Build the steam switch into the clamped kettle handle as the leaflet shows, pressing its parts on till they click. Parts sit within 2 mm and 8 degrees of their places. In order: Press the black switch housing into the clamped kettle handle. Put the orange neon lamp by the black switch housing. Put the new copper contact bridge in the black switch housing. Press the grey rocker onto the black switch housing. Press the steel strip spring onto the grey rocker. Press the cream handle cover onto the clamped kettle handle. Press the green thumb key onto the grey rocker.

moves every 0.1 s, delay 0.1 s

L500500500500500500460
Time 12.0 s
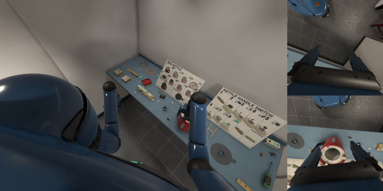C552 R572674336500600500415500553094e560640261 L449684366500600500415500552094e459650291

L503505498500499500460
L507514496500496500460
L514525492500492500500
L523533487500488500468
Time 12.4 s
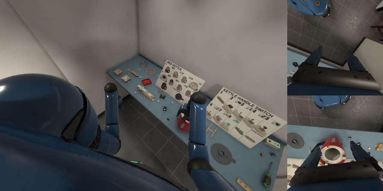C552 R572674336500600500415500553094e560640261 L451688365500600500412500548071e459651289

L531535482500485500500
L537534478500483500500
L540532476500483499500
L541528476500484499500
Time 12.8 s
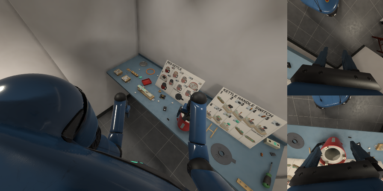C552 R571674336500600500415500553094e560640261 L466704357499600500404500527047e461652279

L538524478500485500500
L532519482501487500500
L524514487501491499500
L517509491500494499500
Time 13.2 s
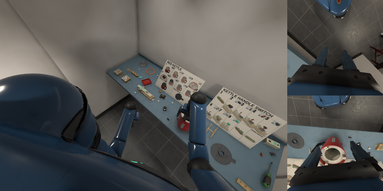C552 R571674336500600500415500553094e560640261 L482714347499600500400499505047e461653270

L510505495
hold
hold
hold
B501500499
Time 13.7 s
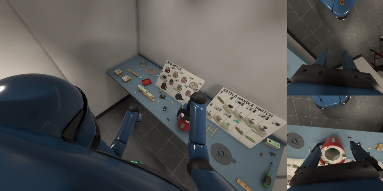C552 R571674336500600500415500553094e560640261 L485716346500600500400500502047e460653270

B505500497
B510500495
B514500492
B518501489
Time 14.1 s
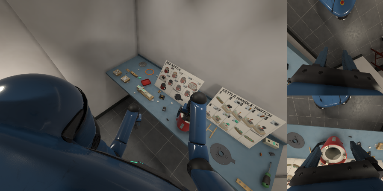C552 R572673336500600500415500553094e561640262 L485715346500600500400500502047e462653272

B522501487
B526501485
L500500500 B529500483
B532500482
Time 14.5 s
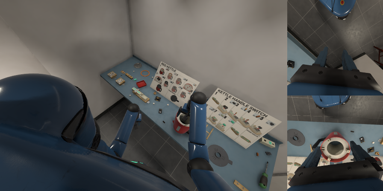C552 R572674336500600500415500553094e560640261 L485716346500600500400500502047e461653270

R501500500 B534501481
B535501479
B536500478
B536500479
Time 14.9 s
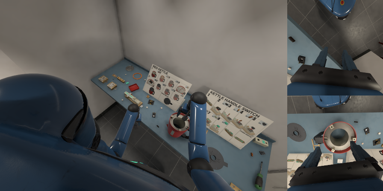C552 R571674336500600500415500553094e560640261 L485716346500600500400500502047e460653270

B536501479
B535501479
B534501480
B531501482
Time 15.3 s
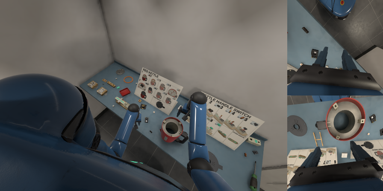C552 R571674336500600500415500553094e561640262 L485716346500600500400500502047e462653271

B529500483
B526500485
B522501487
B517501490
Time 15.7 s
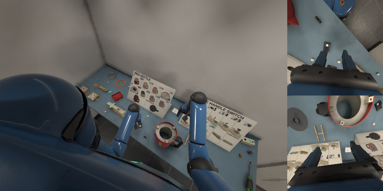C552 R571674336500600500415500553094e560640261 L484716346500600500400500502047e461653270

B514500492
B510500494
hold
hold
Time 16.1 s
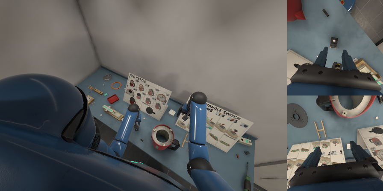C552 R571674336500600500415500553094e560640260 L485716346500600500400500502047e460653269

hold
hold
hold
hold
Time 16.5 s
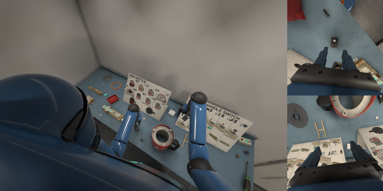C552 R572674336500600500415500553094e560640261 L485715346500600500400500502047e461653270

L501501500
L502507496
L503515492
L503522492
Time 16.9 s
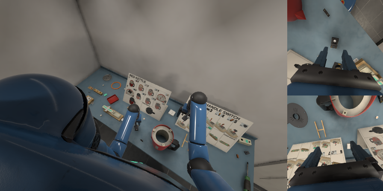C552 R571674336500600500415500553094e560640260 L485717345500600500400500502047e460653269

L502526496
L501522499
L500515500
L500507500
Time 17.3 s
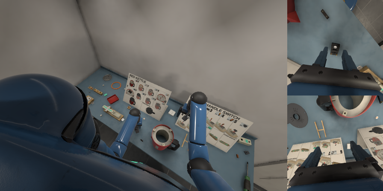C552 R572674336500600500415500553094e560640261 L486727343500600500400500502047e460653269

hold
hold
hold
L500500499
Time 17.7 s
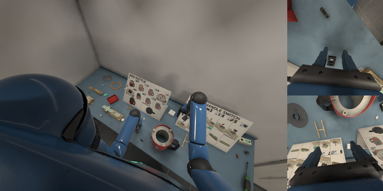C552 R572674336500600500415500553094e560640261 L486729343500600500400500502047e460653269

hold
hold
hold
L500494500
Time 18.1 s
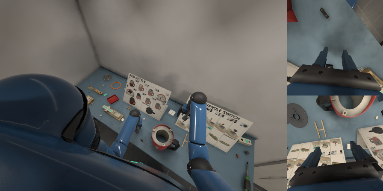C552 R572674336500600500415500553094e560640261 L486729343500600500400500502047e460653269

L500487500
L500479503
L501474508
L503475523500501500500
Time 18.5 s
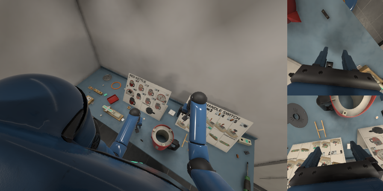C552 R572674336500600500415500553094e560640261 L486722344500600500400500502047e460653270

L505482537
L506497543
L505513541
L503523528
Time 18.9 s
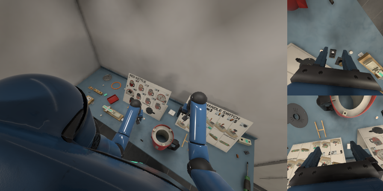C552 R572674336500600500415500553094e560640261 L488718360500600500400500503047e465651286

L502526514
L501522504
L500514501
L500507499
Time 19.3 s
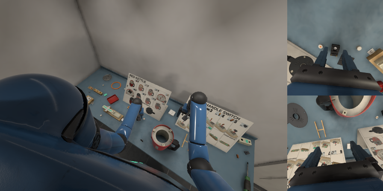C552 R572674336500600500415500553094e560640260 L489727366500600500400500503047e467650291

hold
hold
hold
hold
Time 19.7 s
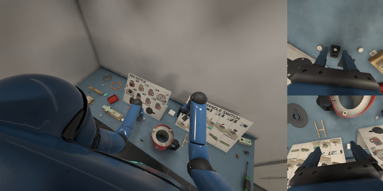C552 R572674336500600500415500553094e560640261 L489729366500600500400500503047e467650291

hold
hold
L500503501
L499507502
L499508502
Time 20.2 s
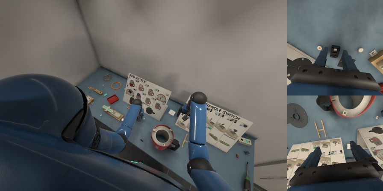C552 R572674336500600500415500553094e560640261 L489730366500600500400500503047e467650292

L500507501
hold
hold
L500499500500500500460
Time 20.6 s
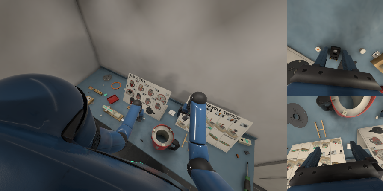C552 R572674336500600500415500553094e560640261 L489733366500600500400500503047e467650293

L500500500500500500460
L500500500500500500460
L500500500
L500500500500500500462
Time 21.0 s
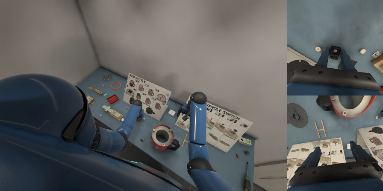C552 R572674336500600500415500553094e560640261 L489733366500600500400500503031e467650293

hold
hold
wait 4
L500493500
L499485500500499500500
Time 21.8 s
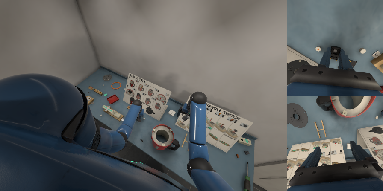C552 R572674336500600500415500553094e560640261 L489732366500600500400500503029e467650293

L496475500500493500500
L490469501500485500500
L475470503500478500500
L460475505500472500500
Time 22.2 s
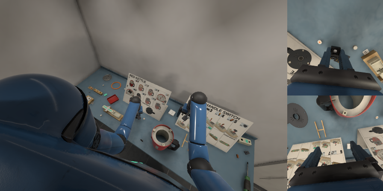C552 R571674336500600500415500553094e560640261 L485721367500600500401500488029e466650290

L450484506499469500500
L446494506499469501500
L447500507500470501500
L449502506500471501500
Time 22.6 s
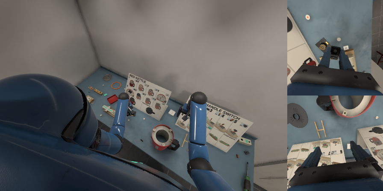C552 R572674336500600500415500553094e560640261 L461715370501600500420500440029e461651290

L455501505500475501500
L464501505500480501500
L474501503500486501500
L482500502500491500500
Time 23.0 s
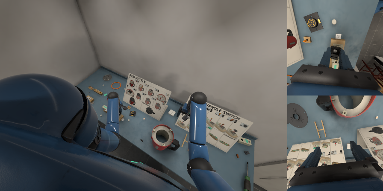C552 R572674336500600500415500553094e560640261 L444716372500600500443500418029e457650294

L491500501500496500500
hold
hold
hold
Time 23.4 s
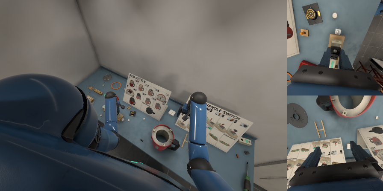C552 R572674336500600500415500553094e560640261 L442716372500600500446500416029e457650294

hold
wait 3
L500503499
L500507498
L500507498
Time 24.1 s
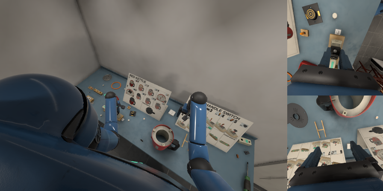C552 R572674336500600500415500553094e560640261 L442717372500600500446500416029e457650294

L500505499501500500500
L500503500
hold
hold
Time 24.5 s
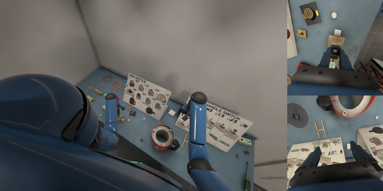C552 R572674336500600500415500553094e560640261 L442719372500600500446500416029e457650294

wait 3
L500503499
L500506499
L500506499
L500506500
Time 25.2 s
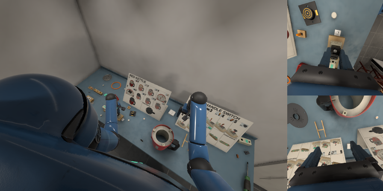C552 R572674336500600500415500553094e560640261 L442721372500600500446500416029e457650294

L500506500
L500506500
L500506499
L500506499
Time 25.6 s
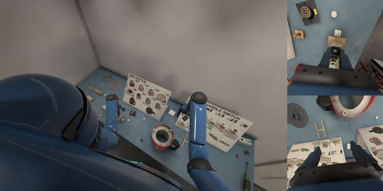C552 R572674336500600500415500553094e560640261 L442723372500600500446500416029e457650294

L500506500
hold
hold
L500503500
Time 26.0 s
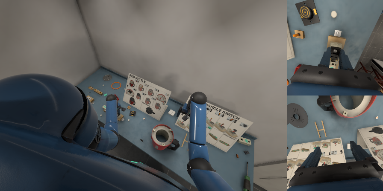C552 R571674336500600500415500553094e560640262 L442724373500600500446500416029e456649296

L500501500500500500514
L500501500500500500510
hold
L500500500
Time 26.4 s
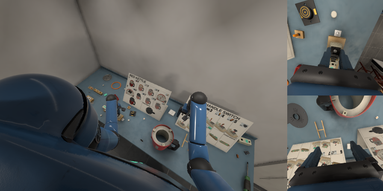C552 R572674336500600500415500553094e560640261 L442724372500600500446500416033e457649294

hold
hold
hold
L500500499500500500506
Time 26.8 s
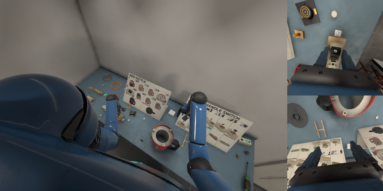C552 R572674336500600500415500553094e560640261 L442724372500600500446500416043e457649295

hold
hold
hold
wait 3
L500493500
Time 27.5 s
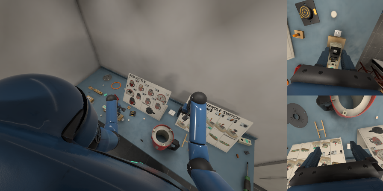C552 R572674336500600500415500553094e560640261 L442724372500600500446500416039e457650294

L500485500500498500500
L501475501500492500500
L504466504500485500486
L511458512500478500500
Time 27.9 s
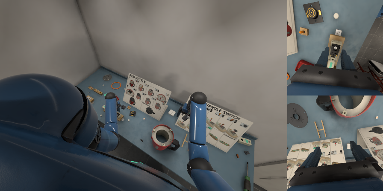C552 R572674336500600500415500553094e560640261 L443715372500600500453500412039e457650293

L518456521499473500500
L526466531499471500500
L533479537500471500500
L532490535500475500500
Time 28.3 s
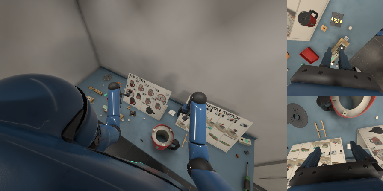C552 R572674336500600500415500553094e560640261 L452699383500600500492500400025e458648301

L526497530500480500500
L519500522500485500500
L512500513500491499500
L506500506501496499500
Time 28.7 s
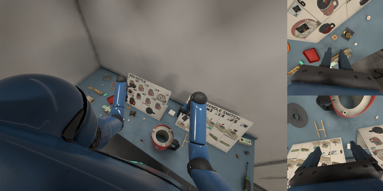C552 R571674336500600500415500553094e560640260 L462698394499600499520499402025e461642314

hold
hold
hold
hold
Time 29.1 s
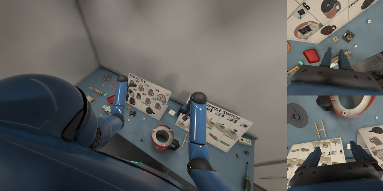C552 R572674336500600500415500553094e560640261 L464698395500600500522500402025e462641315

R500505500e500505500 L500505500e500505500
R500513500e500513500 L500513500e500513500
R500520499e500519500 L500520500e500519500
R500524500e500521499 L500524500e500520500
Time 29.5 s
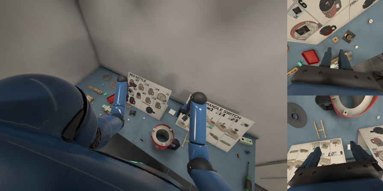C552 R572674336500600500415500553094e560639261 L463699395500600500522500402025e462640315

R500524500e500521499 L500524500e500520500
R500521500e500520500 L500521500e500520500
R500519500e500520500 L500519499e500520500
R500515500e500519501 L500515499e500520500
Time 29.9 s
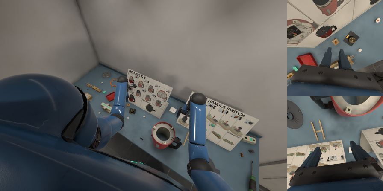C552 R572676336500600500415500553094e560639260 L463700395500600500522500402025e462640315

R500508500e500514502 L500508500e500515500
R500501500
L500499500
hold
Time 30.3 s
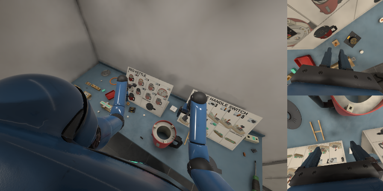C552 R572673336500600500415500553094e560640261 L464698395500600500522500402025e462641315

hold
L499510498
L499520498
L499521499
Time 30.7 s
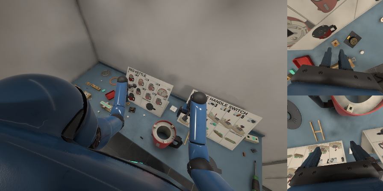C552 R572674336500600500415500553094e560640261 L463702395500600500522500402025e462641315

L499516500
L500509500
hold
hold
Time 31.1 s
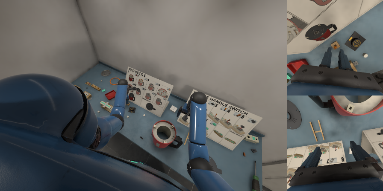C552 R572674336500600500415500553094e560640261 L463707395500600500522500402025e462641315

hold
hold
L501506500
L501511500
L501512500
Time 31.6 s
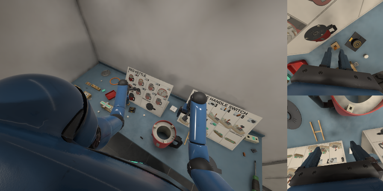C552 R572674336500600500415500553094e560640261 L463709395500600500522500402025e462641315

L501509501
L500505500
hold
hold
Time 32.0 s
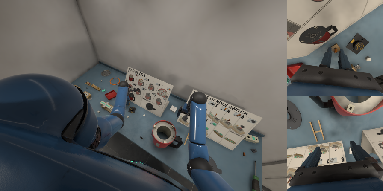C552 R572674336500600500415500553094e560640261 L464712395500600500522500402025e462641316

L500500499500500500475
hold
L500500500
hold
hold
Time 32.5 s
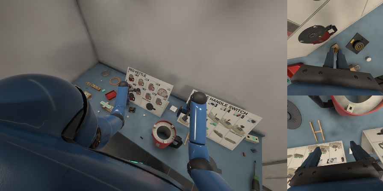C552 R572674336500600500415500553094e560640261 L464712395500600500522500402007e462641316

hold
hold
hold
L500493500
L500484499500501500500
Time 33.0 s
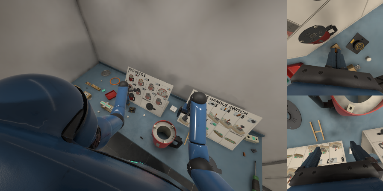C552 R572674336500600500415500553094e560640261 L464712395500600500522500402007e462641316

L497474498500506500500
L491467495500513500500
L475468488500522500500
L460476480499528500500
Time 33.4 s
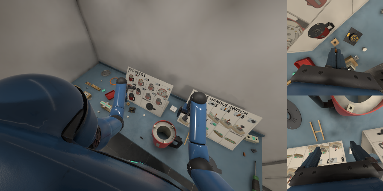C552 R571674336500600500415500553094e560640261 L460700393500600501507501400007e461642314

L452488475499531500500
L451498475499530501500
L456503478500526501500
L465504482500522500500
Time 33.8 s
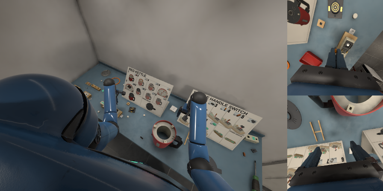C552 R572674336500600500415500553094e560640261 L440695384500600500464500407007e456646306

L477506487499515500500
L487507493499508501500
L494505497500503501500
hold
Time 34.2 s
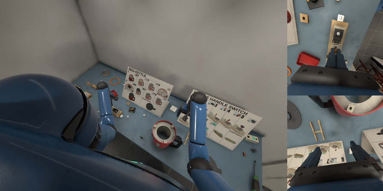C552 R572674336500600500415500553094e560640261 L431698379500600500446500416007e453647302

hold
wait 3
L500501500
L500502500
L500504500
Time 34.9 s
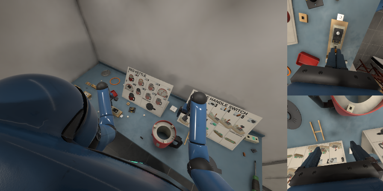C552 R572674336500600500415500553094e560640261 L431698379500600500446500416007e452647302

L500506500
L500507500
L500507500
L500507500
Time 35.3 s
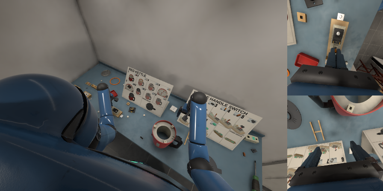C552 R572674336500600500415500553094e560640261 L431701379500600500446500416007e453647302

L500507500
hold
hold
hold
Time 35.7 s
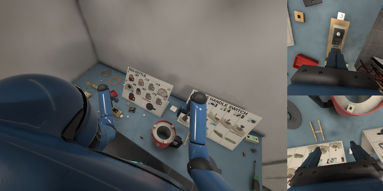C552 R572674336500600500415500553094e560640261 L431703379500600500446500416007e452647302

L500501500500501500514
L500501500500501500510
hold
hold
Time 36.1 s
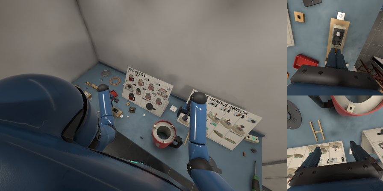C552 R572674336500600500415500553094e560640261 L431703379500600500446500416007e452647302

hold
hold
hold
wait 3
R503509493500502500500 L500492500
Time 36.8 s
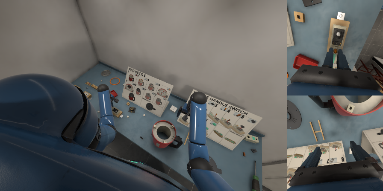C552 R572674336500600500415500553094e560640261 L431704379500600500446500416017e453647302

R507518485500506500500 L500482500500502500524
R513526474500511500500 L503469501500508500500
R519530464500514500500 L509460503500515500500
R523528456500517500500 L523458509500522500500
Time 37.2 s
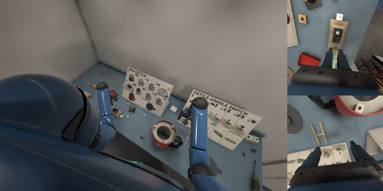C552 R575681329500600500420500560094e560643254 L432696379500600500441500419027e453647302

R526521451500518500500 L538462516499528500500
R528513448500518500500 L549475521499531500500
R528507447500518500500 L555489524500531499500
R528503446500519500500 L557497523500531499500
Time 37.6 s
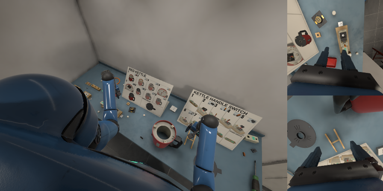C552 R586690309500600500439500579094e560650235 L447681386499600500414499449041e456644309

R528500445499519500500 L558499520500531500500
R529499445499518499500 L560500512500530500500
R529500445499518499500 L561500502500530499500
R529500445499519500500 L560501490500531499500
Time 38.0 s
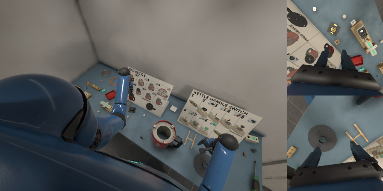C552 R598691284500600501464499593094e556652219 L473680393499600500400499494041e465640316

R529500445499519500500 L559501480500531499500
R528500445499518499500 L556502472500531499500
R527500447499517499500 L553502468500531499500
R525500454499515499500 L550502464500530500500
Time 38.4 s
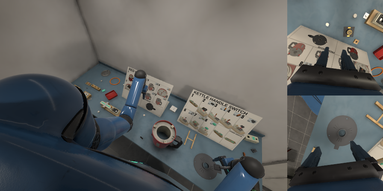C552 R612691257500600501495499600094e548652212 L502681384500600500411500546041e476642310

R520500463499513500500 L548502461500530500500
R515499474499508500500 L545502459500530499500
R510499483499504499500 L541502458500529499500
R505500491499502499500 L535502462499525500500
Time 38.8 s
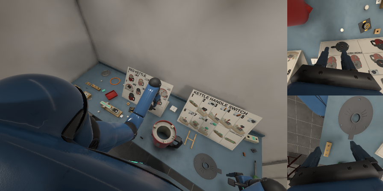C552 R619691244499600501511499599094e548652213 L520681369500600500437499577041e480645303

L528501468499520500500
L520501477500514499500
R500500500500500500500 L513501485500508499500
L506500493
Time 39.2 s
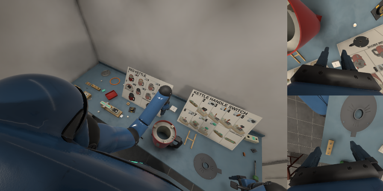C552 R620691241500600500512500599094e548652213 L533682354500600501464499593041e483646296

L502500498499501500500
hold
hold
B500499499
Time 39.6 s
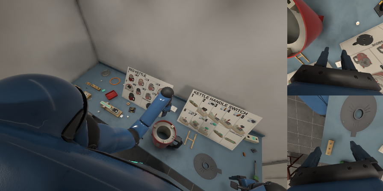C552 R620691241500600500512500599094e548652213 L535682352500600500467500594041e483646296

R500499500 B502495493
L500499500 B506488481
B511479468
B515471456
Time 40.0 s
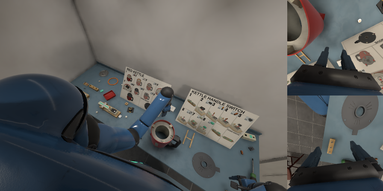C552 R621690241501600500512500599094e552652212 L536682352501600500467501594041e488646296

B518463446
B521457437
B522454431
B522452427
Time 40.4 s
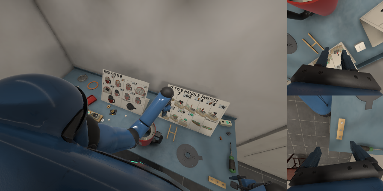C552 R620691241500600500512500599094e550652211 L535682352500600500467500594041e488646295

B522451426
B522452428
B521455432
B519460439
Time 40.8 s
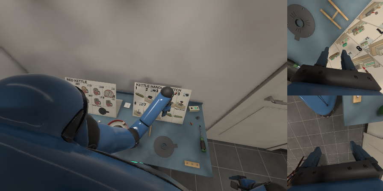C552 R620691241500600500512500599094e548652213 L535682352500600500467500594041e483646296

B517466448
B513473459
B509481471
B505491484
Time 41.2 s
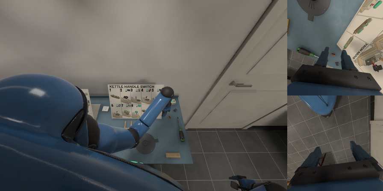C552 R619691241500600500512500599094e547652212 L534682353499600500467500594041e483646296

hold
hold
hold
hold
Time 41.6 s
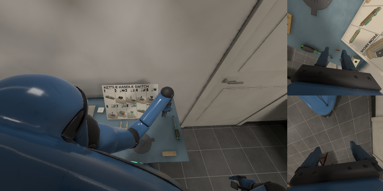C552 R620691241500600500512500599094e548652213 L535682353500600500467500594041e483646296

hold
hold
hold
hold
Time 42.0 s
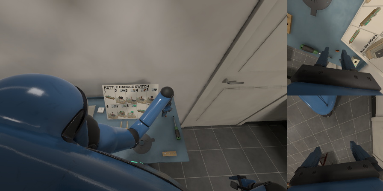C552 R620691241500600500512500599094e548652213 L534682353500600500467500594041e483646296

hold
L501510502
L505521504
L513530508
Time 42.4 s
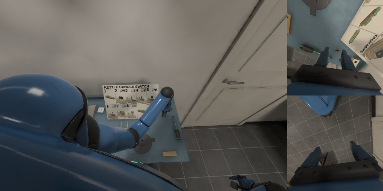C552 R620691241500600500512500599094e548652213 L535685353500600500467500594041e484646296

L521534514
L528531522
L532525526
L525526519
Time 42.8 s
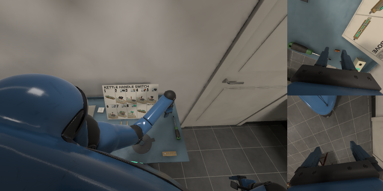C552 R620691241500600500512500599094e548652213 L543698359499600499467500594041e489643301

L514529510
L505524504
L501516501
L500508500
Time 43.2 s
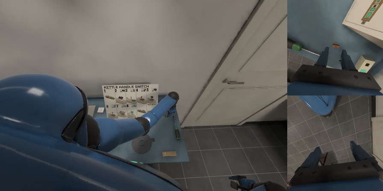C552 R620691241500600500512500599094e548652213 L551709365499600499467501594041e496637308

hold
hold
L500500500500501500500
hold
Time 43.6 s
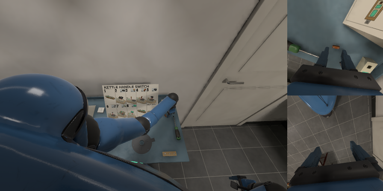C552 R620691241500600500512500599094e548652213 L551712365500600500468500595041e497637308

hold
L499503500
L499508500
L499509500
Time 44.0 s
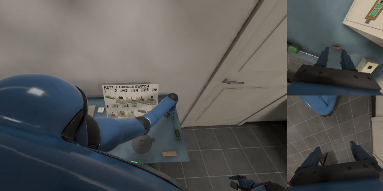C552 R620691241500600500512500599094e548652213 L551713365500600500468500595041e497636309

L500507500
L500504500
hold
hold
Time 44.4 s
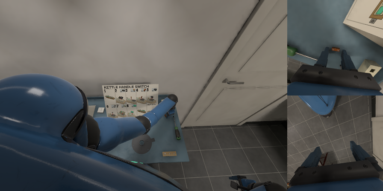C552 R620691241500600500512500599094e548652213 L551715365500600500468500595041e497636309

L500500500500500500460
hold
hold
hold
hold
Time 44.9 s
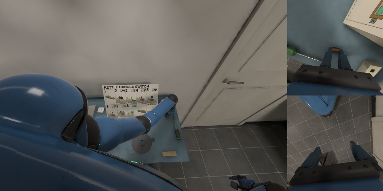C552 R620691241500600500512500599094e548652213 L551716365500600500468500595023e497636309

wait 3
L500493500
L500486500
L499477499500498500500
L498469498500494500500
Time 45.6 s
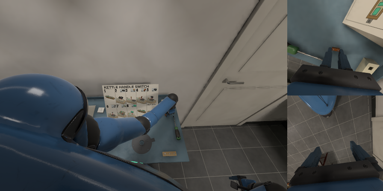C552 R620691241500600500512500599094e548652213 L551711365500600500468500595023e496637308

L495459497500490500500
L491452493500488500500
L484453487500487500500
L477460482499487501500
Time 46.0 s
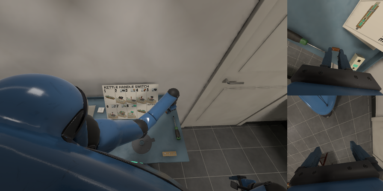C552 R620691241500600500512500599094e548652213 L549695363501600501456500590023e493640305

L474473481499488501500
L475485481499490501500
L480494485499494501500
L487499490500496500500
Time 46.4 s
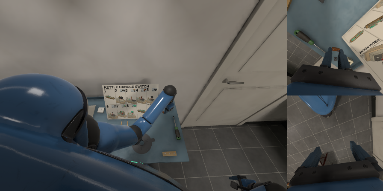C552 R620691241500600500512500599094e548652213 L538682355500600500441500581023e486645299

L494500495500498500500
hold
hold
L500500500
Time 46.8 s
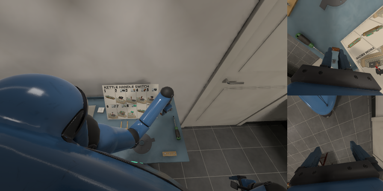C552 R620691241500600500512500599094e548652213 L535682353500600500438500578023e483646296

hold
B500501505
B500503514
B500506525
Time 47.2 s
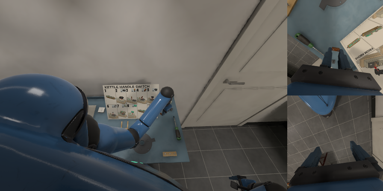C552 R620691241500600500512500599094e548652213 L534682353500600500438500579023e483646296

B500509535
B500512544
B500514552
B499515560
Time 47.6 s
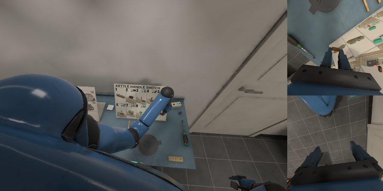C552 R620691241500600500512500599094e548652212 L535682353500600500438500579023e485646296

B499516567
B499518572
B499519575
B499520577
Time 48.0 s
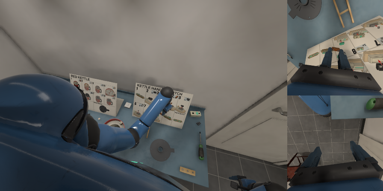C552 R620691241500600500512500599094e548652211 L534682353500600500438500578023e486646296

B499520578
B499520578
B499519576
B499518572
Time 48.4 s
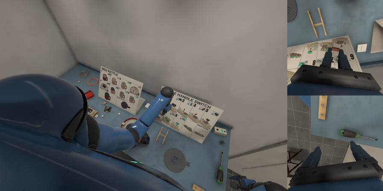C552 R620691241500600500512500599094e548652213 L535682352500600500438500579023e483646295

B499517568
B500515562
B500514555
B500512547
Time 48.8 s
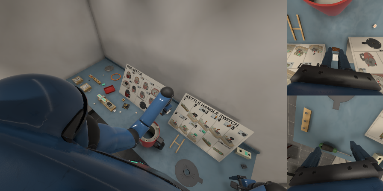C552 R620691241500600500512500599094e549652211 L535682353500600500438500579023e486646295

B500509538
B500507528
B500505518
hold
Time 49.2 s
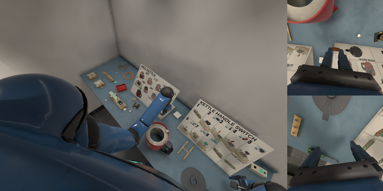C552 R620691241500600500512500599094e548652213 L535682353500600500438500579023e484646296

hold
hold
hold
hold
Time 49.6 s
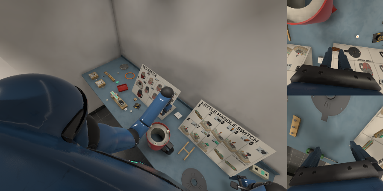C552 R620691241500600500512500599094e548652213 L535682353500600500438500579023e483646296

hold
L493507503500497500500
L486515507500493500500
L476522512500486500500
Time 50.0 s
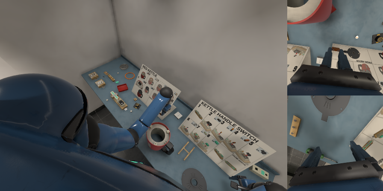C552 R620691241500600500512500599094e548652213 L533684354500600500435500576023e483647296

L466525518500479500500
L458523522500476500500
L453518524501475500500
L450511525501474500500
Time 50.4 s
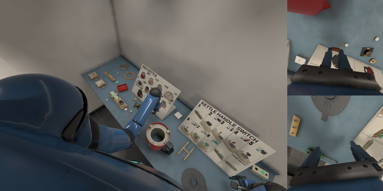C552 R620691241500600500512500599094e548652213 L517694362500600499415501552023e476648295

L449505526500473501500
L449502527500473501500
L449500527500473501500
L449499527500473501500
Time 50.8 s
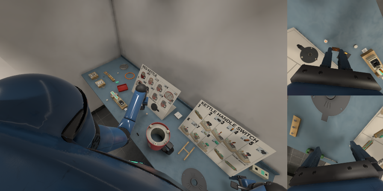C552 R620691241500600500512500599094e548652213 L495697374501600500401501514023e470648298

L448500527501474500500
L448500527501474500500
L449500526500474501500
L450499526500474501500
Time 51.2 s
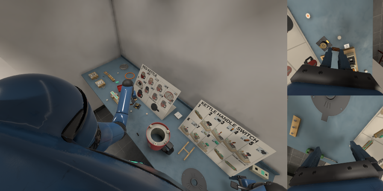C552 R620691241500600500512500599094e548652213 L472697386501600500404501473023e465646305

L453499525500475501500
L459500522501479501500
L467500518501483500500
L477499513500489500500
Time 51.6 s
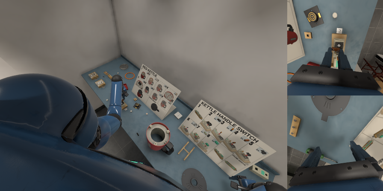C552 R620691241500600500512500599094e548652213 L452697396500600500419500442023e458641315

L485499508500494501500
L492499503
L498499501500499500500
hold
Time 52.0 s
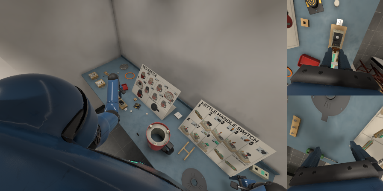C552 R620691241500600500512500599094e548652213 L446697399500600500424500435023e456639319

hold
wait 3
L503504495
L505508491
L504511493501501500500
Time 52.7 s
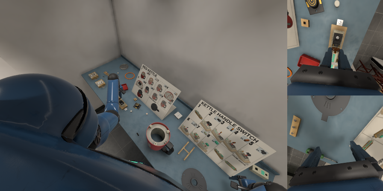C552 R620691241500600500512500599094e548652213 L447699398500600500424500435023e456640318

L501511497
L500507499
hold
hold
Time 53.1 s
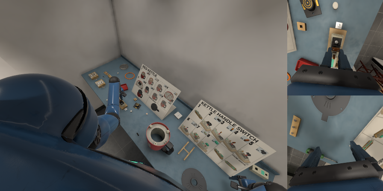C552 R620691241500600500512500599094e548652213 L448702396500600500424500435023e456640317

L500500500
hold
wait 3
L500501500
L500503501
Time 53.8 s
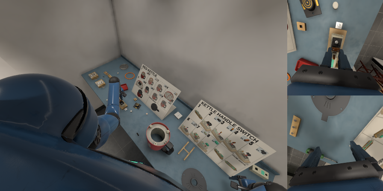C552 R620691241500600500512500599094e548652213 L448702396500600500424500435023e456640317

L500505501
L500505500
L500505499
L499505499
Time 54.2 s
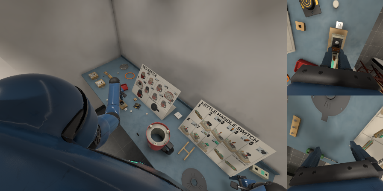C552 R620691241500600500512500599094e548652213 L448704397500600500424500435023e456640317

L499503500
L500501501
hold
L500501500
L500501500499500500515
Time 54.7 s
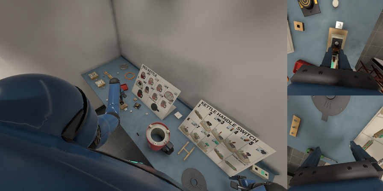C552 R620691241500600500512500599094e548652213 L448705397500600500424500435023e456640317

L500501500499500500510
hold
L500500500
hold
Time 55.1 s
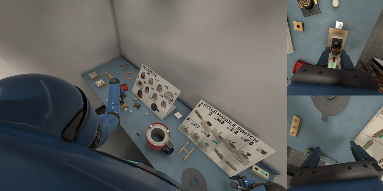C552 R620691241500600500512500599094e548652213 L448706397500600500424500435038e456640318

hold
hold
hold
R509501496500500500460 L500493500
R520503492500500500460 L500484499500501500500
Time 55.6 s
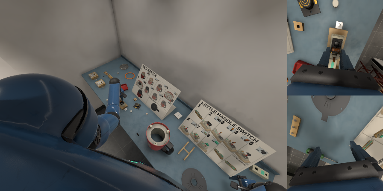C552 R620691241500600500512500599094e548652213 L448706397500600500424500435033e456640318

R532505490500500500460 L501474496500503500500
R541506488 L502468490500507500500
R549506489500500500460 L504471472500514500500
R553507492500500500470 L506480452500521500500
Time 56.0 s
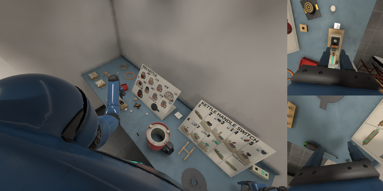C552 R636693236500600500512500599064e563652217 L448694393500600500419500442033e457643311

R555506499 L507490441500525500500
R554506507 L507497438499525500500
R550510514 L506501438499524500500
R544515518 L506503441499524500500
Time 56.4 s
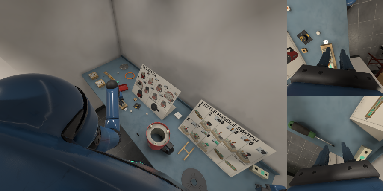C552 R657696236499600500512500599041e580648221 L451690371500600501405500470033e459650294

R532520515500499499500 L506504448499521500500
R519523510 L505503457499517500500
R509521505 L503502469499512500500
R502515502 L502501480499507500500
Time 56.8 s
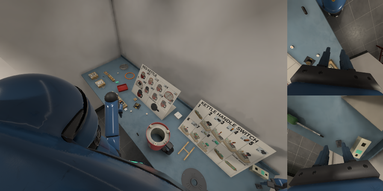C552 R671705242499600500511500599041e594642224 L453691349500600500400500501033e461653271

R500508501 L501501490
L500500498500501500500
hold
hold
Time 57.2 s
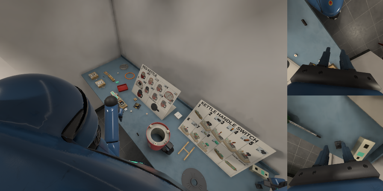C552 R672709242500600500511500599041e595641225 L454691343500600500400500508033e461652266

hold
R500502505
R500505509
R500509507
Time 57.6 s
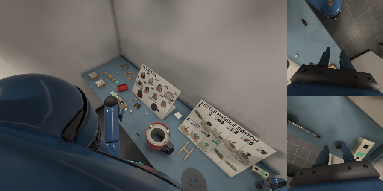C552 R672710244500600500511500599041e596641226 L454691343500600500400500508033e461652267

R500512503
R500512501500501499500
R500510500
R500505499500500500500
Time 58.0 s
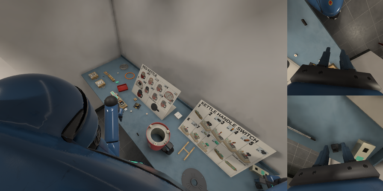C552 R673714245500600500512500599041e596641226 L454691343500600500400500508033e461652266

R500501500
hold
R500500500500500500460
hold
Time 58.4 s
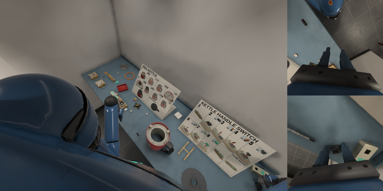C552 R672716245500600500512500599041e597641226 L454691343500600500400500508033e461652266

hold
hold
hold
hold
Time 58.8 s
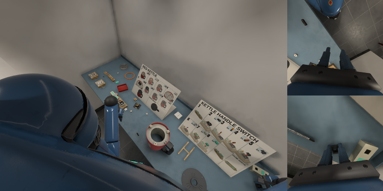C552 R673716245500600500512500599023e597641226 L454691343500600500400500508033e461652266

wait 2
R500493500
R499484500
R497473500500499500500
R493465499500496500500
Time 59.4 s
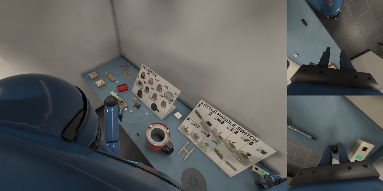C552 R672711245500600500512500599023e596641226 L454691343500600500400500508033e461652266

R481459498500490500500
R466459497500482501500
R452470497499475501500
R443484501499470501500
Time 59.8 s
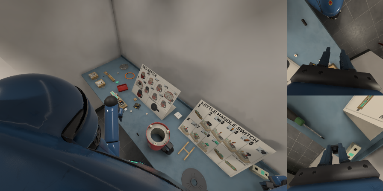C552 R659693244501600500486500599023e582647223 L454691343500600500400500508033e461652266

R441493511500470501500
R443496523500472501500
R448497533500475501500 L500500500
R453498540500478501500
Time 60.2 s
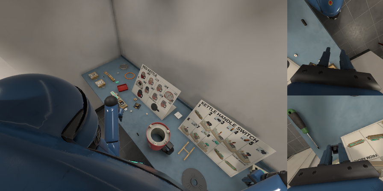C552 R637690251501600500451501587023e568651221 L454691343500600500400500508033e462652267

R456499544500480501500
R457499546500479501500
R457498545501478501500
R455497544501476501500
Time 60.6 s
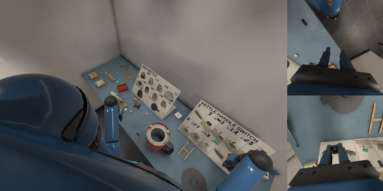C552 R618689271501600499426501567023e560652220 L454691343500600500400500508033e461652266

R454496544500475501500
R455495544500474500500
R455495543501472501500
R454495543501471501500
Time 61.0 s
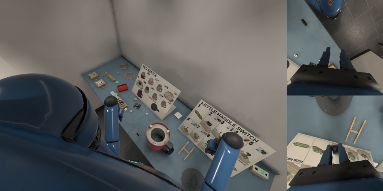C552 R598687290501600499406501535023e559652224 L454691343500600500400500508033e461652266

R453495542500471501500
R453494542500471501500
R454494541500471501500
R455494540500471501500
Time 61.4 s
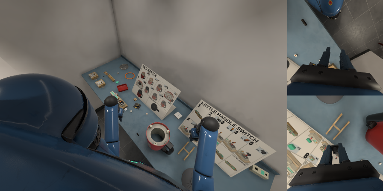C552 R576685310501600499401501486023e558650236 L454691343500600500400500508033e461652266

R460495535501475501500
R468495529501479500500
R477497521500485500500
R485498513500490501500
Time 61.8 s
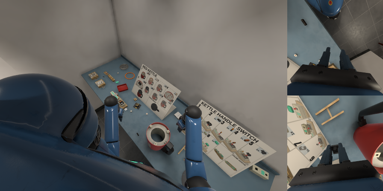C552 R563683322501600500409501458023e556647245 L454691343500600500400500508033e461652266

R492499506
hold
hold
hold
B500501500
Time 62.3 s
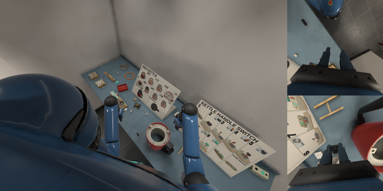C552 R560683325500600500412500452023e555646248 L454691343500600500400500508033e461652266

B500505499
B500510497
B500515495
B500521494
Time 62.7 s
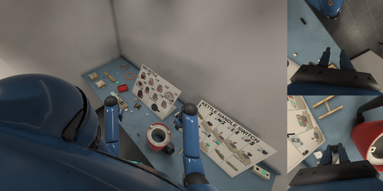C552 R559683325500600500412500452023e555646248 L454691344500600500400499508033e461652266

B500526492
B500531490
B500535489
B501539488
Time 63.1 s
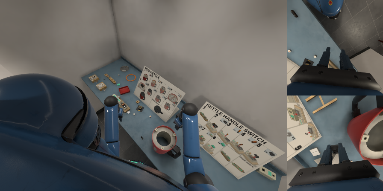C552 R560683325500600500412500452023e555646248 L454691343500600500400500508033e461652266

B501542487
B501546486
B500549485
B501552484
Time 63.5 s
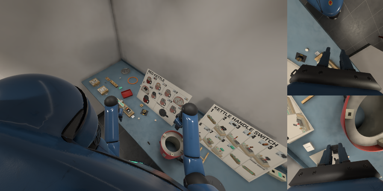C552 R560683325500600500412500452023e557646247 L454691343500600500400500508033e463652265

B501555483
B501556483
B500557483
B501558482
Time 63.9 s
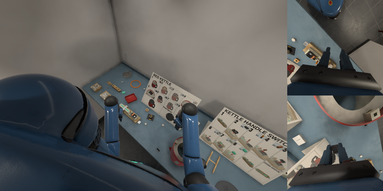C552 R560683325500600500412500452023e555646248 L454691343500600500400500508033e461652266

B501558482
B501558482
B501557482
B501556483
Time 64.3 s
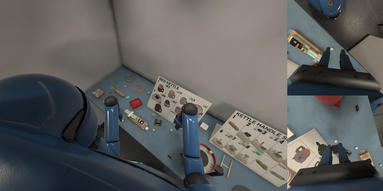C552 R560683325500600500412500452023e558646247 L454691343500600500400500508033e464652264

B501554484
B501552484
B501550484
B500547486
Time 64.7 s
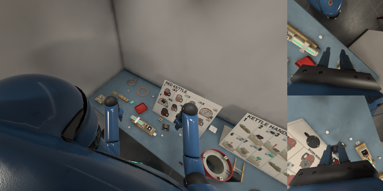C552 R560683324500600500412500452023e555646248 L454691343500600500400500508033e462652266

B500543487
B500539488
B500535489
B500531491
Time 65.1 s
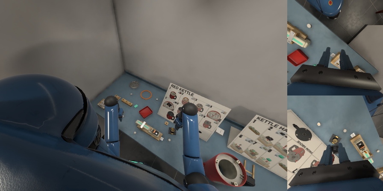C552 R560683324500600500412500452023e555646248 L454691343500600500400500508033e462652266

B501526492
B500521493
B500515495
B500510497
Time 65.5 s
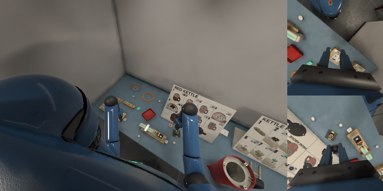C552 R560683324500600500412500452023e556646247 L454691343500600500400500508033e463652265

B500505498
hold
hold
hold
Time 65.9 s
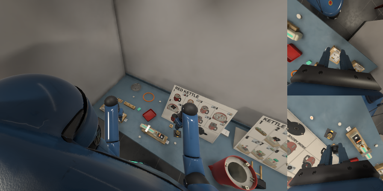C552 R560683325500600500412500452023e555646248 L454691343500600500400500508033e461652266

hold
hold
R497508499500497500500
R495516498500494500500
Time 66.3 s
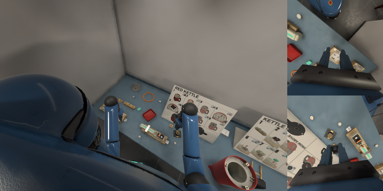C552 R560683325500600500412500452023e555646248 L454691343500600500400500508033e462652266

R490523497500491500500
R484526495500487500500
R475523492500484500500
R468517491501483500500
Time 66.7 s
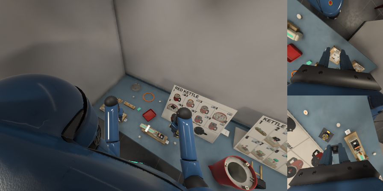C552 R554693323500600499422500438023e553647245 L454691343500600500400500508033e461652266

R466510490501484500500
R466505490500484501500
R471505492500486501500
R478508493500489500500
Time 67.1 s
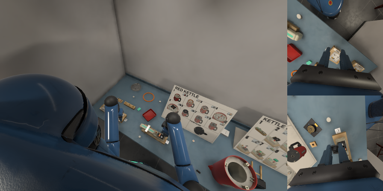C552 R539698319500600500439500420023e550649241 L454691343500600500400500508033e462652266

R486511496500493500500
R494512498
R498507499500499501500
hold
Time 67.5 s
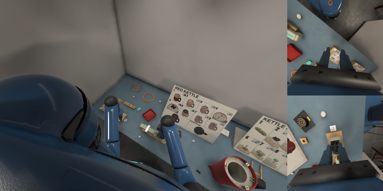C552 R534702317500600500447500415023e548649239 L454691343500600500400500508033e461652266

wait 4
R501500500
R501501499
R501504498
R500507499
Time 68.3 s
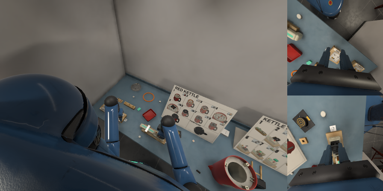C552 R534703317500600500447500415023e549649238 L454691343500600500400500508033e461652266

R500509500
R500508500
R500507501
hold
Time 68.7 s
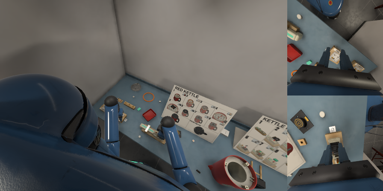C552 R534705317500600500447500415023e549649239 L454691344500600500400500508033e462653267

hold
R500504501
R500502500500500500514
R500501501500500500510
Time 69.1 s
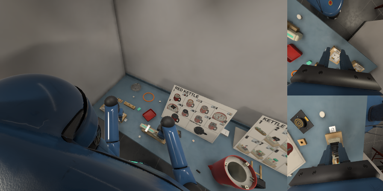C552 R534705317500600500447500415023e549649239 L454691344500600500400500508033e462653267

hold
hold
hold
hold
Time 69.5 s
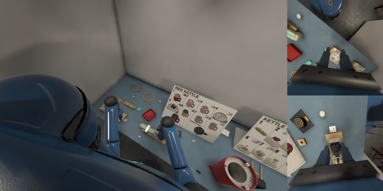C552 R534705317500600500447500415033e548649238 L454691343500600500400500508033e461652266

hold
hold
R500493499 L498502511
R500484499 L496503523
R502475496500502500500 L493505537
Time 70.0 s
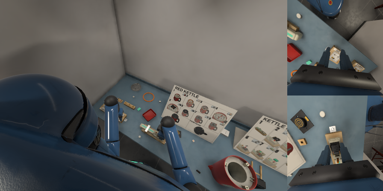C552 R534704317500600500447500415033e548649238 L454691345500600500400500508033e461653268

R506469490500503500500 L491507548
R516473474499505500500 L489509555
R526481458499508500500 L489511558
R531490449500509499500 L490515556
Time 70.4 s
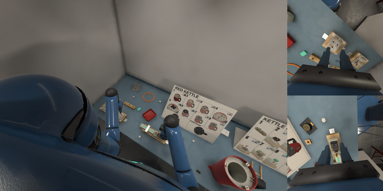C552 R539691308500600500441500419033e551651229 L449695368500600499400500508033e458650293

R533497447500509499500 L491520550
R533501446499509500500 L493525539
R532502446499509500500 L495527526501499500500
R532502446499508500500 L497523514
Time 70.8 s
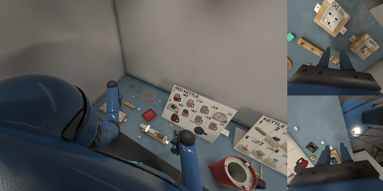C552 R551689289500600500432500427033e553653212 L446704387500600499400500508033e456645308

R533502446499508499500 L498517505
R532502447500509499500 L500509500
R531502449500509499500
R527502455499507499500 L500500500
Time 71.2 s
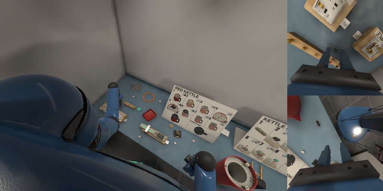C552 R567690263499600500422500437033e542647186 L445711390500600500400500507033e456643312

R522502464499506499500
R516502474499504499500
R510501483500502499500
R505501491
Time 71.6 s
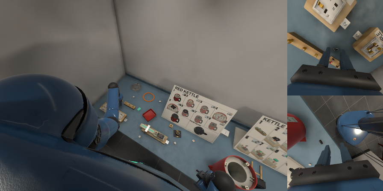C552 R576691249500600500417500444033e531644183 L445711391500600500400500507033e456643312

hold
R501500499
hold
L500501500
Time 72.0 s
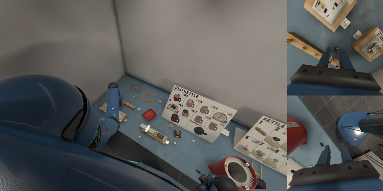C552 R576691247500600500417500444033e530644183 L445711391500600500400500507033e456643312

L499505499500502500500
L498510498500503500500
L498512498
L499510500
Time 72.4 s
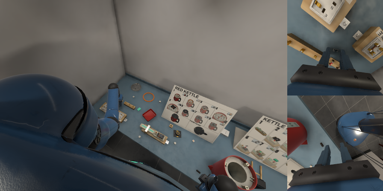C552 R576691247500600500417500444033e530644183 L445714390500600500400500509033e455643312

L500505500
L500501500
hold
L500500499500500500467
hold
L500500500
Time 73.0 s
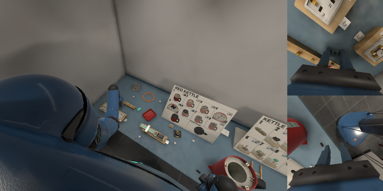C552 R576691247501600500417500444033e530644183 L444717390500600500400500510033e455643312

hold
hold
L500500500
hold
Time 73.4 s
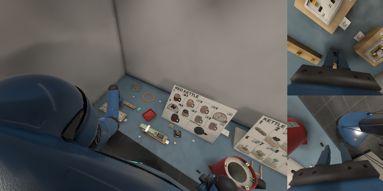C552 R576691247501600500417500444033e530644183 L444717390500600500400500510016e455643312

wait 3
R500497500 L500498500
R500491500e501492501 L500491500e500492500
R500483500e501484501 L500483500e500483500
R500477500e501480501 L500476500e500479500
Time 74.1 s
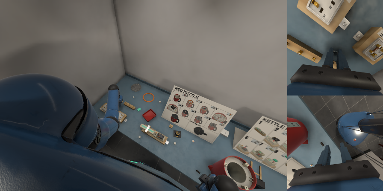C552 R576690247500600500417500444033e530644183 L444716390500600500400500510016e455643312

R500475500e501480502 L500475500e500480499
R500478500e501480501 L500478500e500480499
R500480500e500480501 L500480500e500480500
R500482500e500480500 L500482500e500480500
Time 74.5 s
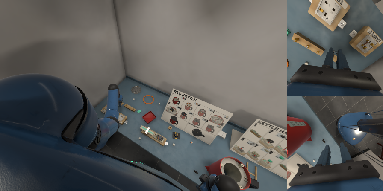C552 R577689247500600500417500444033e530645184 L444715390500600500400500510016e455644312

R500487500e499480500 L500487500e500479501
hold
hold
hold
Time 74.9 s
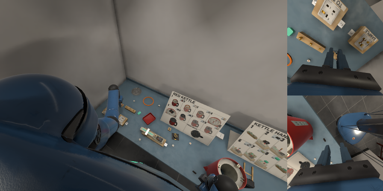C552 R577691247500600500417500444033e530644183 L445717390500600500400500510016e455642313

hold
hold
L508499493500504500500
L517499485500509500500
L527499477500516500500
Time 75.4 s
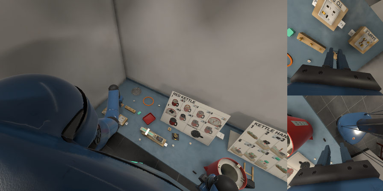C552 R577691247501600500417500444033e530644183 L447717388500600500401500514016e457645308

L535498471500523500500
L540498467500527500500
L543499465500529500500
L543499465500530500500
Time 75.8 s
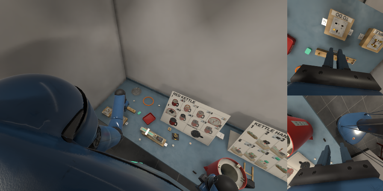C552 R576691247501600500417500444033e530644183 L463716375499600501412499548016e462650293

L543499464499530499500
L543499465499530499500
L543499465499530500500
L543499464499530500500
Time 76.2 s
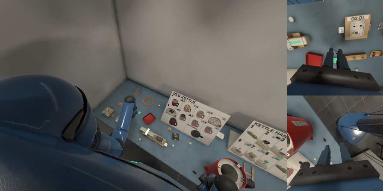C552 R577691247501600500417500444033e530644183 L482715359499600500443499582016e463652280

L543499464500530499500
L544499465500530499500
L544499465499530499500
L543499465499530499500
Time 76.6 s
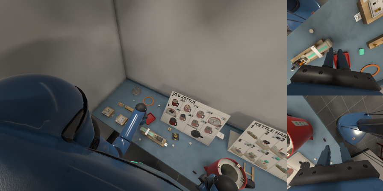C552 R577691247501600500417500444033e530644183 L501715343499600501486499599016e462653273

L543499465499530499500
L543500466499529499500
L541501467499527500500
L536502471500523500500
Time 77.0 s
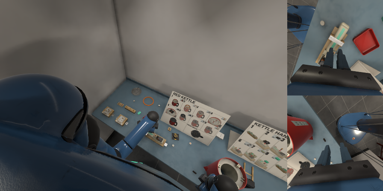C552 R577691247501600500417500444033e530644183 L517715330499600500525500597016e462653272

L529504477500519499500
L520507486499512499500
L511508493499506499500
hold
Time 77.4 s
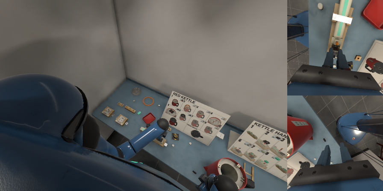C552 R576691247500600500417500444033e530644183 L530717319499600500552500586016e464653274

L501501500
L500500500500500500500
hold
hold
hold
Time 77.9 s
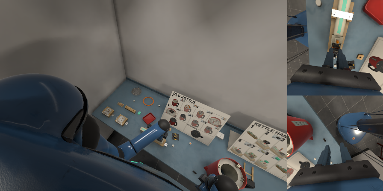C552 R577691247501600500417500444033e530644183 L531718319500600500554500584016e465653274

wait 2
L500500501
L500501501
L500504501
L500506500
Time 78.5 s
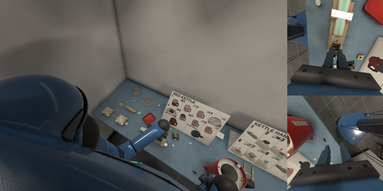C552 R577691247501600500417500444033e530644183 L531719319500600500553500585016e465652274

L500507500
L500507500
L500505500
hold
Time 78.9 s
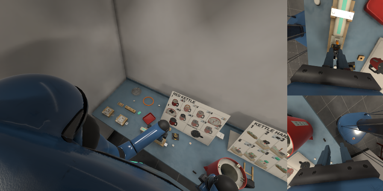C552 R577691247501600500417501444033e530644184 L531720319500600500553500585016e466652275

hold
hold
L500503500
L500502500500500500514
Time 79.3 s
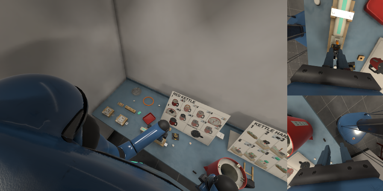C552 R577691247501600500417501444033e530644183 L531720319500600500553500585016e466652275

L500501500500500500509
hold
hold
hold
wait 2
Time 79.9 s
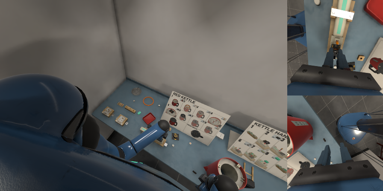C552 R577691247501600500417500444033e530644183 L531720319500600500553500585025e465652274

hold
hold
hold
R504500509500501500524 L500493500500499500500
R509501520 L499485500500498500500
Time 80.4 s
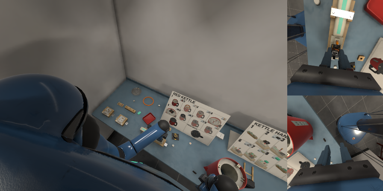C552 R577691247500600500417500444033e530644183 L531720319500600500553500585025e465652274

R516502533499501501500 L493477502500495500500
R522502543500502500500 L485472506500490500500
R527501548500502500500 L468477511500482500500
R530502549500502500500 L452484515500477500500
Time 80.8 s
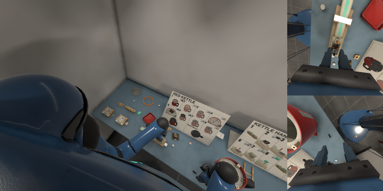C552 R583692261500600500416500446057e540650196 L528711320500600500546500589025e463653273

R534502547 L444493517499475501500
R538502543500502500500 L442499517500474501500
R544502538 L442501517500473501500
R548502533501502499500 L442502517500474501500
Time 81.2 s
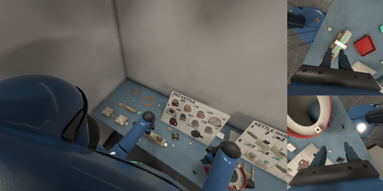C552 R599693281500600499415499448057e555653218 L505707327500600500511500599025e456652264

R553502525 L442502518500474501500
R556503516500501500500 L443502518501474501500
R558503507500501500500 L443502517501474501500
R558503499501501499500 L444503516500475501500
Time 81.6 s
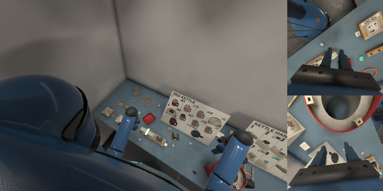C552 R624694293499600499413499450057e573647236 L477707336501600500467500594025e458652258

R558503490501501499500 L451502515500479501500
R556502482500501499500 L461501512500483501500
R552502473500501499500 L472501508500488501500
R548503466 L482501506500493501500
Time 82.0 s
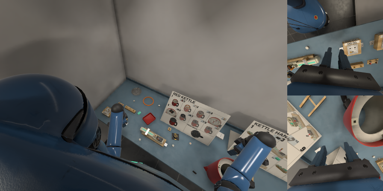C552 R649695288499600500413499451057e588642240 L458708342501600500441501580025e462652263

R543503459500501499500 L491500503
R539502454 L497500500500499501500
R534502450500501499500
R527502448
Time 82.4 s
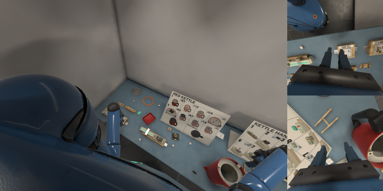C552 R666696272500600500412499452057e595639236 L454708343500600500437500578025e462652264

R521502445
R515503444
R505503444
R496503446
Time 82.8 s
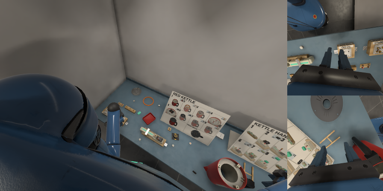C552 R676698245500600500412500453057e598640225 L454708343500600500437500578025e461652264

R489503454
R486503464
R487502476
R491501485
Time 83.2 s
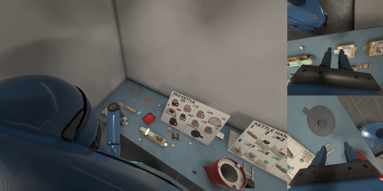C552 R671699227500600500412500453057e591644219 L454708343500600500437500578025e462652264

R495501493
hold
hold
hold
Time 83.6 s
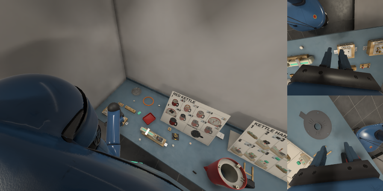C552 R669699224500600500412500453057e590645218 L454708343500600500437500578025e462652264

B500499500
B499497502
B499493504
B498489505
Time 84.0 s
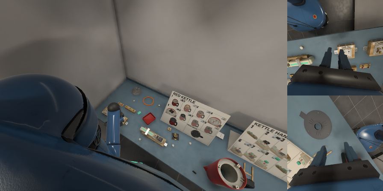C552 R670699224500600499412500453057e590645217 L454708343500600500437500578025e462652264

B498485507
B497482509
B497478511
B496475513
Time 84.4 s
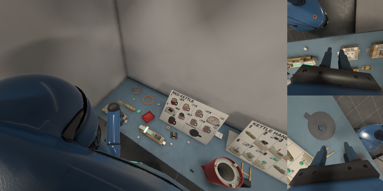C552 R670699224500600499412500453057e589645218 L454708343500600500437500578025e461652265

B496472514
B496469516
B495466517
B494463519
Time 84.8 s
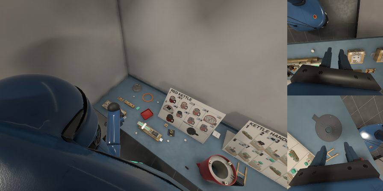C552 R670699224500600499412500453057e589645218 L454708343500600500437500578025e461652265

B494460520
L500499499 B495458521
B494455522
B493453523
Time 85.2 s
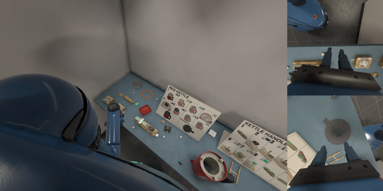C552 R670699224500600500412500453057e588645219 L454708343500600500437500578025e460652266

B493452524
B494451525
B493449526
B493447527
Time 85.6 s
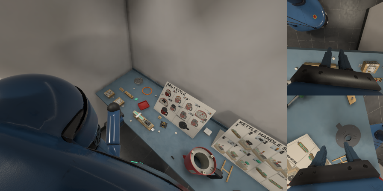C552 R670699224500600500412500453057e588645219 L454708343500600500437500578025e460652266

B493447527
B493447527
B493446527
B493446527
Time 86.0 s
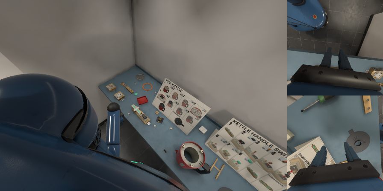C552 R670699224500600500412500453057e590645218 L454708343500600500437500578025e462652264

B492447527
B492447526
B493448526
B494449526
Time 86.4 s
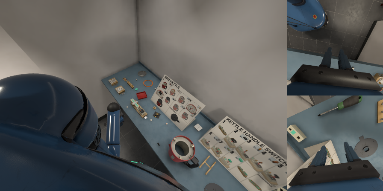C552 R670699224500600500412500453057e588645219 L454708343500600500437500578025e460652266

B493450525
B493451524
B494454524
B494456522
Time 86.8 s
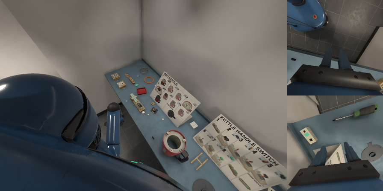C552 R669699224500600500412500453057e588645219 L454708343500600500437500578025e460652266

B494458521
B494460520
B495463519
B495465517
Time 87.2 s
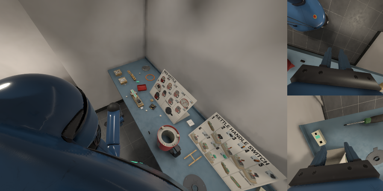C552 R669699224500600500412500453057e588645219 L454708343500600500437500578025e460652266

B496468516
B496472514
B496475513
B496478511
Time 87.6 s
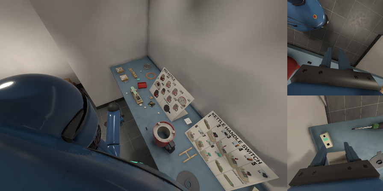C552 R669700224500600500412500453057e588645219 L454708343500600500437500578025e460652265

B497482509
B498486507
B499489506
B499492504
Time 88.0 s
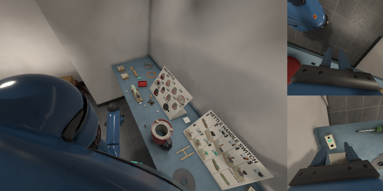C552 R669699224500600500412500453057e589645218 L454708344500600500437500578025e461652265

hold
hold
hold
R499499500
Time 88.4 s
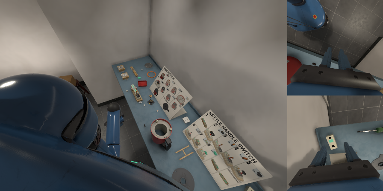C552 R669699224500600500412500453057e590645218 L454708343500600500437500578025e462652264

hold
hold
R501502500
R501509505500499500500
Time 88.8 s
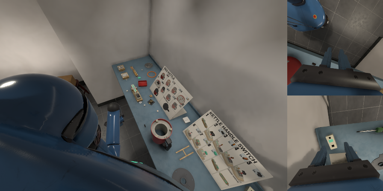C552 R670699224500600500412500453057e590645218 L454708343500600500437500578025e462652264

R501518511500497500500
R502530516500495500500
R503539519500493500500
R502540516500493500500
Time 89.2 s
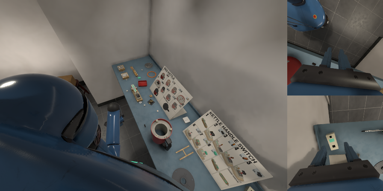C552 R671710229500600499415499448057e591644219 L454708343500600500437500578025e462652264

R501535511500495499500
R501526506500497499500
R500517502
R500508500
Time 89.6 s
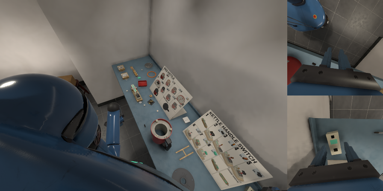C552 R671724233500600499418499442057e595642222 L454708343500600500437500578025e461652264

hold
hold
hold
hold
R501505500
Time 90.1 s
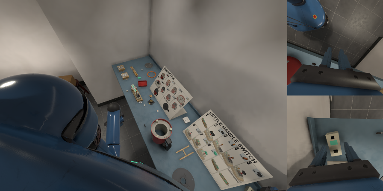C552 R671725233500600499418500442057e596641222 L454708343500600500437500578025e462652264

R502511500501500500500
R501512500
R500510499
R500506499
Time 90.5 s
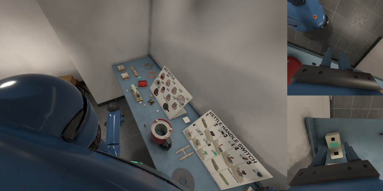C552 R671729233500600500418500442057e598640222 L454708343500600500437500578025e462652264

hold
hold
R499500500500499500460
R500500500500499500460
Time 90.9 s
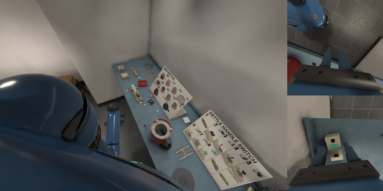C552 R671730233500600500419500442057e599640222 L454708343500600500437500578025e462652264

R500500500500500500460
hold
R500500500500500500460
R500500500500500500460
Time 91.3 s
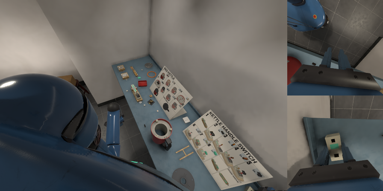C552 R671731233500600500419500442039e599640222 L454708343500600500437500578025e462652264

hold
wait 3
R500493500
R499485500
R498476499
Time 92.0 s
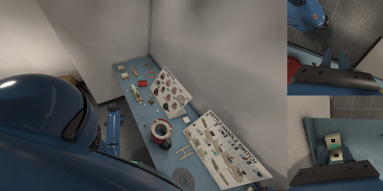C552 R671729233500600500419500442039e598640222 L454708343500600500437500578025e462652264

R494468497
R482464490500501501500
R469465482500502501500
R457473478500503500500
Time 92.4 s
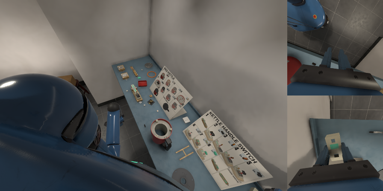C552 R666714230500600500418500443039e584647219 L454708343500600500437500578025e461652264

R449482478500506500500
R445485486500511501500
R445482497499516501500
R446480510499521501500
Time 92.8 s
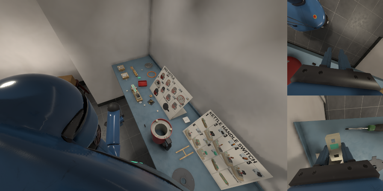C552 R644706223501600500411501454039e561652216 L454708343500600500437500578025e462652264

R450481521500525501500
R456485532500528501500
R461490541501530501500
R466494547501531501500
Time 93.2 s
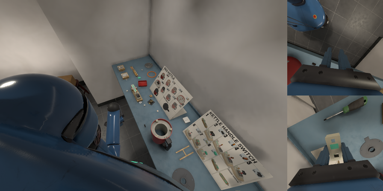C552 R625698232501600499401501485039e548652214 L454708343500600500437500578025e462652264

R470497550501531501500
R473500552501531501500
R475501554501531501500
R477502556501531500500
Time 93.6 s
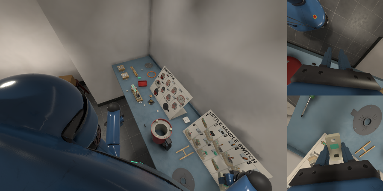C552 R612697253500600499405501532039e546652210 L454708343500600500437500578025e462652264

R477503557501531500500
R477503556501531501500
R478502556501531501500
R478502557501531501500
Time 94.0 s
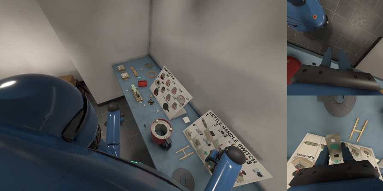C552 R601698280500600499434501575039e555653218 L454708343500600500437500578025e462652264

R477503557501530500500
R478503556500530500500
R479502553501529501500
R481501546501525500500
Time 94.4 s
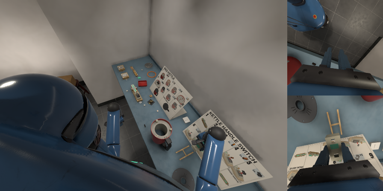C552 R592699301501600499468501595039e559651230 L454708343500600500437500578025e462652264

R485501538501520500500
R489501527501515500500
R493500517501510500500
R496500508500505500500
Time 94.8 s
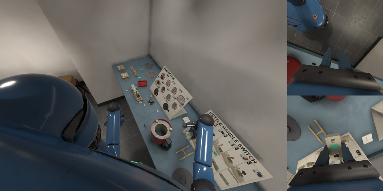C552 R586700318500600500499500600039e561648242 L454708343500600500437500578025e462652264

hold
R500500501
hold
hold
B500503499
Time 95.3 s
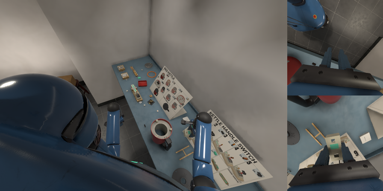C552 R585700320500600499504500600039e562647244 L454708343500600500437500578025e462652264

B501508496
B502513494
R498499501500500500500 B503518492
B504524489
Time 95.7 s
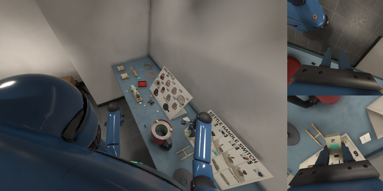C552 R584700321500600500504500600039e561647245 L454708344500600500437500578025e461652265

R499500501 B505529486
B506534484
B507538482
B508542480
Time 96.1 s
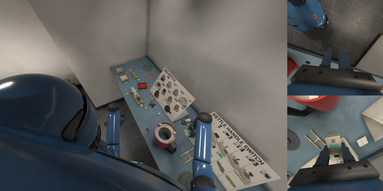C552 R585700321500600500504500600039e560647246 L454708343500600500437500578025e460652266

B509546478
B509550476
B509553474
B510556473
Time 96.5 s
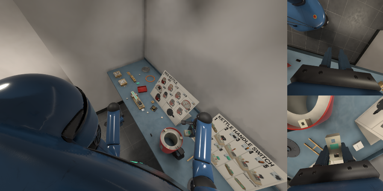C552 R585700321500600500504500600039e561647245 L454708343500600500437500578025e461652264

B511559472
B512561471
B512562471
B512564470
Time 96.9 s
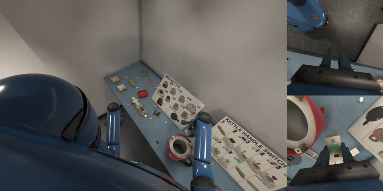C552 R585700321500600500504500600039e559647246 L454708344500600500437500578025e459652267

B512564469
B512565469
B512564469
B512564469
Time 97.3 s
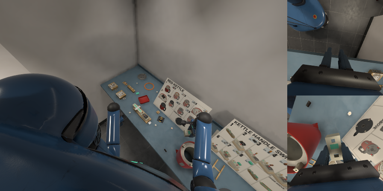C552 R585700320500600500504500600039e559647246 L454708343500600500437500578025e460652267

B512563470
B512562471
B511560472
B510557473
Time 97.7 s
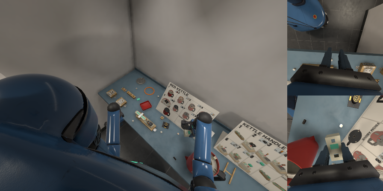C552 R585700320500600500504500600039e560647246 L454708343500600500437500578025e460652266

B510555474
B510552475
B509548477
B508543479
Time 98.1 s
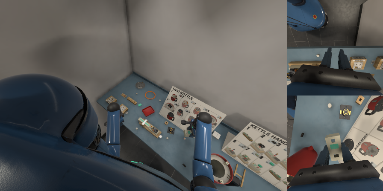C552 R585700320500600500504500600039e562647244 L454708343500600500437500578025e462652264

B507540481
B506536483
B505531485
B504526488
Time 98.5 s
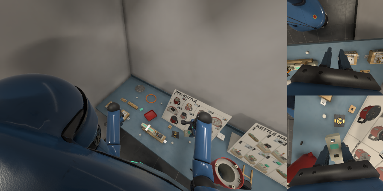C552 R585700320500600500504500600039e561647245 L454708343500600500437500578025e461652265

B503521490
B503515492
B502510495
hold
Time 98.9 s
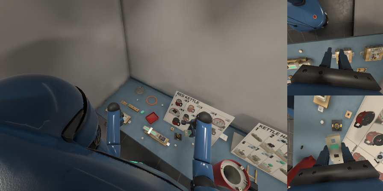C552 R585700320500600500504500600039e562647244 L454708343500600500437500578025e462652263

hold
hold
hold
hold
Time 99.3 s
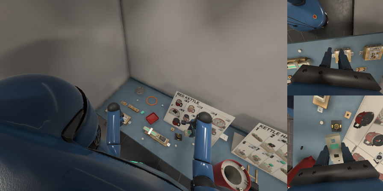C552 R585700320500600500504500600039e561647244 L454708343500600500437500578025e461652264

hold
R489502501500502500500
R477504500500506500500
R465506499500510500500
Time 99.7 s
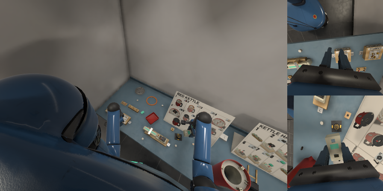C552 R583700320500600500505500600039e561647244 L454708343500600500437500578025e462652264

R454508500500514500500
R447510500500516500500
R444511500500517500500
R444511500500518501500
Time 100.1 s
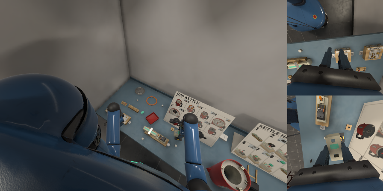C552 R564704321501600499524500597039e555649242 L454708343500600500437500578025e462652264

R447510500500517501500
R454508500500514500500
R463507500501512500500
R473505500501508501500
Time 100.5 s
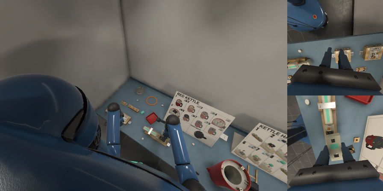C552 R541708321501600499548500588039e550648242 L454708343500600500437500578025e462652264

R483503500500505501500
R491501501
hold
hold
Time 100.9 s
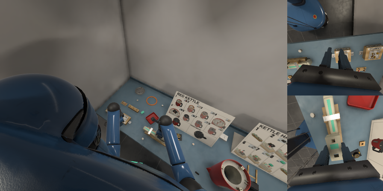C552 R533710321500600500555500583039e547648243 L454708343500600500437500578025e462652264

hold
hold
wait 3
R504501498500501500500
R508502497
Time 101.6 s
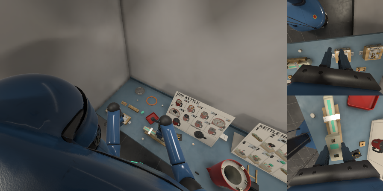C552 R532710321500600500555500583039e547648243 L454708343500600500437500578025e462652264

R508503497
R506503499
hold
R501500500
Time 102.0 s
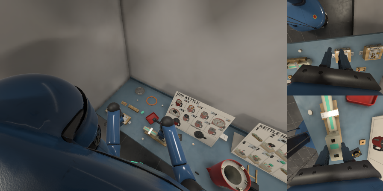C552 R535711320500600500556500583039e548649241 L454708343500600500437500578025e462652264

hold
hold
hold
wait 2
R499506500
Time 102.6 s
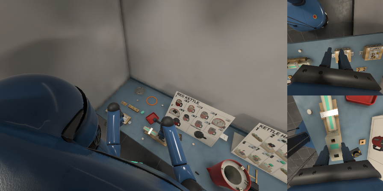C552 R536711320500600500556500583039e548649241 L454708343500600500437500578025e462652264

R499512500
R500515500
R500515500
R500512499
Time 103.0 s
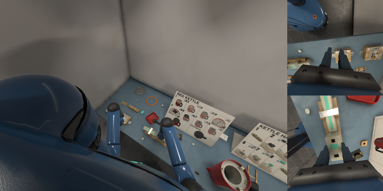C552 R536716320500600499556500583039e548648242 L454708343500600500437500578025e462652264

R500508500
R500507500
R500506500
R500508499
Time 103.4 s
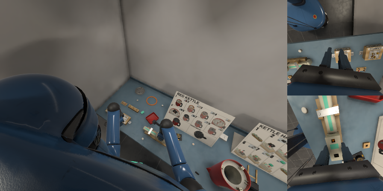C552 R536720320500600499556500583039e548648243 L454708343500600500437500578025e462652264

R500511499
hold
R500511499
hold
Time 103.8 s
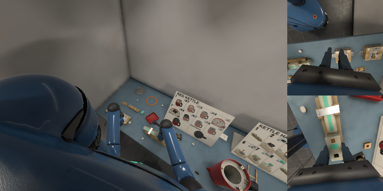C552 R536722321500600500556500583039e548648244 L454708344500600500437500578025e462652265

hold
R500503500
R500501500500500500514
R500501500500500500510
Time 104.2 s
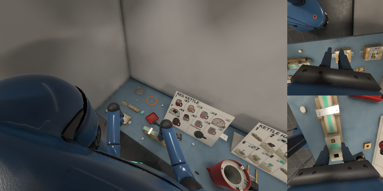C552 R536722320500600500556500583039e548648243 L454708343500600500437500578025e462652264

hold
R500500500
hold
hold
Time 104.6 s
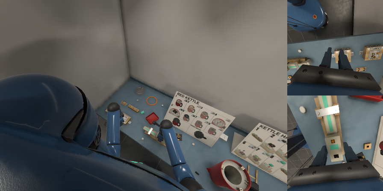C552 R536722320500600500556500583049e548648242 L454708343500600500437500578025e462652264

hold
hold
hold
R500493500 L508501507500500500514
R500484499 L517503515
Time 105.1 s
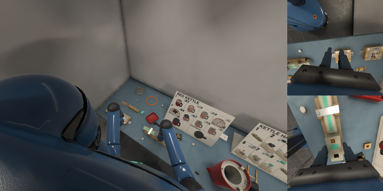C552 R536722320500600500556500583049e548648242 L454708343500600500437500578025e462652264

R503475494 L527504525
R507470487 L536505532
R517474471 L541506537500501500500
R526482456 L543507539
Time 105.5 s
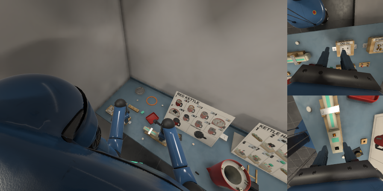C552 R537712317500600500556500583049e549650238 L465710353500600500437500578039e461653274

R530492447 L544507539
R531498444 L544509538
R531501444 L542514537501501499500
R531503445 L538519535
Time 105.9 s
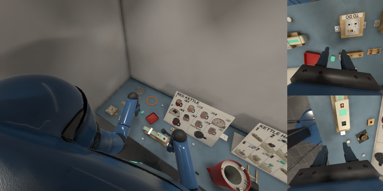C552 R549707296500600501556500583049e553653216 L484714370499600499438500578039e466650293

R531503445 L529524527
R531503445 L519526518
R531503445 L509523509
R530502446 L503516503
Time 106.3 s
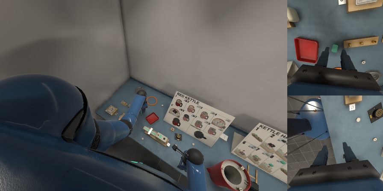C552 R562707272500600500556500583049e549650193 L498724382500600499438500579039e474643309

R525501453 L500508500
R521502462
R515502473
R510501482
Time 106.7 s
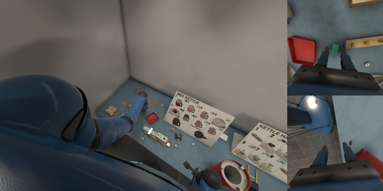C552 R574708252500600500556500583049e534645183 L499729383500600500438500579039e475642313

R506501491
hold
hold
R500500499
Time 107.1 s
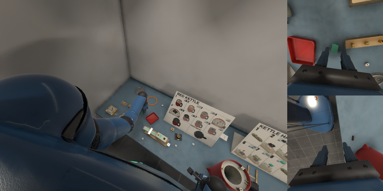C552 R576708247500600500556500583049e529643183 L499729383500600500438500579039e475642312

L500500500
hold
L500503499
L499508498
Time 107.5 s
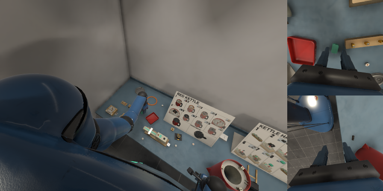C552 R576708247500600500556500583049e529643183 L499729383500600500438500579039e475642313

L499511498
L499510498
L499507499
hold
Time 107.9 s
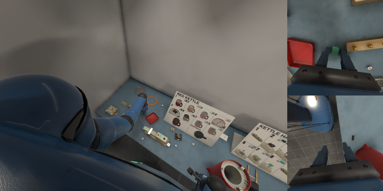C552 R576708247500600500556500583049e529643183 L498733382500600500438500579039e475641313

hold
L500500500500500500461
hold
hold
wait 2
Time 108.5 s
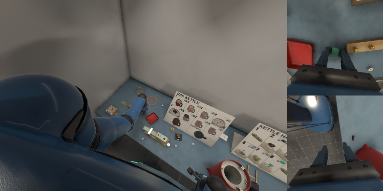C552 R576708247500600500556500583049e529643183 L498734383500600500438500579026e475641314

hold
hold
hold
L500493500
L500484499500502500500
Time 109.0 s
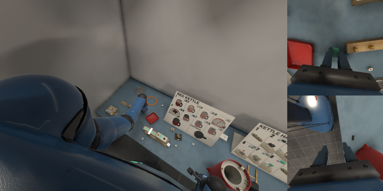C552 R576708247500600500556500583049e529643183 L498734382500600500438500579022e475641313

L502473497500507500500
L505464493499512500500
L512460481499518500500
L520462469500523500500
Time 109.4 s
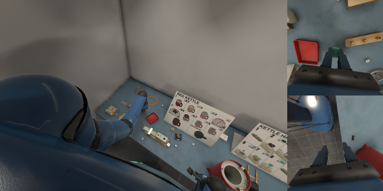C552 R577708247500600500556500583049e529643183 L500720380500600500450500586022e473645305

L528474457500525500500
L533487450499526500500
L534497447499526500500
L534502447499526500500
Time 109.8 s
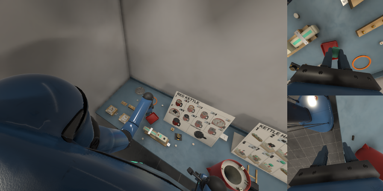C552 R576708247500600500556500583049e529643183 L511711364500600500481500598022e473649293

L534503446499526500500
L534502447499526500500
L534503447499526499500
L533503449499525499500
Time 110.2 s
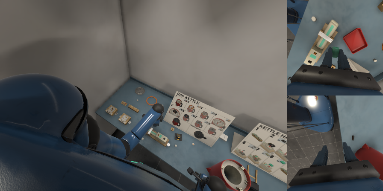C552 R576708247500600500556500583049e529643183 L525711340499600500520500598022e471651282

L529503455500522499500
L524504463500518500500
L516506475499512500500
L509507486499506499500
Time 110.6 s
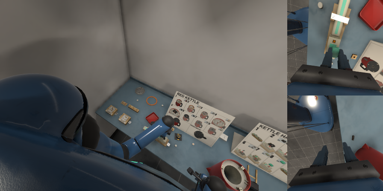C552 R576708247500600500556500583049e529643183 L538713321499600501551500586022e471652278

L504505494
L501502498500501500500
hold
hold
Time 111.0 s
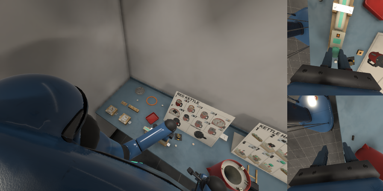C552 R577708247500600500556500583049e529643183 L540715317500600500556500583022e471652277

hold
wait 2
L501500500
L501502500
L501505499
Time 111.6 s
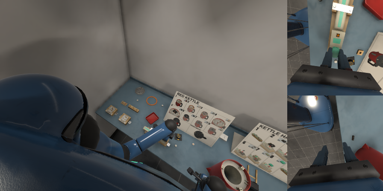C552 R576708247500600500556500583049e529643183 L541715317500600500556500583022e471652277

L500507499
L500508500
L500508500
L500507500
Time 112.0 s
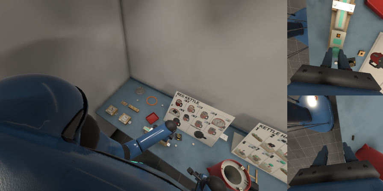C552 R577708247500600500556500583049e529643183 L541717317500600500556500583022e472652278

hold
hold
L500504500
L500501500500500500515
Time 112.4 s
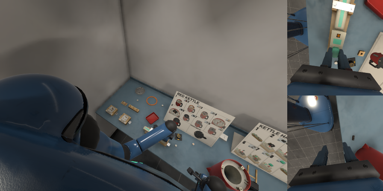C552 R577709247500600500556500583049e529643183 L541717317500600500556500583022e472652278

L500500500500500500510
hold
hold
hold
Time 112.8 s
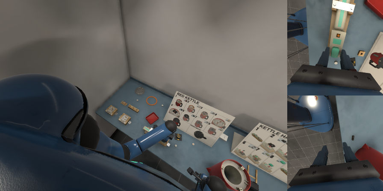C552 R576708247500600500556500583049e529643183 L541717317499600500556500583032e471652277

hold
hold
hold
L500494500
L500487500500500500539
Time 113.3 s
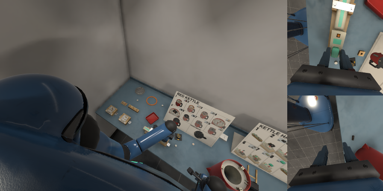C552 R576708247500600500556500583049e529643183 L540717317500600500556500583032e471652277

L500480499
L500473497
L500467489
L499466481
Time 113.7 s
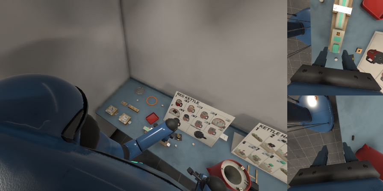C552 R576708247500600500556500583049e529643183 L541707316500600500556500583061e470652276

L499474475
L499485473
L499494478499500500500
L500498485
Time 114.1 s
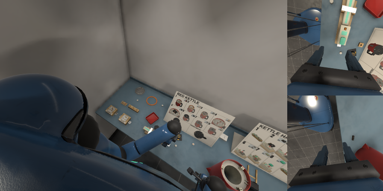C552 R576708247500600500556500583049e529643183 L540697305500600500556500583071e467652274

hold
L500500498
hold
hold
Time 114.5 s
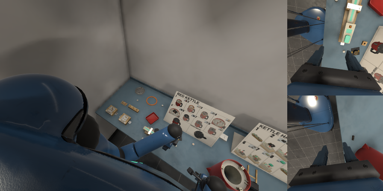C552 R576708247500600500556500583049e529643183 L540697302500600500556500583071e467652274

hold
hold
hold
hold
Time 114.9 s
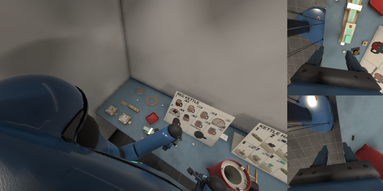C552 R576708247500600500556500583049e529643183 L540697302500600500556500583071e467652274

hold
hold
hold
hold
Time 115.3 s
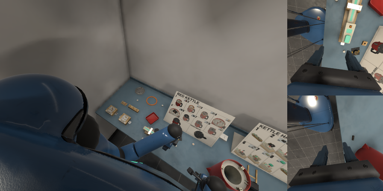C552 R576708247500600500556500583049e529643183 L540697302500600499556500583071e467652274

done
